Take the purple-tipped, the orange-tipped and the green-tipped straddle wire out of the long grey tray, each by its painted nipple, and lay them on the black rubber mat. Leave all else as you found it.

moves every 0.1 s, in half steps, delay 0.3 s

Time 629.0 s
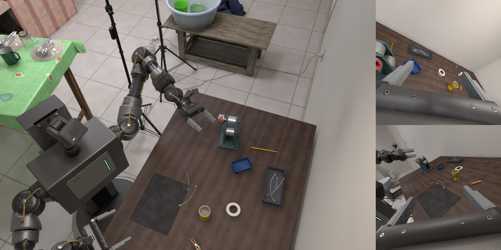C553 R427775342578527557556510418110e338799274 L511765446570523432444458428110e432752548

hold
R500498500 L500498500
R500492500e500494500 L500494500e500494500
R500486500e500486500 L500486500e500486500
R500478500e500478500 L500478500e500478500
R500472500e500472500 L500472500e500472500
R500464500e500464500 L500464500e500464500
R500458500e500458500 L500456500e500458500
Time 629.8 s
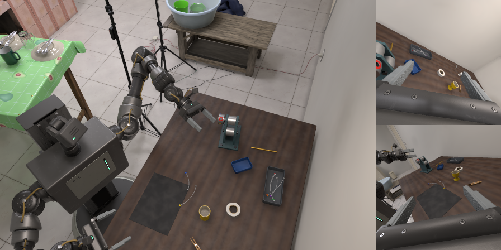C553 R427774342578527557556510418110e339798274 L511763446570523432444458428110e432751548

R498452501e500452500 L498450501e497452499
R498444501e502448499 L500444500e497448499
R500446500e502448499 L500446500e497450499
R500454500e502454499 L500454500e500456500
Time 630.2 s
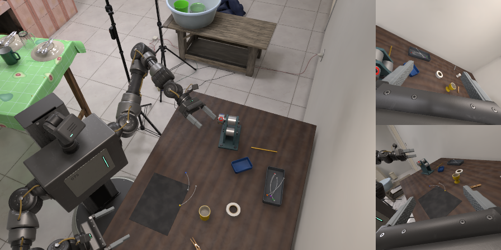C553 R427768342578527557556510418110e339792274 L511757446570523432444458428110e432744548

R500458500e500458500 L500460500e500458500
R500456500e500458500 L500458500e500458500
R500458500e500458500 L500458500e500458500
R500458500e500458500 L498456501e500458500
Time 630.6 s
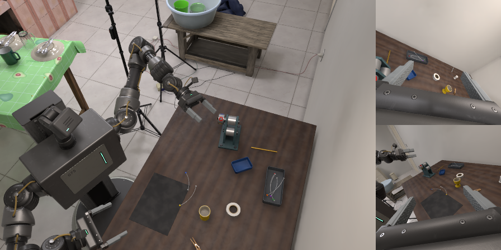C553 R427758342578527557556510418110e339782274 L511747446570523432444458428110e431735548

R500454500e500454500 L500454500e500454500
R500454500e500456500 L500456500e501456502
R500454500e500454500 L500456500e500454500
R500456500e498456501 L500454500e500454500
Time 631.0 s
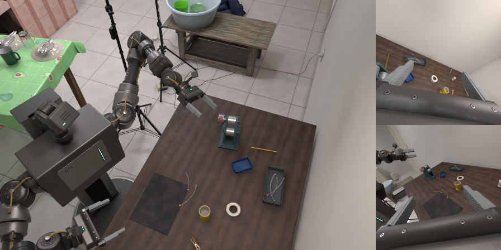C553 R427749342578527557556510418110e339774274 L511738446570523432444458428110e431727548

R500452500e500452500 L500452500e500452500
R497454499e498454501 L500454500e500454500
R500454500e500454500 L500454500e500456500
R500456500e500456500 L500456500e500456500
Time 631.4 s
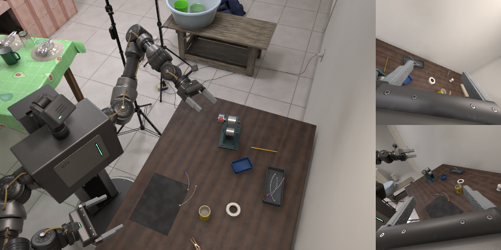C553 R427740342578527557556510418110e339765274 L511730446570523432444458428110e431718548

R500456500e500456500 L500456500e500456500
R500454500e500456500 L499456498e500456500
R500458500e500458500 L498458501e500458500
R500456500e500456500 L498454501e500456500
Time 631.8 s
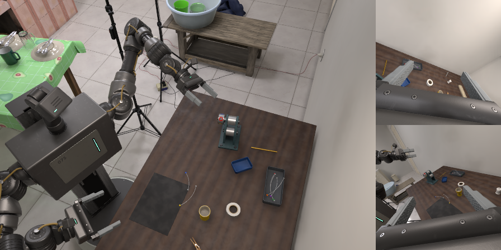C553 R427732342578527557556510418110e339756274 L511721446570523432444458428110e431709548

R500454500e500454500 L500454500e500454500
R500454500e500454500 L500454500e502454499
R500452500e500454500 L500454500e500454500
R500452500e500452500 L500450500e500452500
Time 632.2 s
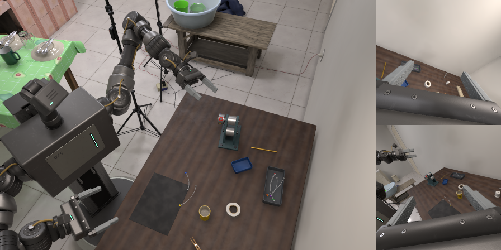C553 R427723342578527557556510418110e339747274 L511712446570523432444458428110e431701548

R498454501e500454500 L500454500e500454500
R498458501e498458501 L500458500e500458500
R499458498e500458500 L500458500e500458500
R500458500e500458500 L500458500e500458500
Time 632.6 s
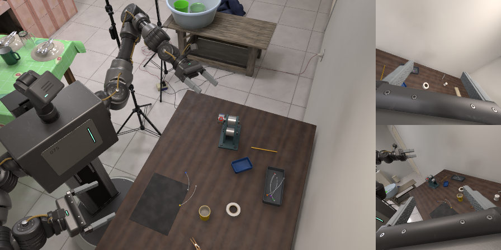C553 R427714342578527557556510418110e339738274 L511703446570523432444458428110e431691548

R500456500e500456500 L500456500e500456500
R500454500e500454500 L500454500e500454500
R500454500e500454500 L500452500e500454500
R500456500e500458500 L498456501e500456500
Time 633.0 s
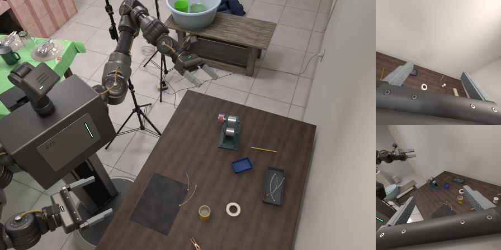C553 R427706342578527557556510418110e339730274 L511695446570523432444458428110e431683548

R500456500e500456500 L497456499e500456500
R500456500e500456500 L500456500e501456502
R500454500e500454500 L500454500e502454499
R500452500e500452500 L500452500e500452500
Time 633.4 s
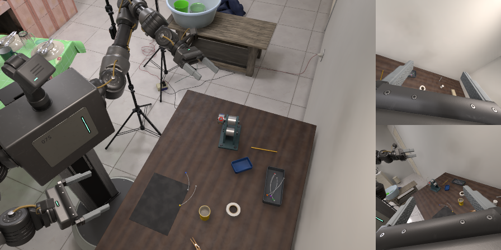C553 R427697342578527557556510418110e339721274 L511686446570523432444458428110e431675548

R500452500e500452500 L500452500e500452500
R500450500e500452500 L500450500e500452500
R497454499e500454500 L500454500e500454500
R498458501e498458501 L500458500e501458502
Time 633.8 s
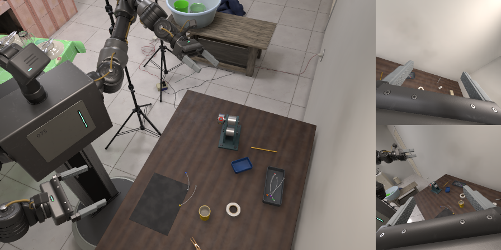C553 R427688342578527557556510418110e339713274 L511678446570523432444458428110e431666548

R500468500e496464500 L500468500e504462503
R500474500e496472502 L500472500e504470503
R500482500e498482501 L500482500e503480501
R500488500 L500488500
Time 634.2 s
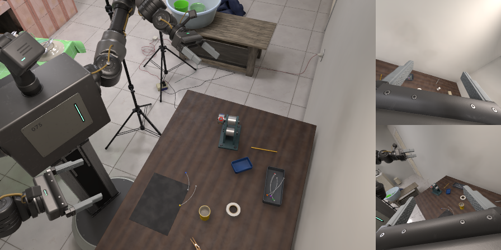C553 R427680342578527557556510418110e339704274 L511669446570523432444458428110e431657548

hold
hold
hold
hold
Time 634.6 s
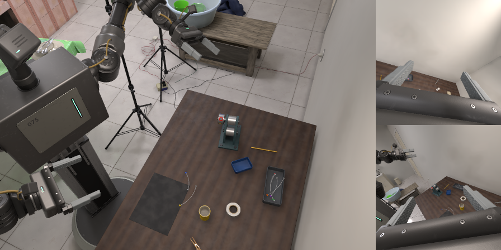C553 R427676342578527557556510418110e338700274 L511665446570523432444458428110e432653548

B500500504
B500500513
B500500524
L499500503 B500500534
L500500504 B500500543
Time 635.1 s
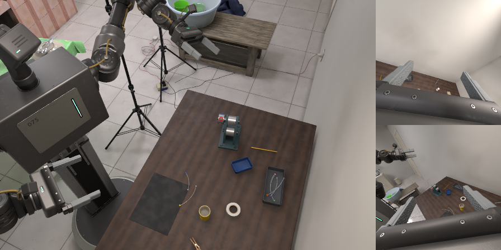C553 R427675342578527557556510418110e339700274 L511665446570523432445458428110e431652548

R502500504 L500500504 B500500552
Le495494498 B500500559
B500500567
L499500502 B500500572
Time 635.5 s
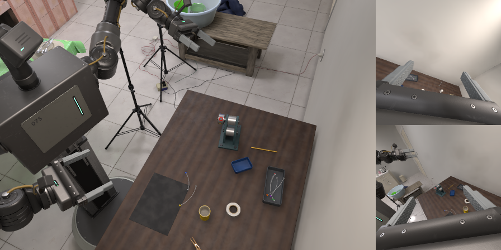C553 R433676347574527562562510422110e353699273 L509665457575523438450458424110e420652554

R500498500 B500500578
R500498502 B500500582
B500500583
B500500585
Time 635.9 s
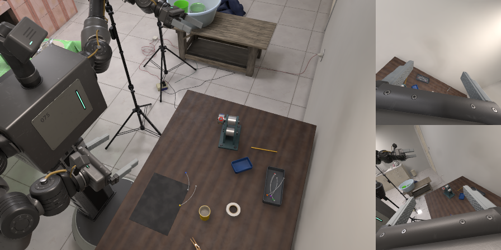C553 R447676364559527576577510437110e381700275 L499665488586523454466458416110e394652564

B500500585
L498498500 B500500582
B500500581
B500500576
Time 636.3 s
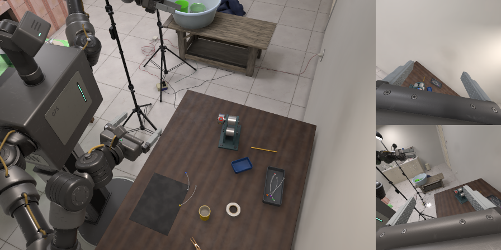C553 R459675388539527588590510457110e417699285 L480665521594523476488458410110e360652569

B500500571
B500500564
L501500498 B500500556
B500500549
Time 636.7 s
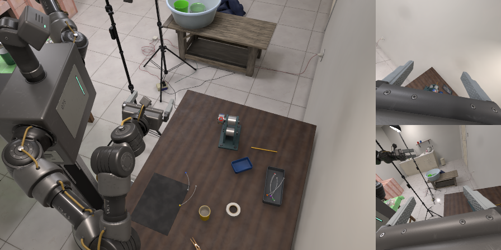C553 R465675413518527595597510479110e448699303 L454665546597523498508458410110e327652565

L504498497 B500500540
R499500497 B500500529
R502500496 B500500519
R502500497 L502500497 B500500509
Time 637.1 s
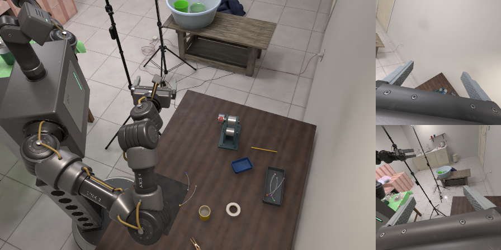C553 R466675432502527596599510496110e467699320 L433665561596523515524458413110e303652558

R502500497 L502500497 B501500499
B503500489
B506500478
R501500498 L505500499 B509500467
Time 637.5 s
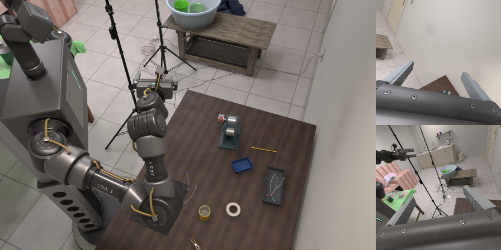C553 R465675438496527596600510502110e473699327 L424665566595523521529458414110e296652555

R504500497 B512500458
B514499450
L504500497 B516499442
B518499436
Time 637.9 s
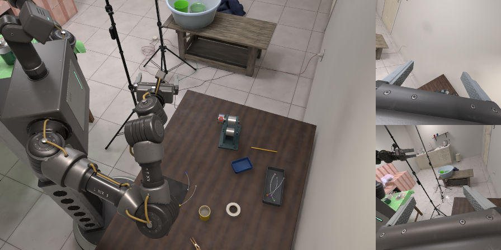C553 R467675432501527596599510496110e470700321 L434664562596523516524458413110e305651559

R499500497 B520499430
B521499425
B523498419
R501500496 L503500497 B524498416
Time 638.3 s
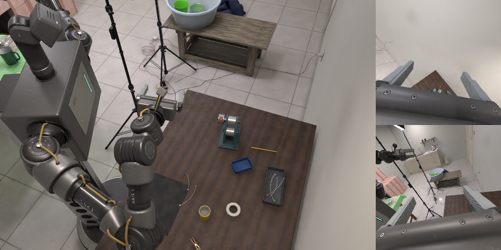C553 R474675415517527595598510480110e458699305 L462665548597523500510458410110e334651566

B524498415
L500498496 B524498415
B524498417
B523498418
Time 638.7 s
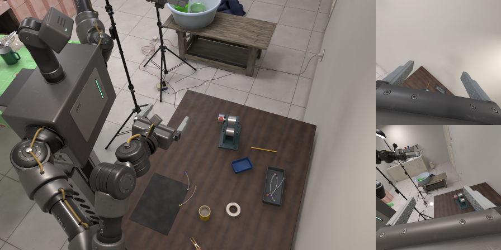C553 R478675390537527589591510459110e437699286 L496665523595523478489458410110e376651569

B523498420
B521498426
B520498431
B518499437
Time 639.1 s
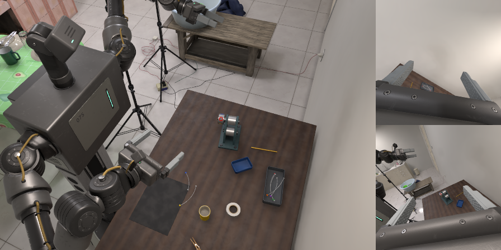C553 R475675362558527577578510438110e411700272 L526665486586523456468458415110e420651561

L497498503 B516499444
B514499452
R500498504 L498500505 B511499460
B508499470
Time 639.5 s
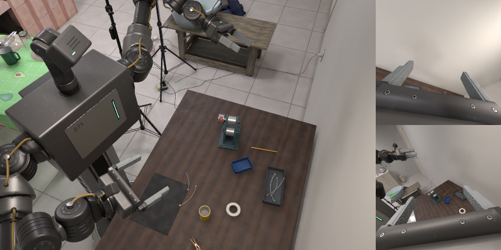C553 R468676340572527564564510423110e386700265 L543665451576523439451458424110e455651546

L498500505 B506499479
B503499489
R499500503 L498500505
hold
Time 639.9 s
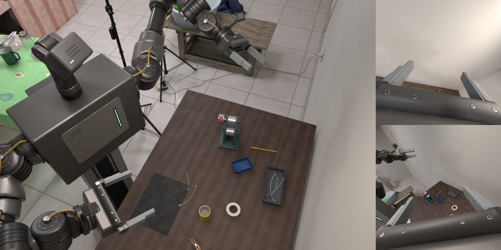C553 R462675328579527555554510416110e372699263 L549665430568523430443458430110e473651534

hold
hold
hold
B500500500
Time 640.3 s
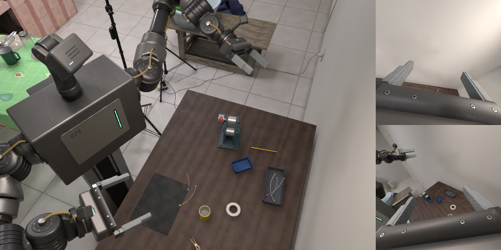C553 R461675327581527553552510415110e370699263 L550665427566523429441458431110e475652533

L504502500
L512508501497498504500
L524518503495494507500e526512497
L538532500495492512500e541518496
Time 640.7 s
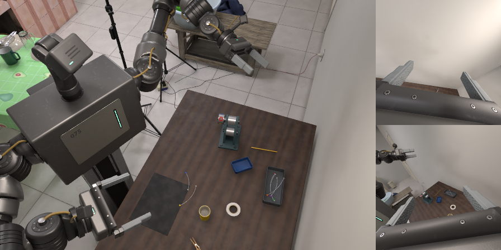C553 R461675327581527553552510415110e370699263 L550665427566523429441458431110e475652533

L551544498495490516500e558530494
L562562496494488519500e570536487
L569576493494486523500e579540482
L570594487495484525500e589548475
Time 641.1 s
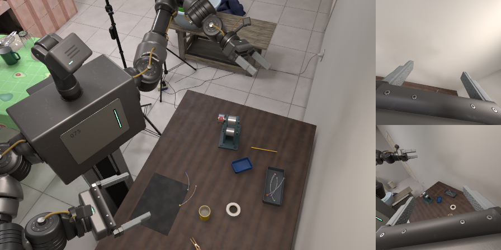C553 R461675327581527553552510415110e370699263 L554668428567524430445454431110e480654532

L571608480499484528500e596554467
L569626472503482530500e605564455
L562642464505482531500e606564443
L553656455510484531500e608570431
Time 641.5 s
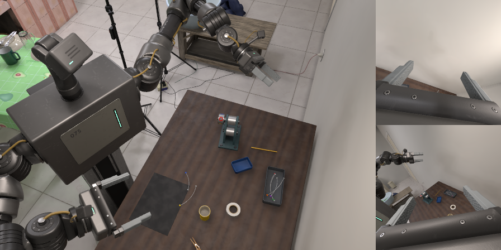C553 R461675327581527553552510415110e370699263 L567682426569532435459444428110e494661529

L541670449516486530500e607572420
L523672442521488527500
L507672437525490525500
L495670435527492522500e585578388
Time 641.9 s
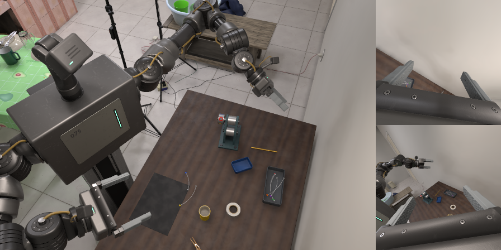C553 R461675327581527553552510415110e370699263 L578704421568545443476439424110e514674519

L483662434532496517500e574578381
L473650437533498512500e563566373
L467640443534500509500
L465626448533502503500
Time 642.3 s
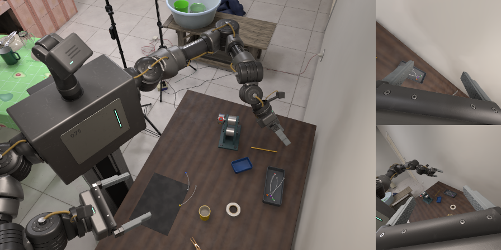C553 R461675327581527553552510415110e370699263 L582741408561567457494450414110e532689500

L465612455534504500500e529558380
L467598463532504496500e519550388
L472582469528504494500e509542395
L475570475525504491500e503540408
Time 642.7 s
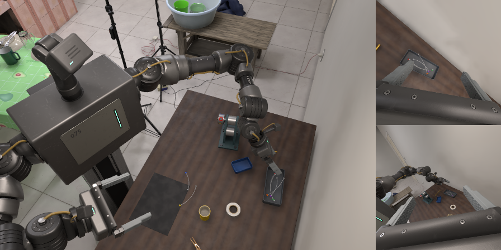C553 R461675327581527553552510415110e370699263 L577769396557578473496470405110e543702477

L478556480521504489500e499532419
L482544483518504491500
L485532485513502491500
L492520489510502493500
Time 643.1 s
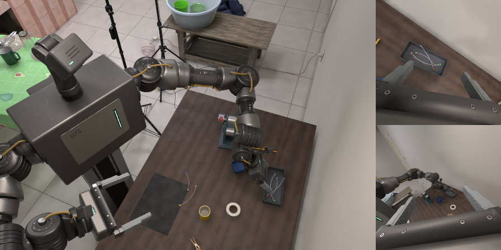C553 R461675327581527553552510415110e370699263 L571786390559580487493489401110e545710457

L495512496
hold
L498502501
hold
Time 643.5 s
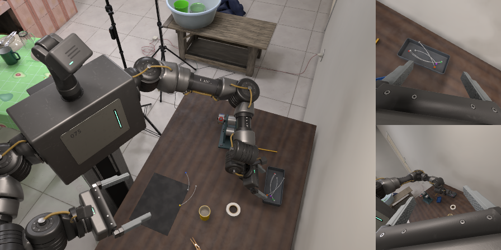C553 R461675327581527553552510415110e370699263 L568793387564577493490499400110e544715446

hold
hold
L503512501500504500460
L505524502500506500460
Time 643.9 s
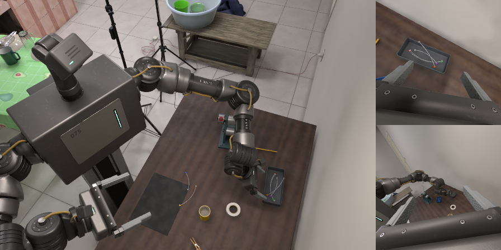C553 R461675327581527553552510415110e370699263 L568794387564576493490500401110e544716445

L507538505501508502460
L508542502500510500460
L509548504500512500460
L508544502500514500460
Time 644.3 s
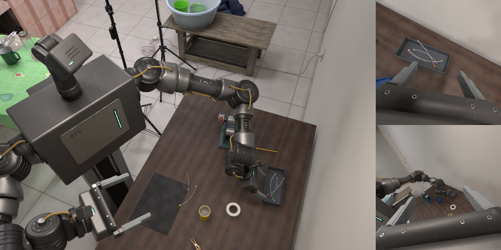C553 R461675327581527553552510415110e370700263 L568796387564576492488500401085e544717447

L508536502498512501464
L505526502498508501500
L503514501
L500506500500502500500
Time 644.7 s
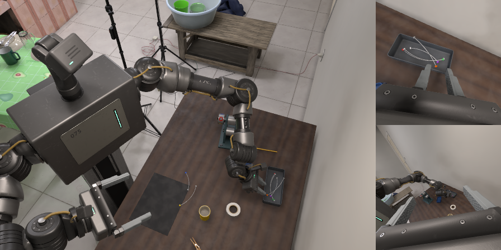C553 R461675327581527553552510415110e370699263 L570805387563577488480501402027e543718451

hold
hold
hold
L512500496499500498500
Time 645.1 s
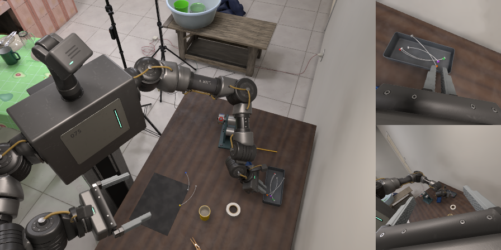C553 R461675327581527553552510415110e370699263 L571808388562577486478500402013e543718452

L526502493498500496500
L538512491
L540524490499500498500
L535530490
L528532494
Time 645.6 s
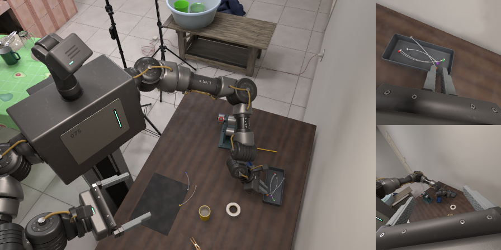C553 R461675327581527553552510415110e370699263 L573808387563576486478500403013e543718452

L517526498
L508520498
L503516501
L500516500
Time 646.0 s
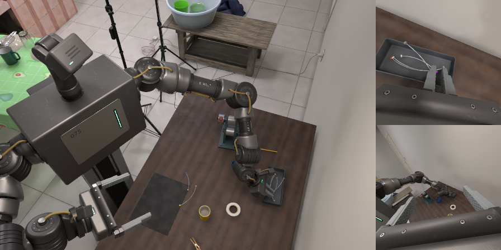C553 R461675327581527553552510415110e370699263 L580814385564576485478500402013e542720449

L498510501
hold
L499502498
L498502496
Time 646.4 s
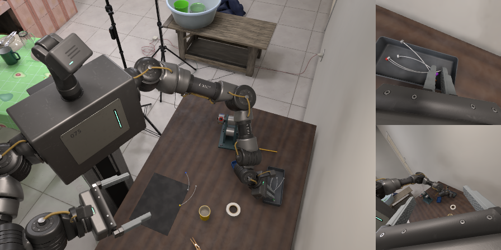C553 R461675327581527553552510415110e370699263 L581817385564576485478500402013e542722447

L497502495
L497502495
L497502495
L496502497
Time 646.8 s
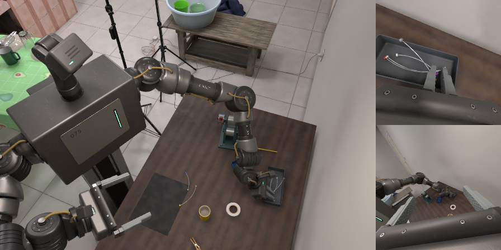C553 R461675327581527553552510415110e370699263 L581818385564576485478500403013e541722447

L499502498
hold
L500500500500500500494
hold
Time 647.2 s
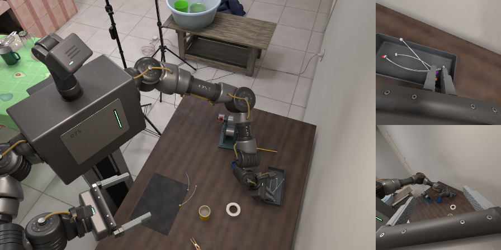C553 R461675327581527553552510415110e370699263 L580818384564576485478500403013e541723446

hold
hold
hold
L500492500
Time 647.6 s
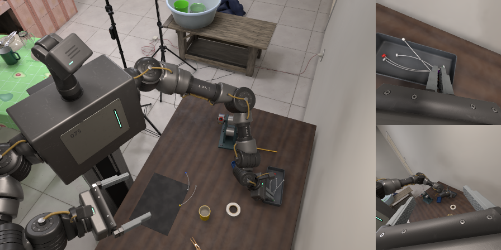C553 R461675327581527553552510415110e370699263 L580818384564576485478500403003e541723446

L500480500e506484503
L502466499
L500460500
L500450500
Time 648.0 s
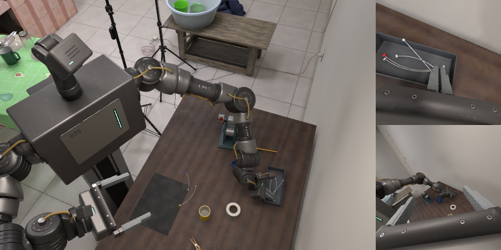C553 R461675327581527553552510415110e370700263 L580818384564576485478500403003e541723446

L500444500
L502442499
L500450500
L500462500
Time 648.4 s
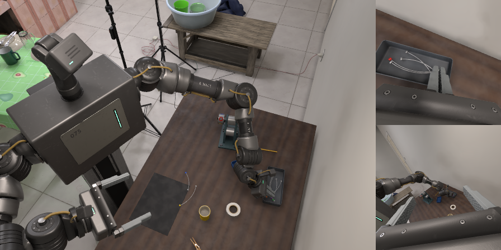C553 R461675327581527553552510415110e370699263 L580811384564576485478500403003e543718448

L500476500
L500488500
hold
hold
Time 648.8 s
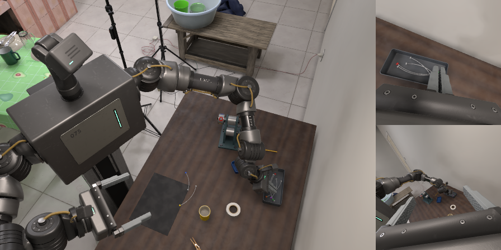C553 R461675327581527553552510415110e370699263 L580801384564576485478500403003e544714451

hold
hold
hold
L487508500500496500510
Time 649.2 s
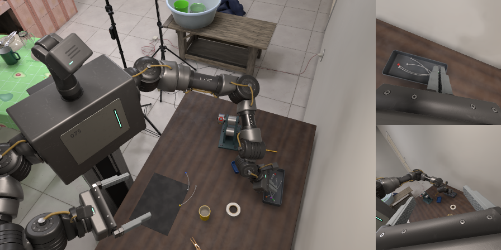C553 R461675327581527553552510415110e370699263 L580799384564576485478500403003e545713451

L471518502500492500500
L454530502500488500500
L447536503500486500500
L453534505500486500500
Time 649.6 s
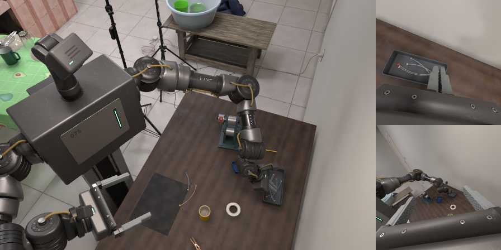C553 R461675327581527553552510415110e370699263 L580800384564576486479500402003e545714451

L465524503500490500500
L483512502502494499500
L494504501
hold
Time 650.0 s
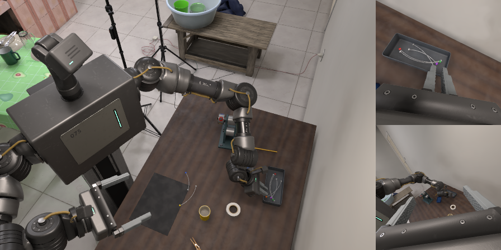C553 R461675327581527553552510415110e370699263 L571806384565576491487499401013e542721447

L498500501500500500500
L500500500
hold
hold
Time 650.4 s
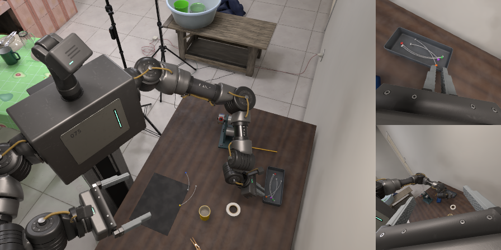C553 R461675327581527553552510415110e370699263 L568807385565575493489500401013e541723445

hold
hold
hold
hold
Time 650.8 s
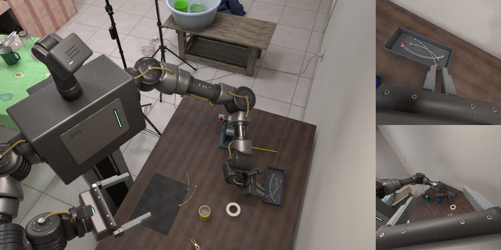C553 R461675327581527553552510415110e370699263 L568807385565575493489500401013e541723445

hold
hold
hold
hold
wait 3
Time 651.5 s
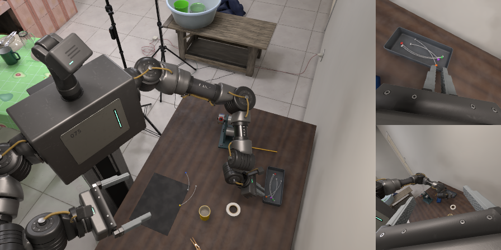C553 R461675327581527553552510415110e370699263 L568807385565575493489500401013e541723445

L514500497
L529504496
L545512494
L551520493
L546528493
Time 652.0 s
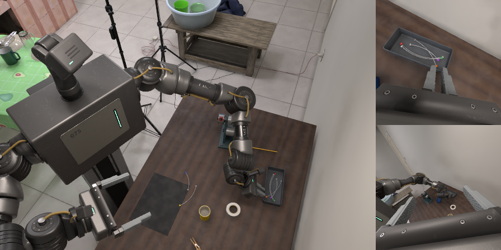C553 R461675327581527553552510415110e370699263 L570808384565575493489500401013e541723445

L538532495
L524530498
L512524501
L503518501
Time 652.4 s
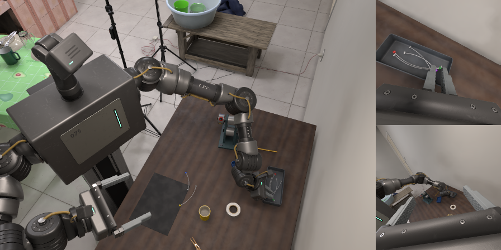C553 R461675327581527553552510415110e370699263 L579812383565575493490500401013e542722443

L500516500
L500510500
hold
L499500498
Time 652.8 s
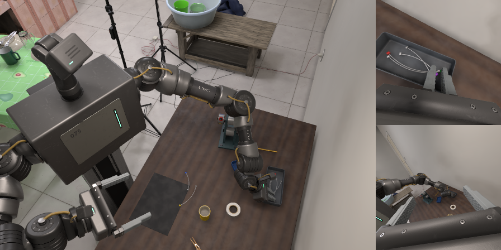C553 R461675327581527553552510415110e370699263 L581817383565575493489500401013e541724441

L498500496
L495500496
L493500495
Le501498493
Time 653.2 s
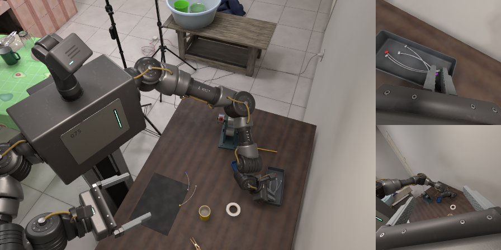C553 R461675327581527553552510415110e370699263 L581818383565575493489500401013e540724441

hold
L499500503
L498500505
hold
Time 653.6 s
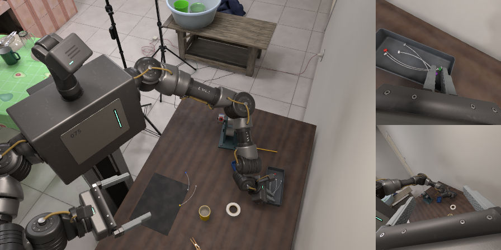C553 R461675327581527553552510415110e370699263 L580818382565575493489500401013e540724440

hold
hold
hold
L500502500
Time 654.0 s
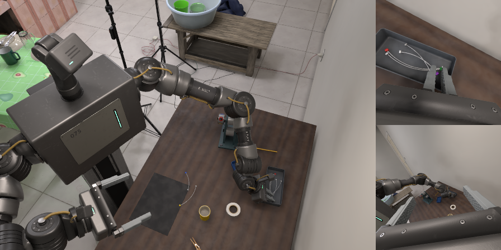C553 R461675327581527553552510415110e370699263 L580818383565575493489500401013e541724440

L500504500
L500506500
hold
hold
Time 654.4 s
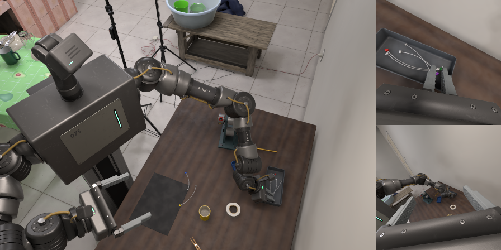C553 R461675327581527553552510415110e370699263 L580818383565575493489500401013e540724440

L500502500
L500502500498500501494
hold
hold
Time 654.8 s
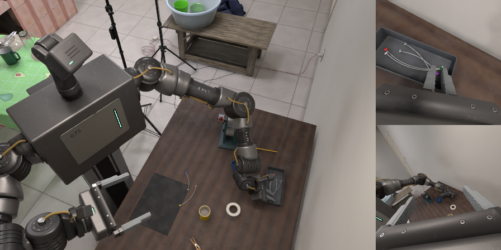C553 R461675327581527553552510415110e370699263 L580818383565575493489500401013e540724440

hold
hold
L500502500500500500497
L500496500
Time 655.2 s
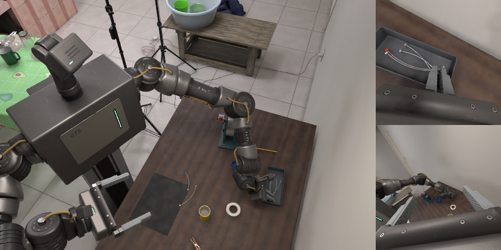C553 R461675327581527553552510415110e370699263 L580819383565575493489499401007e540724440

L500486500
L502474499
L502464499
L500454500
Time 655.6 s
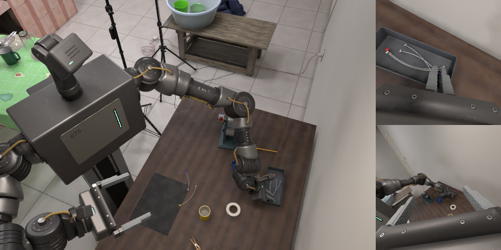C553 R461675327581527553552510415110e370699263 L580818383565575493489500401007e540724440

L500446500
L501440502
L500444500
L500456500
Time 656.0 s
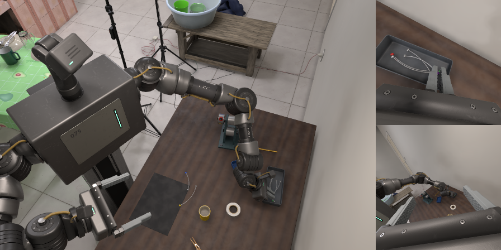C553 R461675327581527553552510415110e370699263 L580811383565575492489499401007e542721443

L502468499
L502482499
L500492500
hold
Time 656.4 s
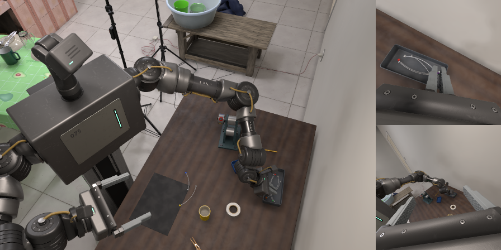C553 R461675327581527553552510415110e370699263 L580801383565575492489499401007e544717445

hold
hold
L485498501501504502500
L468496504501510502500
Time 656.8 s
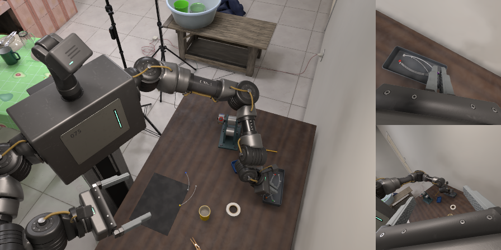C553 R461675327581527553552510415110e370699263 L580799383565575492489499401007e544716446

L445494507501518502500
L426494510501526502500e503488535
L408496511501534502500
L401498510501538502500
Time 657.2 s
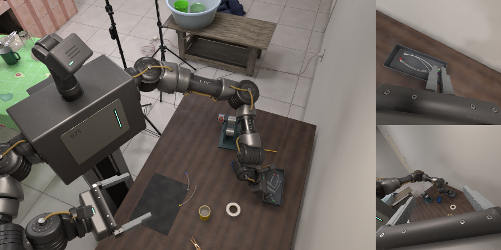C553 R461675327581527553552510415110e370699263 L577799383564576490485500401007e544716447

L395502511501540502500
L395502511499540503500
L397504510499540503500
L397504510500542500500
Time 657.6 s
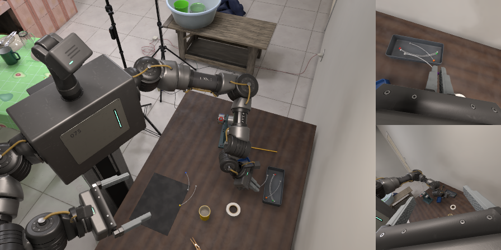C553 R461675327581527553552510415110e370699263 L562798385561577479467500406007e544714454

L394504509500542500500
L395502511500542500500
L397502510499540503500
L397502512498542501500
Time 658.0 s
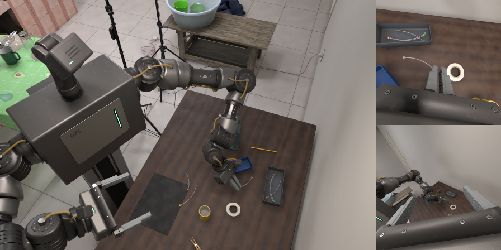C553 R461675327581527553552510415110e370699263 L539799387551577462440500420007e543714463

L397502512500542500500
L396502513499542498500
L397502510499540498500e467558515
L393504512500540500500
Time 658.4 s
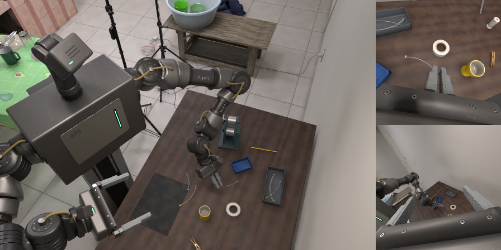C553 R461675327581527553552510415110e370699263 L521800389540578452423499436007e539720470

L395504511500540500500
L394506514500542500500
L394504514500542500500
L394504514500540500500
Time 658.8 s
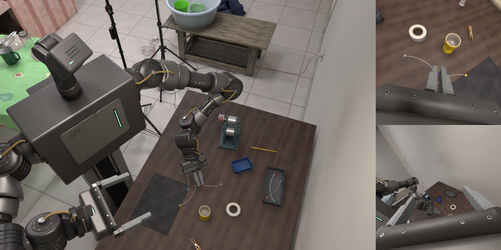C553 R461675327581527553552510415110e370699263 L498800392523578443407500462007e533731474

L390504516500540500500e468544504
L393508517500540500500
L393514517500542500500
L398524516501540502500e467534502
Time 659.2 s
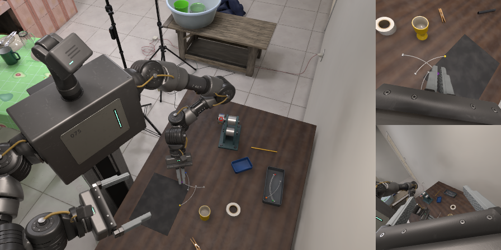C553 R461675327581527553552510415110e370699263 L478801395507579439401500488007e526739477

L415542514501530502500e473530496
L433558511501522502500
L456562508500514500500
L477552503500510500500
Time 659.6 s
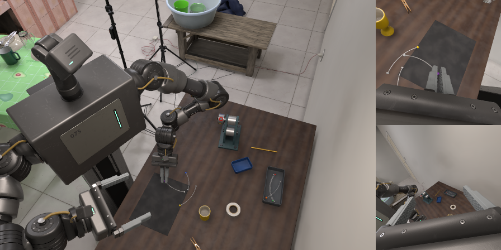C553 R461675327581527553552510415110e370699263 L458804398491579439401500515007e519747476

L488538504
L496526502
L498518501
L500514500500500500508
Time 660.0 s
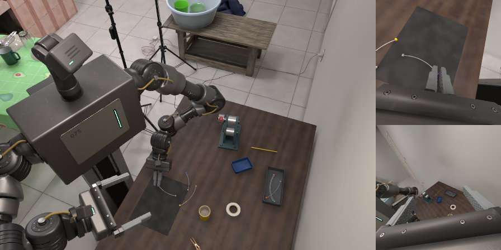C553 R461675327581527553552510415110e370699263 L450815399485579440403500524007e516751474

L500510500
hold
hold
hold
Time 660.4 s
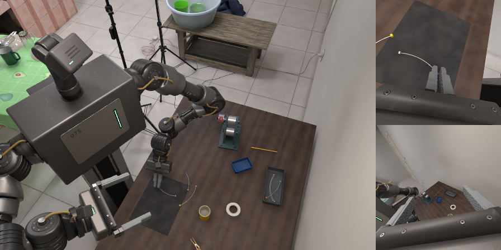C553 R461675327581527553552510415110e370699263 L450819400485579440403500524007e516752473

hold
L500482500
L504464500500498500500
L523446497502490499500
L546438493504480500500
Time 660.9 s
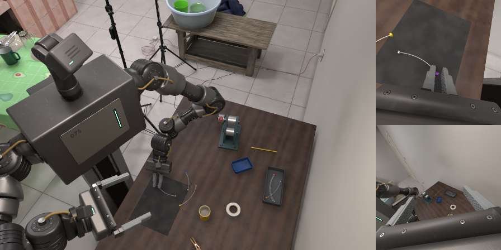C553 R461675327581527553552510415110e370699263 L450819400485579440403500524015e516752473

L572442491506470499500e514482513
L587454489509464500500
L599468485509460500500
L605478484509460500500
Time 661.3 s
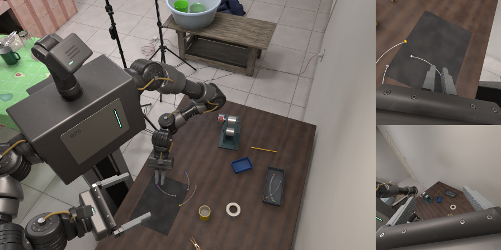C553 R461675327581527553552510415110e370699263 L454810399489580441402500518015e516750476

L608490485509460500500
L609496487509460500500
L606500486508462502500
L600500487508464502500e585384425
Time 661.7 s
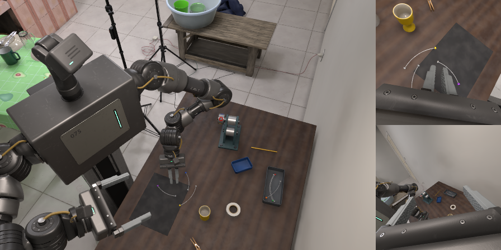C553 R461675327581527553552510415110e370700263 L474803396505583445400499490015e522744476

L596502489508466502500e570386424
L595502495511466503500e552400431
L597502495509464504500e537418442
L604502494509462504500e523442458
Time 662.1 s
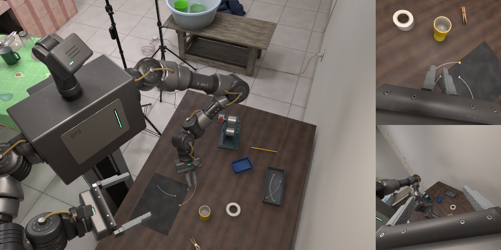C553 R461675327581527553552510415110e370699263 L494803393517586452406499466015e538726465

L605504493510460506500e514460467
L607502492510460506500
L609502491510460506500
L606502491510460506500
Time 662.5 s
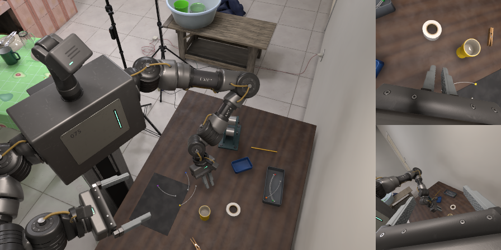C553 R461675327581527553552510415110e370700263 L513803391525588460417499445015e545710456

L605502489508460507500
L605502489506460508500
L608502490506460508500
L608504490505462509500e503484471
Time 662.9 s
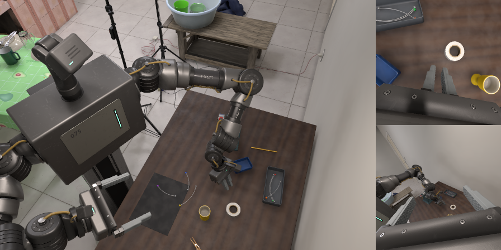C553 R461675327581527553552510415110e370699263 L531803390530591471432499427015e547704451

L609504487504462507500
L601506489503468505500
L582508492503474505500
L559508496502482504500
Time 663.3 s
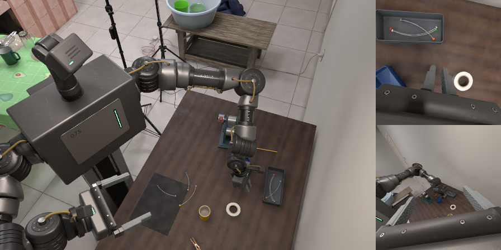C553 R461675327581527553552510415110e370699263 L552803388531594483453499411015e548700447

L535504497501488502500
hold
L504500498
L500500500
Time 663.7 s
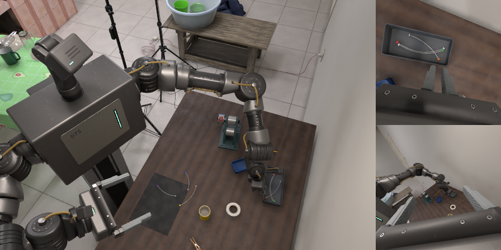C553 R461676327581527553552510415110e370699263 L570805386529595491471500404015e548701441

hold
hold
L506510499
L514522497
L520536494
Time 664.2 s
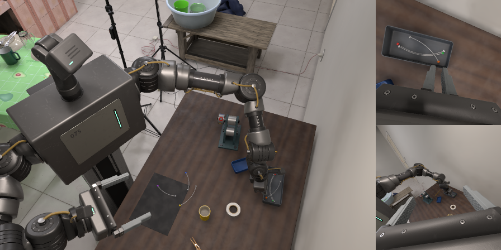C553 R461675327581527553552510415110e370699263 L571805385529595491473500404015e548701440

L521542493499502498500
L518546495
L516542496
L510532497500500500500
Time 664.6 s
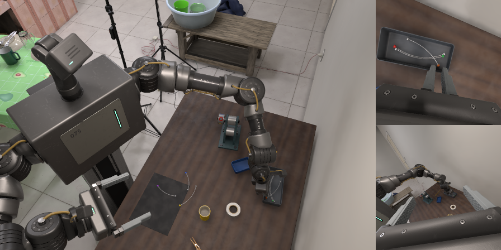C553 R461675327581527553552510415110e370699263 L574810385529595491473500404015e547703439

L504522498
L500516500
L500514500
L500510500
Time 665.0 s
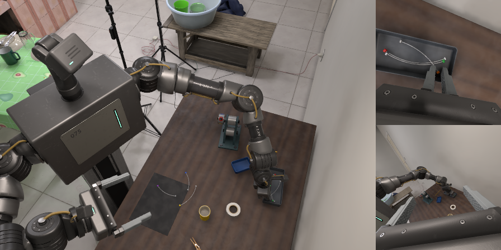C553 R461675327581527553552510415110e370699263 L576818384529595491472500404015e545709435

hold
hold
L500502500500500500492
hold
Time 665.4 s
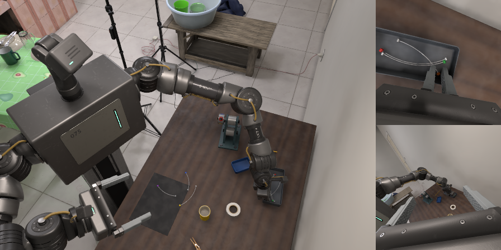C553 R461675327581527553552510415110e370699263 L576820384530595491472500404015e545711434

hold
hold
hold
L500502500500500500497
L500496500
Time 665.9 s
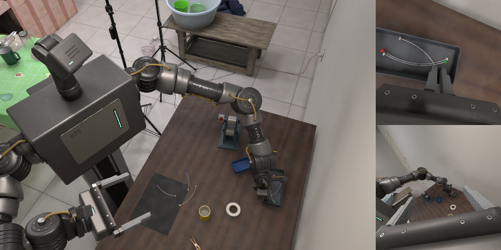C553 R461675327581527553552510415110e370700263 L576820384530595491472500404008e545711434

L500486500
L500472500
L500460500
L500450500
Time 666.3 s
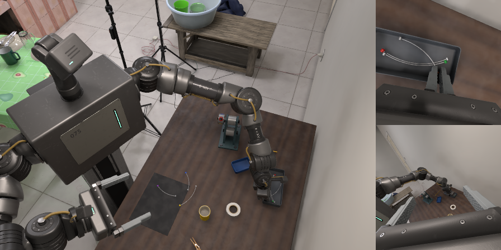C553 R461675327581527553552510415110e370700263 L576820384530595491472500404007e545711434

L500440500e511456512
L500436500
L500438500
L498450501
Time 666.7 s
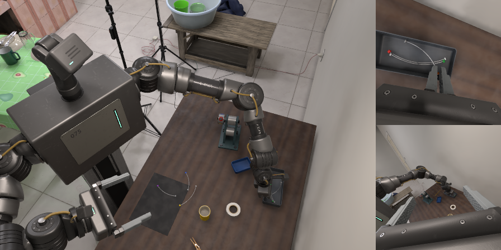C553 R461675327581527553552510415110e370700263 L576814384530595491472500404007e546707437

L500462500
L500478500
hold
hold
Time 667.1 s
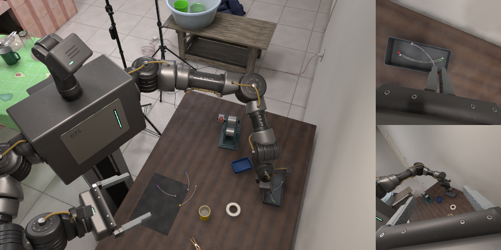C553 R461675327581527553552510415110e370700263 L576801384530595491472500404007e548699439

L500500500
hold
hold
hold
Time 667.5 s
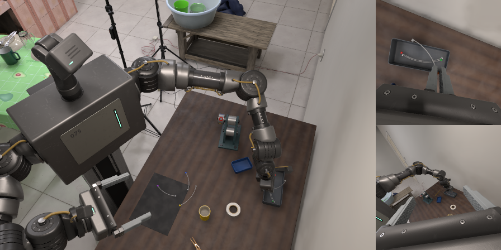C553 R461675327581527553552510415110e370699263 L576799384530595491472500404007e548697440

hold
hold
hold
hold
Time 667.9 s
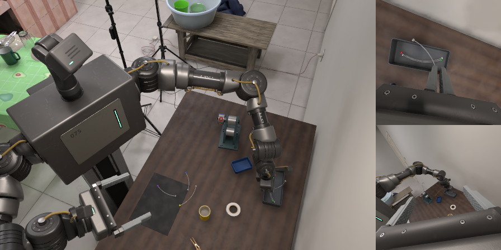C553 R461675327581527553552510415110e370699263 L576799384530595491472500404007e548697440

hold
hold
hold
hold
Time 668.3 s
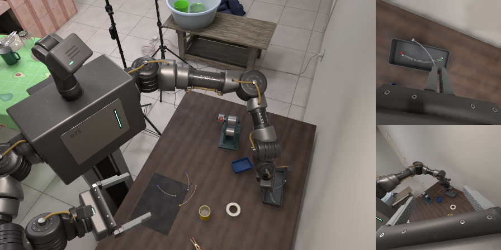C553 R461675327581527553552510415110e370699263 L576799384530595491472500404007e548697440

hold
hold
hold
hold
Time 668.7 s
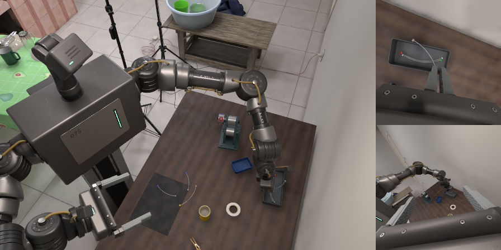C553 R461675327581527553552510415110e370699263 L576799384530595491472500404007e548697440

hold
hold
hold
hold
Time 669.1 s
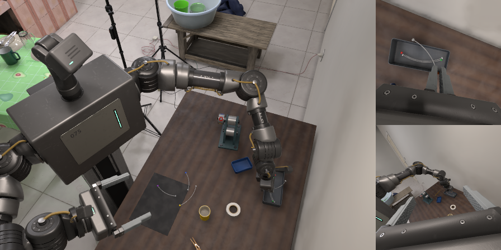C553 R461675327581527553552510415110e370699263 L576799384530595491472500404007e548697440

hold
hold
hold
hold
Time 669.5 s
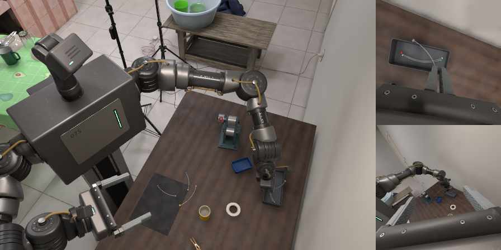C553 R461675327581527553552510415110e370699263 L576799384530595491472500404007e548697440

hold
hold
hold
hold
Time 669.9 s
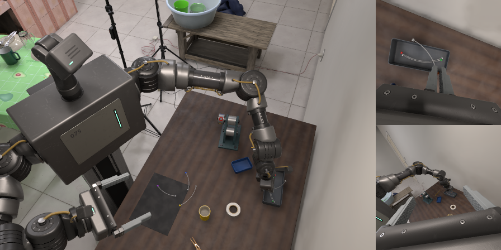C553 R461675327581527553552510415110e370699263 L576799384530595491472500404007e548697440

hold
hold
hold
hold
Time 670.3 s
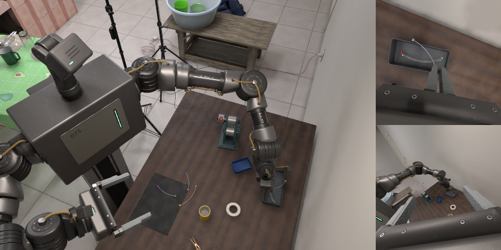C553 R461675327581527553552510415110e370699263 L576799384530595491472500404007e548697440

hold
hold
hold
hold
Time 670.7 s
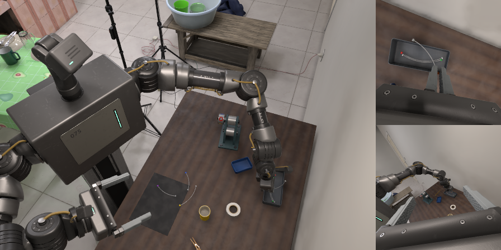C553 R461675327581527553552510415110e370699263 L576799384530595491472500404007e548697440

hold
hold
hold
hold
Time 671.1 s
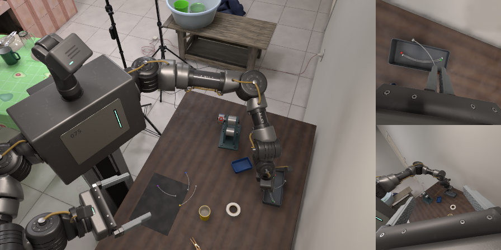C553 R461675327581527553552510415110e370699263 L576799384530595491472500404007e548697440

hold
hold
hold
hold
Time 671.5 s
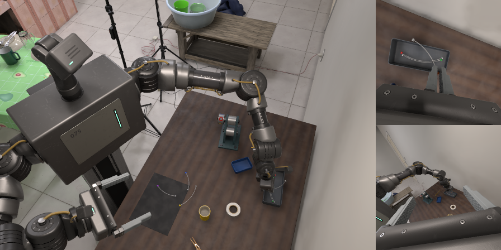C553 R461675327581527553552510415110e370699263 L576799384530595491472500404007e548697440

hold
hold
hold
hold
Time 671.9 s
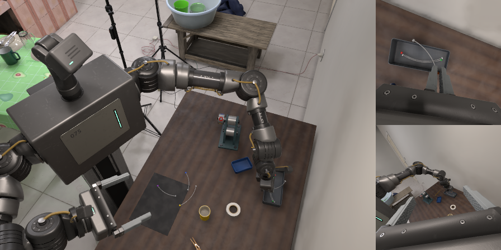C553 R461675327581527553552510415110e370699263 L576799384530595491472500404007e548697440

hold
hold
hold
hold
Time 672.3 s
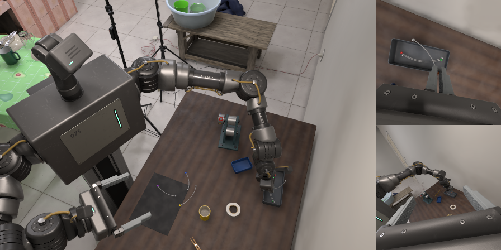C553 R461675327581527553552510415110e370699263 L576799384530595491472500404007e548697440

hold
hold
hold
hold
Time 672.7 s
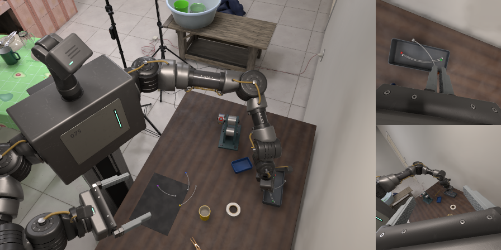C553 R461675327581527553552510415110e370699263 L576799384530595491472500404007e548697440

hold
hold
hold
hold
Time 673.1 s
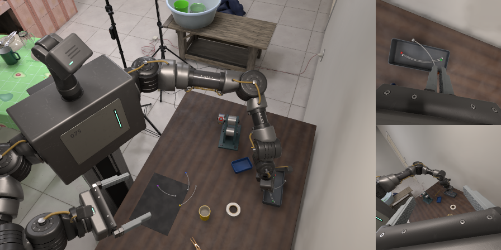C553 R461675327581527553552510415110e370699263 L576799384530595491472500404007e548697440

hold
hold
hold
hold
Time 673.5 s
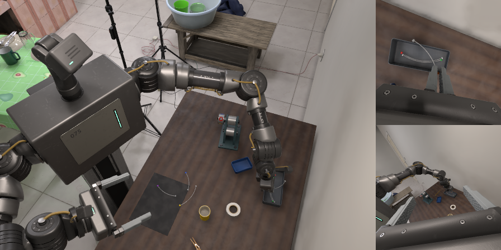C553 R461675327581527553552510415110e370699263 L576799384530595491472500404007e548697440

hold
hold
hold
hold
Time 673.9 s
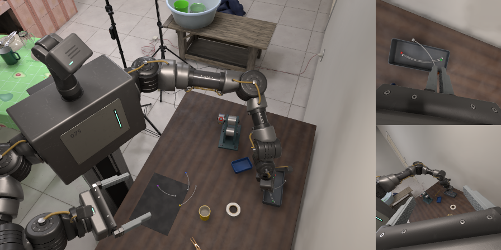C553 R461675327581527553552510415110e370699263 L576799384530595491472500404007e548697440

hold
hold
hold
hold
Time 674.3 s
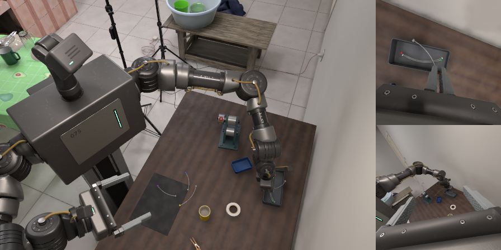C553 R461675327581527553552510415110e370699263 L576799384530595491472500404007e548697440

hold
hold
hold
hold
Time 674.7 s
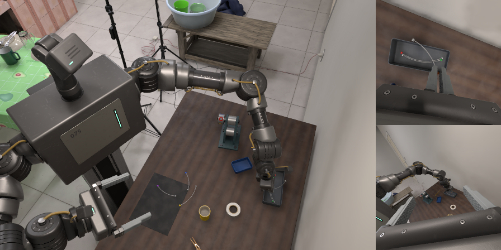C553 R461675327581527553552510415110e370699263 L576799384530595491472500404007e548697440

hold
hold
hold
hold
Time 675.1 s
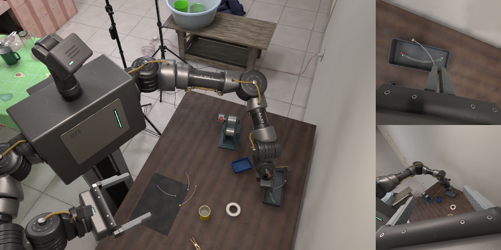C553 R461675327581527553552510415110e370699263 L576799384530595491472500404007e548697440

hold
hold
hold
hold
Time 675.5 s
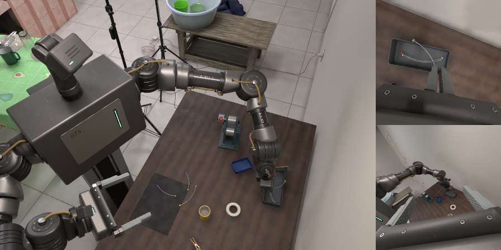C553 R461675327581527553552510415110e370699263 L576799384530595491472500404007e548697440

hold
hold
hold
hold
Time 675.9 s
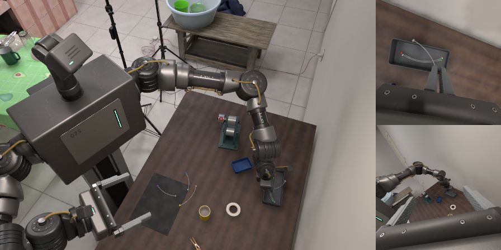C553 R461675327581527553552510415110e370699263 L576799384530595491472500404007e548697440

hold
hold
hold
hold
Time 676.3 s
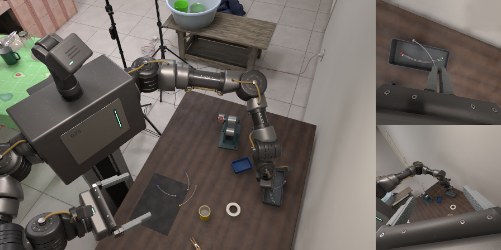C553 R461675327581527553552510415110e370699263 L576799384530595491472500404007e548697440

hold
hold
hold
hold
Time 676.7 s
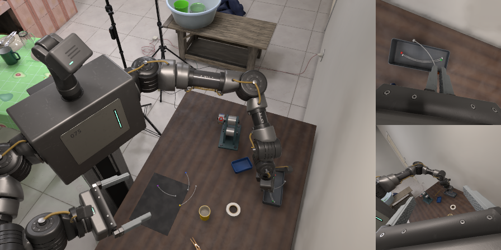C553 R461675327581527553552510415110e370699263 L576799384530595491472500404007e548697440

hold
hold
hold
hold
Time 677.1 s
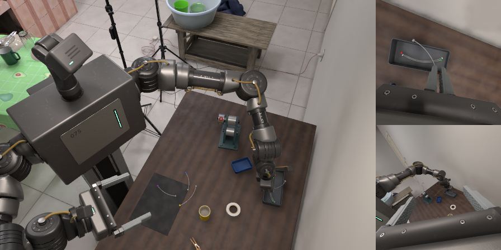C553 R461675327581527553552510415110e370699263 L576799384530595491472500404007e548697440

hold
hold
hold
hold
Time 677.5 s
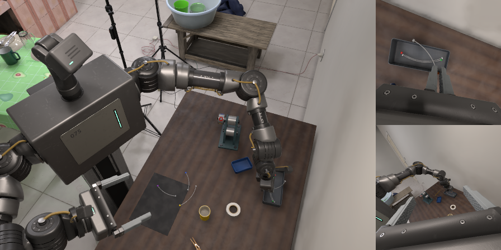C553 R461675327581527553552510415110e370699263 L576799384530595491472500404007e548697440

hold
hold
hold
hold
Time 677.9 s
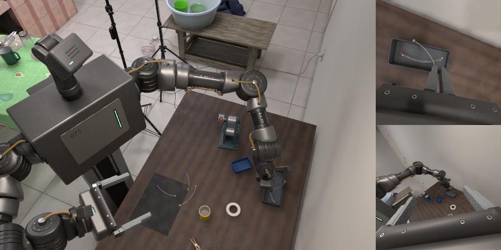C553 R461675327581527553552510415110e370699263 L576799384530595491472500404007e548697440

hold
hold
hold
hold
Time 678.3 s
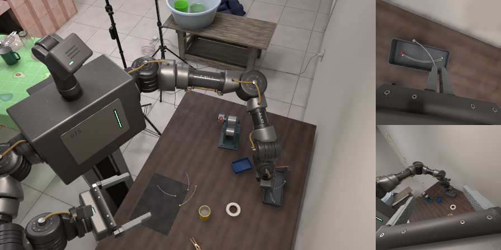C553 R461675327581527553552510415110e370699263 L576799384530595491472500404007e548697440

hold
hold
hold
hold
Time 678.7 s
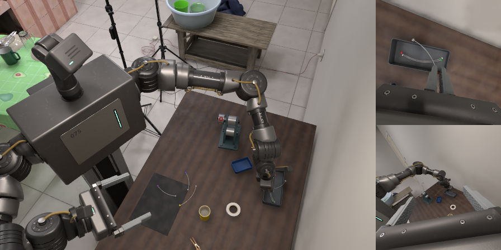C553 R461675327581527553552510415110e370699263 L576799384530595491472500404007e548697440

hold
hold
hold
hold
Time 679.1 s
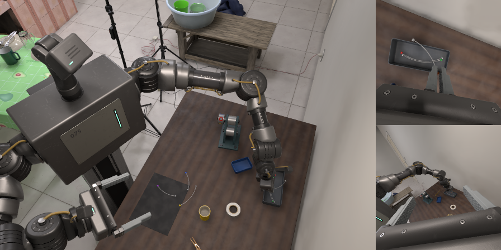C553 R461675327581527553552510415110e370699263 L576799384530595491472500404007e548697440

hold
hold
hold
hold
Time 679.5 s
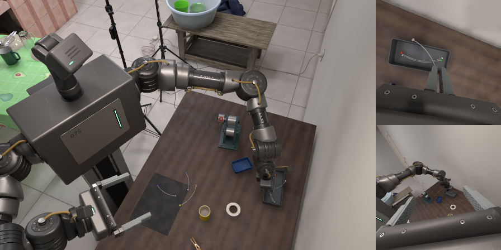C553 R461675327581527553552510415110e370699263 L576799384530595491472500404007e548697440

hold
hold
hold
hold
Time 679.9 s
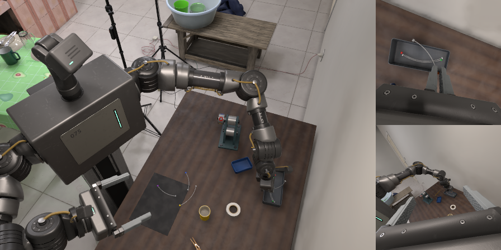C553 R461675327581527553552510415110e370699263 L576799384530595491472500404007e548697440

hold
hold
hold
hold
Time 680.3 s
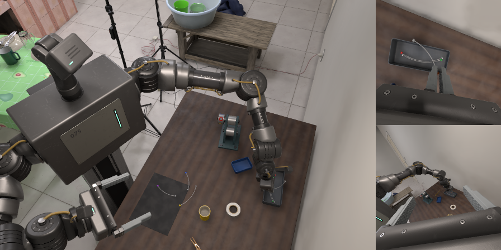C553 R461675327581527553552510415110e370699263 L576799384530595491472500404007e548697440

hold
hold
hold
hold
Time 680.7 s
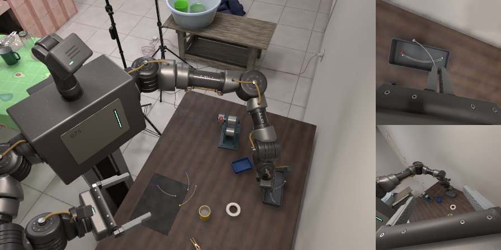C553 R461675327581527553552510415110e370699263 L576799384530595491472500404007e548697440

L486496503499502498500
L470494507499504494500
L449488514497508490500
L432486516495512487500
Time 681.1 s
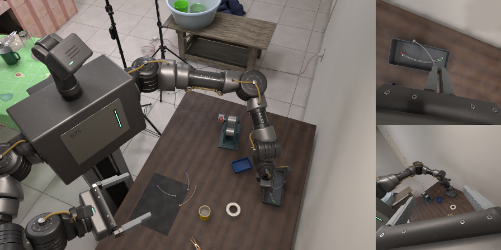C553 R461675327581527553552510415110e370699263 L576799384530595491472500404007e548697440

L412488522495518487500
L398494525495520487500
L390500527496524488500e498508522
L389502526495524491500
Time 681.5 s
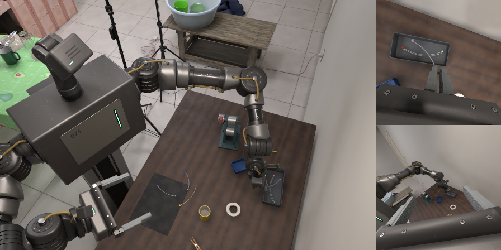C553 R461675327581527553552510415110e370700263 L568797386535593488467500405007e549696445

L386504525495526491500
L384504526495526491500
L383504522496530493500
L384504517494532494500
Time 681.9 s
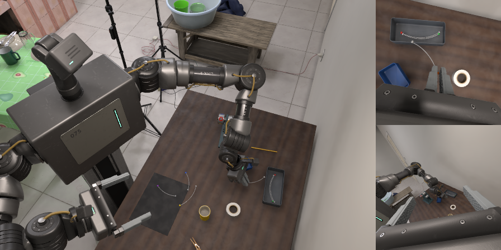C553 R461675327581527553552510415110e370700263 L547796391540589479453500411007e548698450

L401504510495530496500
L424504507496524497500
L433502502496522497500e477554562
L438502499497520499500e463574597
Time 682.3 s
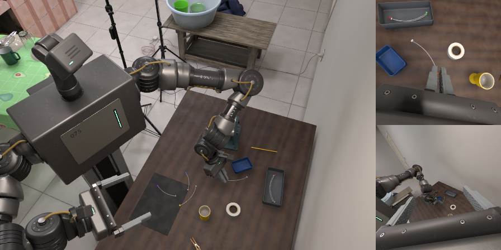C553 R461675327581527553552510415110e370699263 L525797395539586469437500422007e547705451

L449500498497516499500e450580611
L467496497497514499500e442572608
L471496493497514499500e433572599
L477494492497512499500e423576594
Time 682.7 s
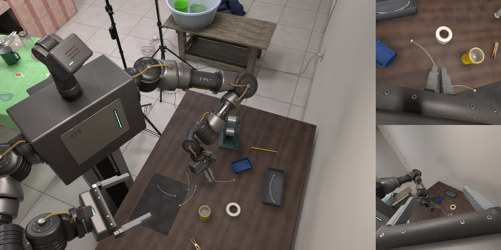C553 R461676327581527553552510415110e370699263 L512798396536585462427500431007e543716461

L477494492497512499500e416576584
L479494495496512497500e407572577
L473496496496514497500e396574572
L458498498496520497500e373580568
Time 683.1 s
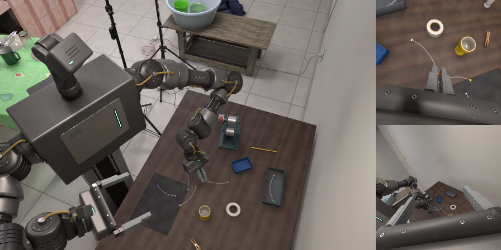C553 R461675327581527553552510415110e370699263 L504798396532585458421500439007e531730479

L445500495496526497500e358580561
L434500492496530497500e368564546
L428500489496534497500
L423500487496538497500
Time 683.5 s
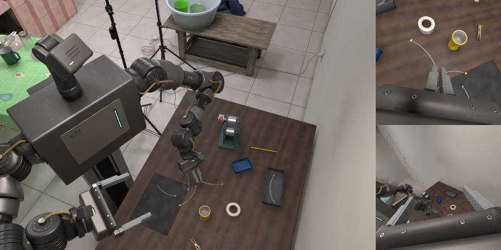C553 R461675327580527553552510415110e370700263 L497798396528584454415500448007e512745493

L420502486496540497500
L418504487496540500500
L416504488496540500500
L417506490497540499500
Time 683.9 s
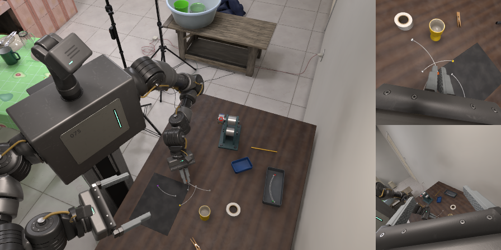C553 R461675327581527553552510415110e370699263 L484798394518583447405500468007e492754499

L413510490498540501500
L416520491498540501500
L417532490498538501500e496516480
L428550493498530501500e474518489
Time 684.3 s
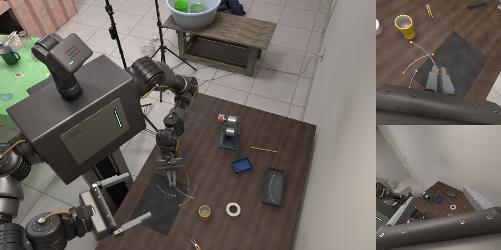C553 R461675327581527553552510415110e370699263 L470799392506582443400500490007e486757499

L447564494498520501500e467516493
L463568499498512501500
L478558498500508500500
L488540499
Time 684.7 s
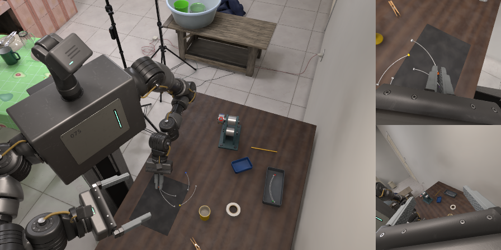C553 R461675327581527553552510415110e370699263 L454803390491581442401501516007e483761495

L496526500
L498520501
L500516500500500500508
L500510500
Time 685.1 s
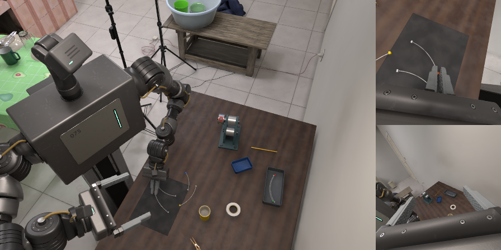C553 R461675327581527553552510415110e370699263 L447816389486581443403501524007e478763495

hold
hold
hold
hold
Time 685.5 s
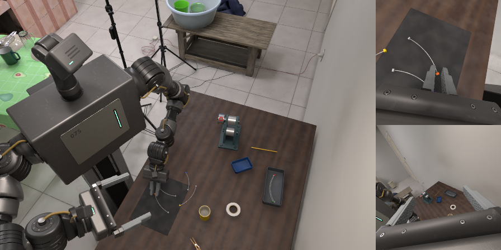C553 R461675327581527553552510415110e370699263 L447819389486581443403500524015e477763495

L500484500
L504466500
L522444499504498500500
L541434496509496500500
L558438494511492499500
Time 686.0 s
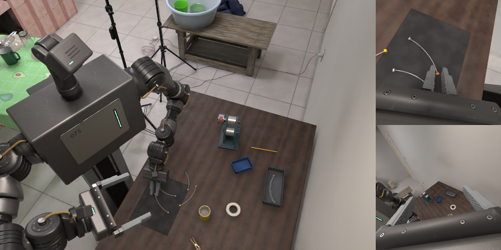C553 R461675327581527553552510415110e370699263 L447817390486581443403500524015e477763495

L567452494511492499500e655464412
L572464495511492499497e660450389
L589474497514492497500e658432376
L608482499517490498500
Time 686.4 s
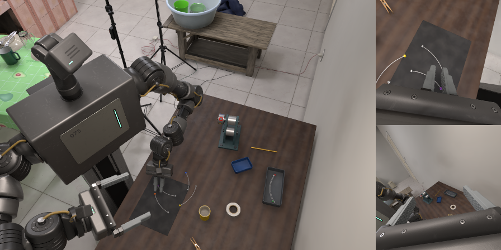C553 R461675327581527553552510415110e370699263 L455806389488583446402500521015e492761489

L624492499520488499500
L626500498520488499500
L626502498520488499500
L624502495517488498500
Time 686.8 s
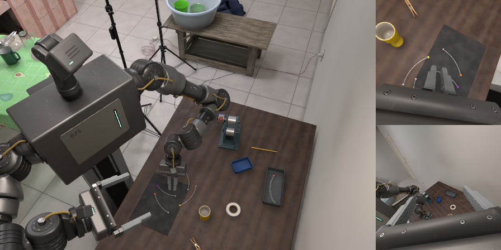C553 R461675327581527553552510415110e370699263 L470801388492587451401500516012e520749469

L624502495517488498500
L623502493518488499500
L622500494518490499500
L622500494516490500500
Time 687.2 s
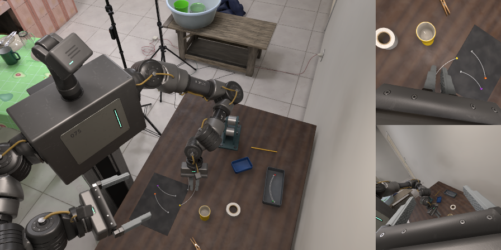C553 R461675327581527553552510415110e370699263 L497801387497593462400500507012e532735465

L620500495515488499500
L620500495515488499500e522466470
L620500495516488500500e526458459
L622500494516488500500e526454455
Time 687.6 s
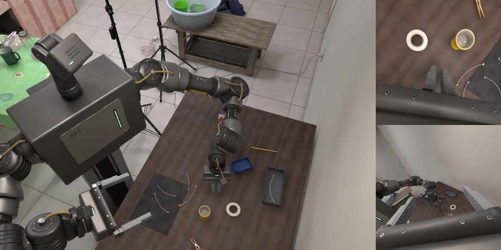C553 R461675327581527553552510415110e370699263 L520801386499596473400499500012e537728462

L620500495516488500500e522458447
L620500495516490500500e519460438
L621502496516490500500e514468429
L620502495516490500500
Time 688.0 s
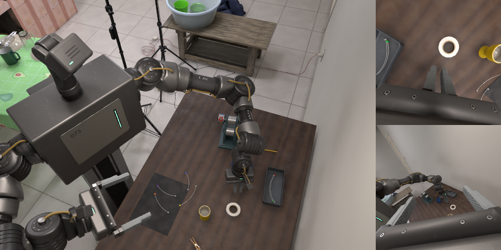C553 R461675327581527553552510415110e370699263 L543801384501599483400499492012e542720456

L611508495516490500500
L595508495512492501500
L572508498509494500500
L547506500506496499500
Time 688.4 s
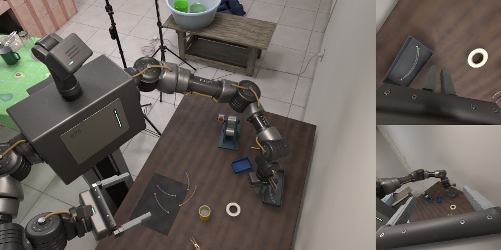C553 R461675327581527553552510415110e370700263 L566802383500600494401499485012e545714442

L522504499
L509502500
hold
hold
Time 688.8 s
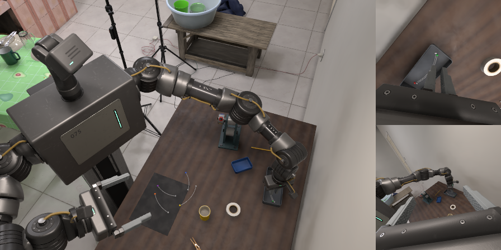C553 R461675327581527553552510415110e370699263 L579803383499600499402499481012e543712427

hold
L501514497
L501528497
L502544495502498499500
L503550496
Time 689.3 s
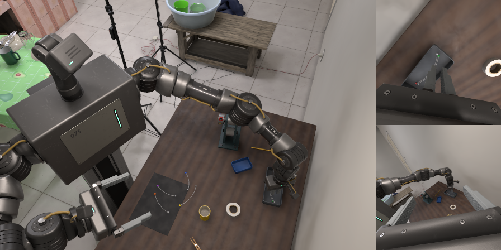C553 R461675327581527553552510415110e370699263 L580803383500600500402500481012e543712425

L500552496
L500546500
L500534500
L501524502
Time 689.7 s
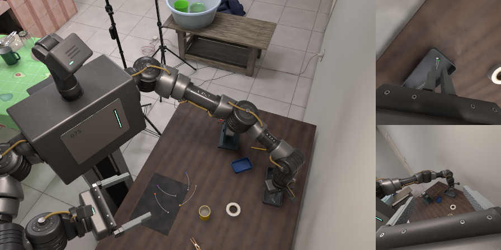C553 R461675327581527553552510415110e370699263 L580812382500600500402500480012e540716419

L500518500
L502514499
L501508497
hold
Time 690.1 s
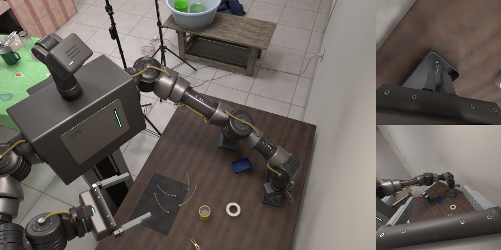C553 R461675327581527553552510415110e370699263 L580818382500600500402500480012e535720412

L497500499
L496500500
L491500500
L490500499
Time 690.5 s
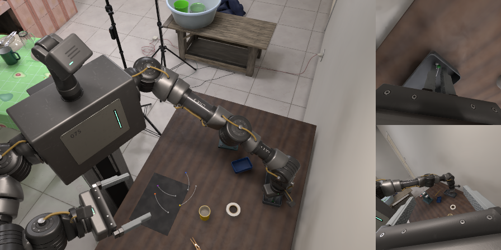C553 R461675327581527553552510415110e370699263 L580820382500600500402500480012e533722408

L488500499
L490500499
L490500498
L492500498
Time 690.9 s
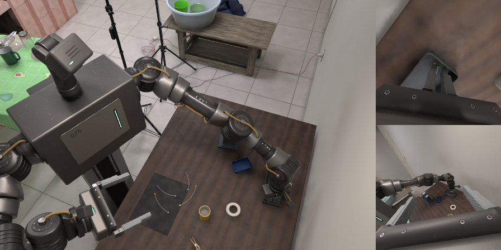C553 R461675327581527553552510415110e370700263 L579820382500600500402500480012e535721412

hold
hold
hold
L501502497
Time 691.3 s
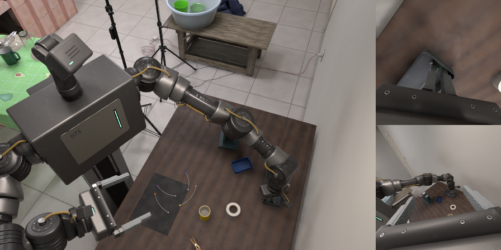C553 R461675327581527553552510415110e370700263 L577820381500600500402500480012e536722416

L503504496
L503506496
hold
hold
hold
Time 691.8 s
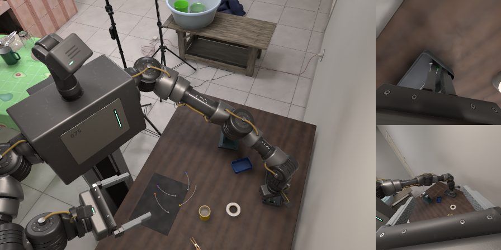C553 R461675327581527553552510415110e370699263 L577820381500600500402500480012e536722414

L499500503500500500495
hold
L500500500
hold
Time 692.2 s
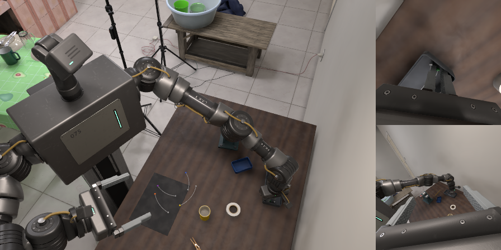C553 R461675327581527553552510415110e370699263 L577821381500600500402500480012e535722413

hold
hold
L500492500500500500497
L500480500
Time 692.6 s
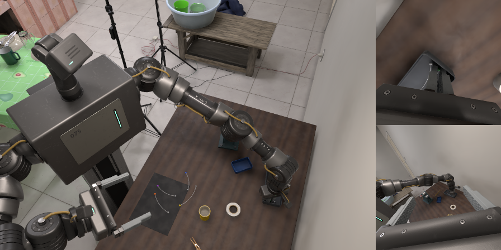C553 R461675327581527553552510415110e370699263 L577821381500600500402500480007e535722413

L500464500
L500454500500500500507
L498442501
L498430501
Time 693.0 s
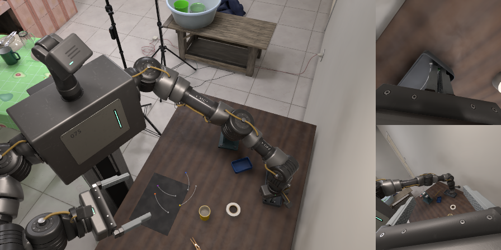C553 R461675327581527553552510415110e370700263 L577819381500600500402500480006e536721415

L500424500
L500426500
L500440500e514460517
L498456501e510468515
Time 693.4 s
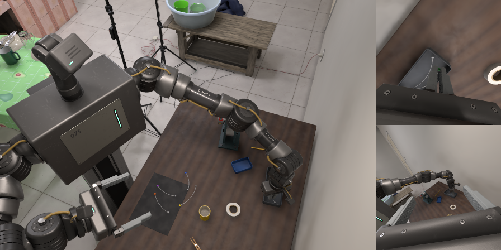C553 R461675327581527553552510415110e370700263 L577809381501600500402501480006e541715422

L499474503e507478505
hold
hold
hold
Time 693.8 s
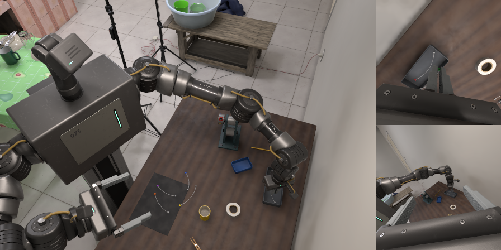C553 R461675327581527553552510415110e370699263 L577797381501600500402501480007e544708427

hold
L486496499499504498500
L469494496497508499500e509488525
L447490494497514499500e512476535
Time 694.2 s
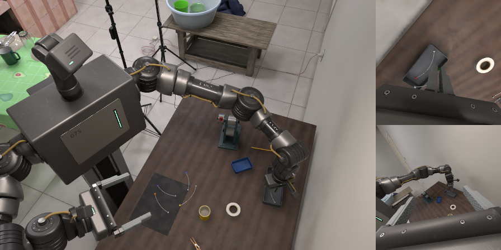C553 R461675327581527553552510415110e370699263 L577795381500600500402500480007e545707427

L426488494498518501500e511476533
L402492491498524501500e509478529
L389496492498528501500e506484524
L383500490499530503500
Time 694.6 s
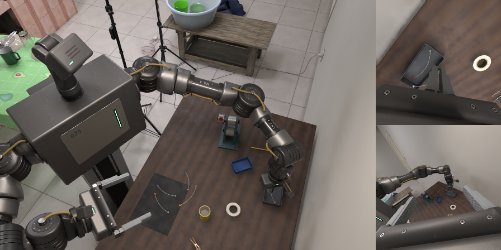C553 R461675327581527553552510415110e370699263 L574795380501600500401501483007e546705431

L381500489499532503500e501494497
L382502488499532503500e499496485
L381504489500532500500e497502477
L381504489500532500500e495500466
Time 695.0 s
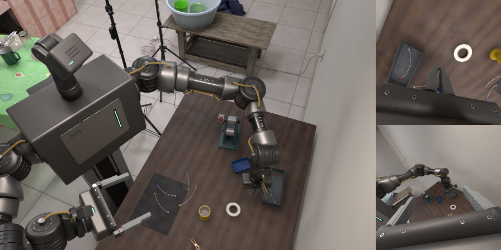C553 R461676327581527553552510415110e370700263 L552793378501600498400501502007e547702435

L381504489498532501500e492496452
L381502489499532503500e488496440
L382504491501532502500e484510436
L382502488501532502500e478500421
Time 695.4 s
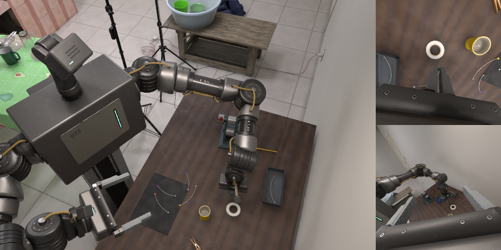C553 R461675327581527553552510415110e370700263 L533794377500600498402501520007e546702431

L383504490500532500500e472502413
L381502489498532501500e465506410
L379504490498532501500e456504401
L381502489499532503500e445496393
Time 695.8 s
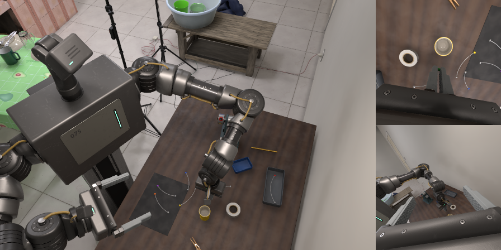C553 R461675327581527553552510415110e370699263 L507795375499600497410500543007e544702419

L381502489501532502500
L383502490500532500500
L383504490500532500500e414508394
L383504490498532501500e403498395
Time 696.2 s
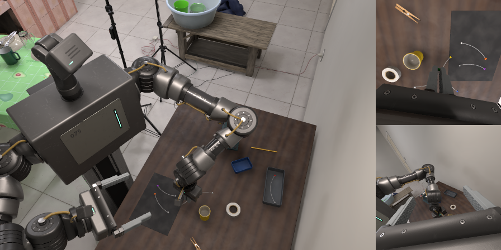C553 R461675327581527553552510415110e370699263 L484795373498600497421501562007e535702400

L382504491499532503500e396500404
L384510492501532502500
L389522492501530502500
L405540492498526501500
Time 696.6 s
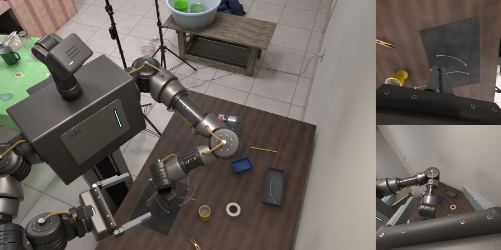C553 R461676327581527553552510415110e370700263 L461796371497600497436500577007e519703379

L426556494498520501500
L451570497498512501500e454572502
L467576497500508500500e472576515
L482570501e484564520
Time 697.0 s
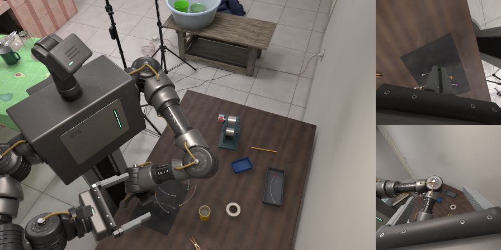C553 R461675327581527553552510415110e370699263 L442799369496600498451500587007e499709366

L488554499498504501500
L493536499498502501500
L496524500
L500516500
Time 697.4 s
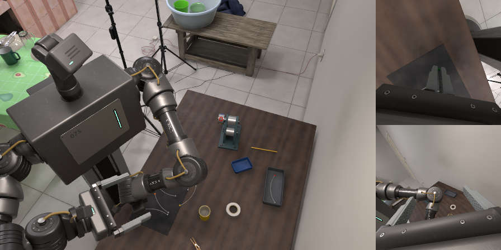C553 R461675327581527553552510415110e370699263 L433814368496600498459500591007e492722368

L500514500500500500510e504520512
L501508502500500500508e504518512
L501504502
hold
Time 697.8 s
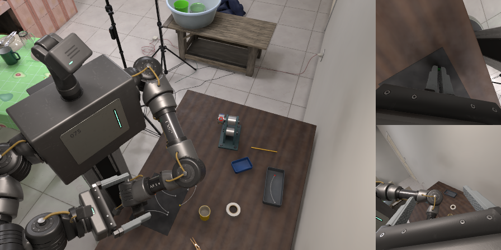C553 R461675327581527553552510415110e370699263 L432820368495600498460500592007e491726369

L500500500
hold
hold
hold
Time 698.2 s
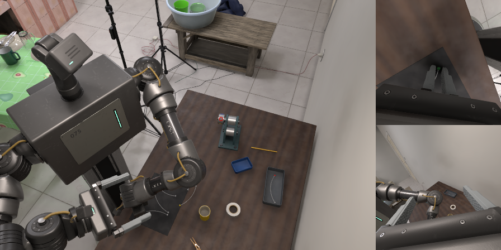C553 R461675327581527553552510415110e370699263 L432821368495600498460500592015e492729371

L500486500
L503468501500500500540
L511444503498500505540
L522430511495500512540
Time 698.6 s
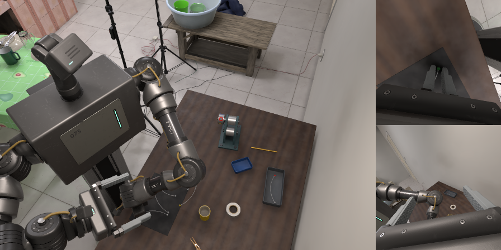C553 R461675327581527553552510415110e370699263 L432821368495600498460500592015e492729371

L539418518492500518540
L551418523490500524540
L553424523489500526540
L545434521490500524540
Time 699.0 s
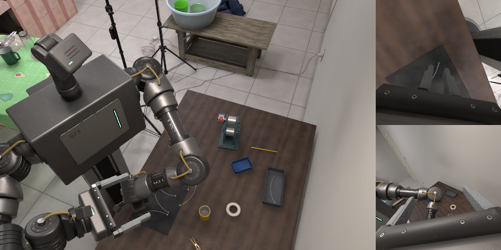C553 R461675327581526553552510415110e370699263 L433812369492600496460500592030e497723370

L531450515492500518537
L520468507495500512500
L509484504
hold
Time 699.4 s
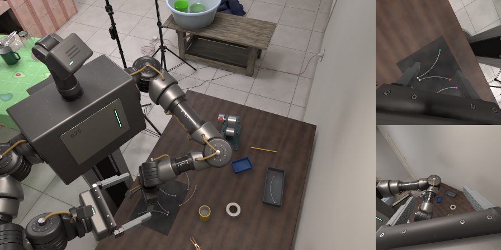C553 R461675327581527553552510415110e370700263 L443797373477597490460500591088e518715383

hold
hold
hold
hold
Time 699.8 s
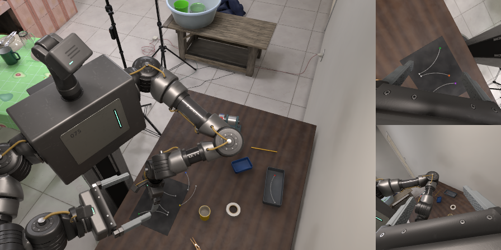C553 R461675327581527553552510415110e370699263 L446792374472595487460500592110e525713389

hold
hold
hold
hold
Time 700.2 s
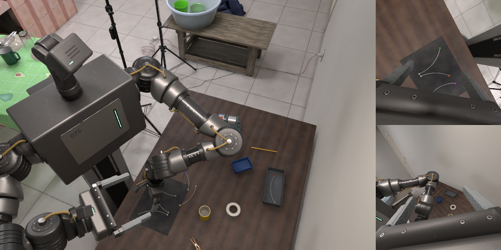C553 R461675327581527553552510415110e370699263 L446792374472595487460500591110e525713389

hold
hold
hold
hold
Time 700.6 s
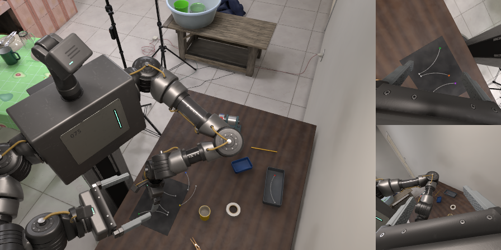C553 R461675327581527553552510415110e370699263 L446793374472595487460500591110e525713389

done
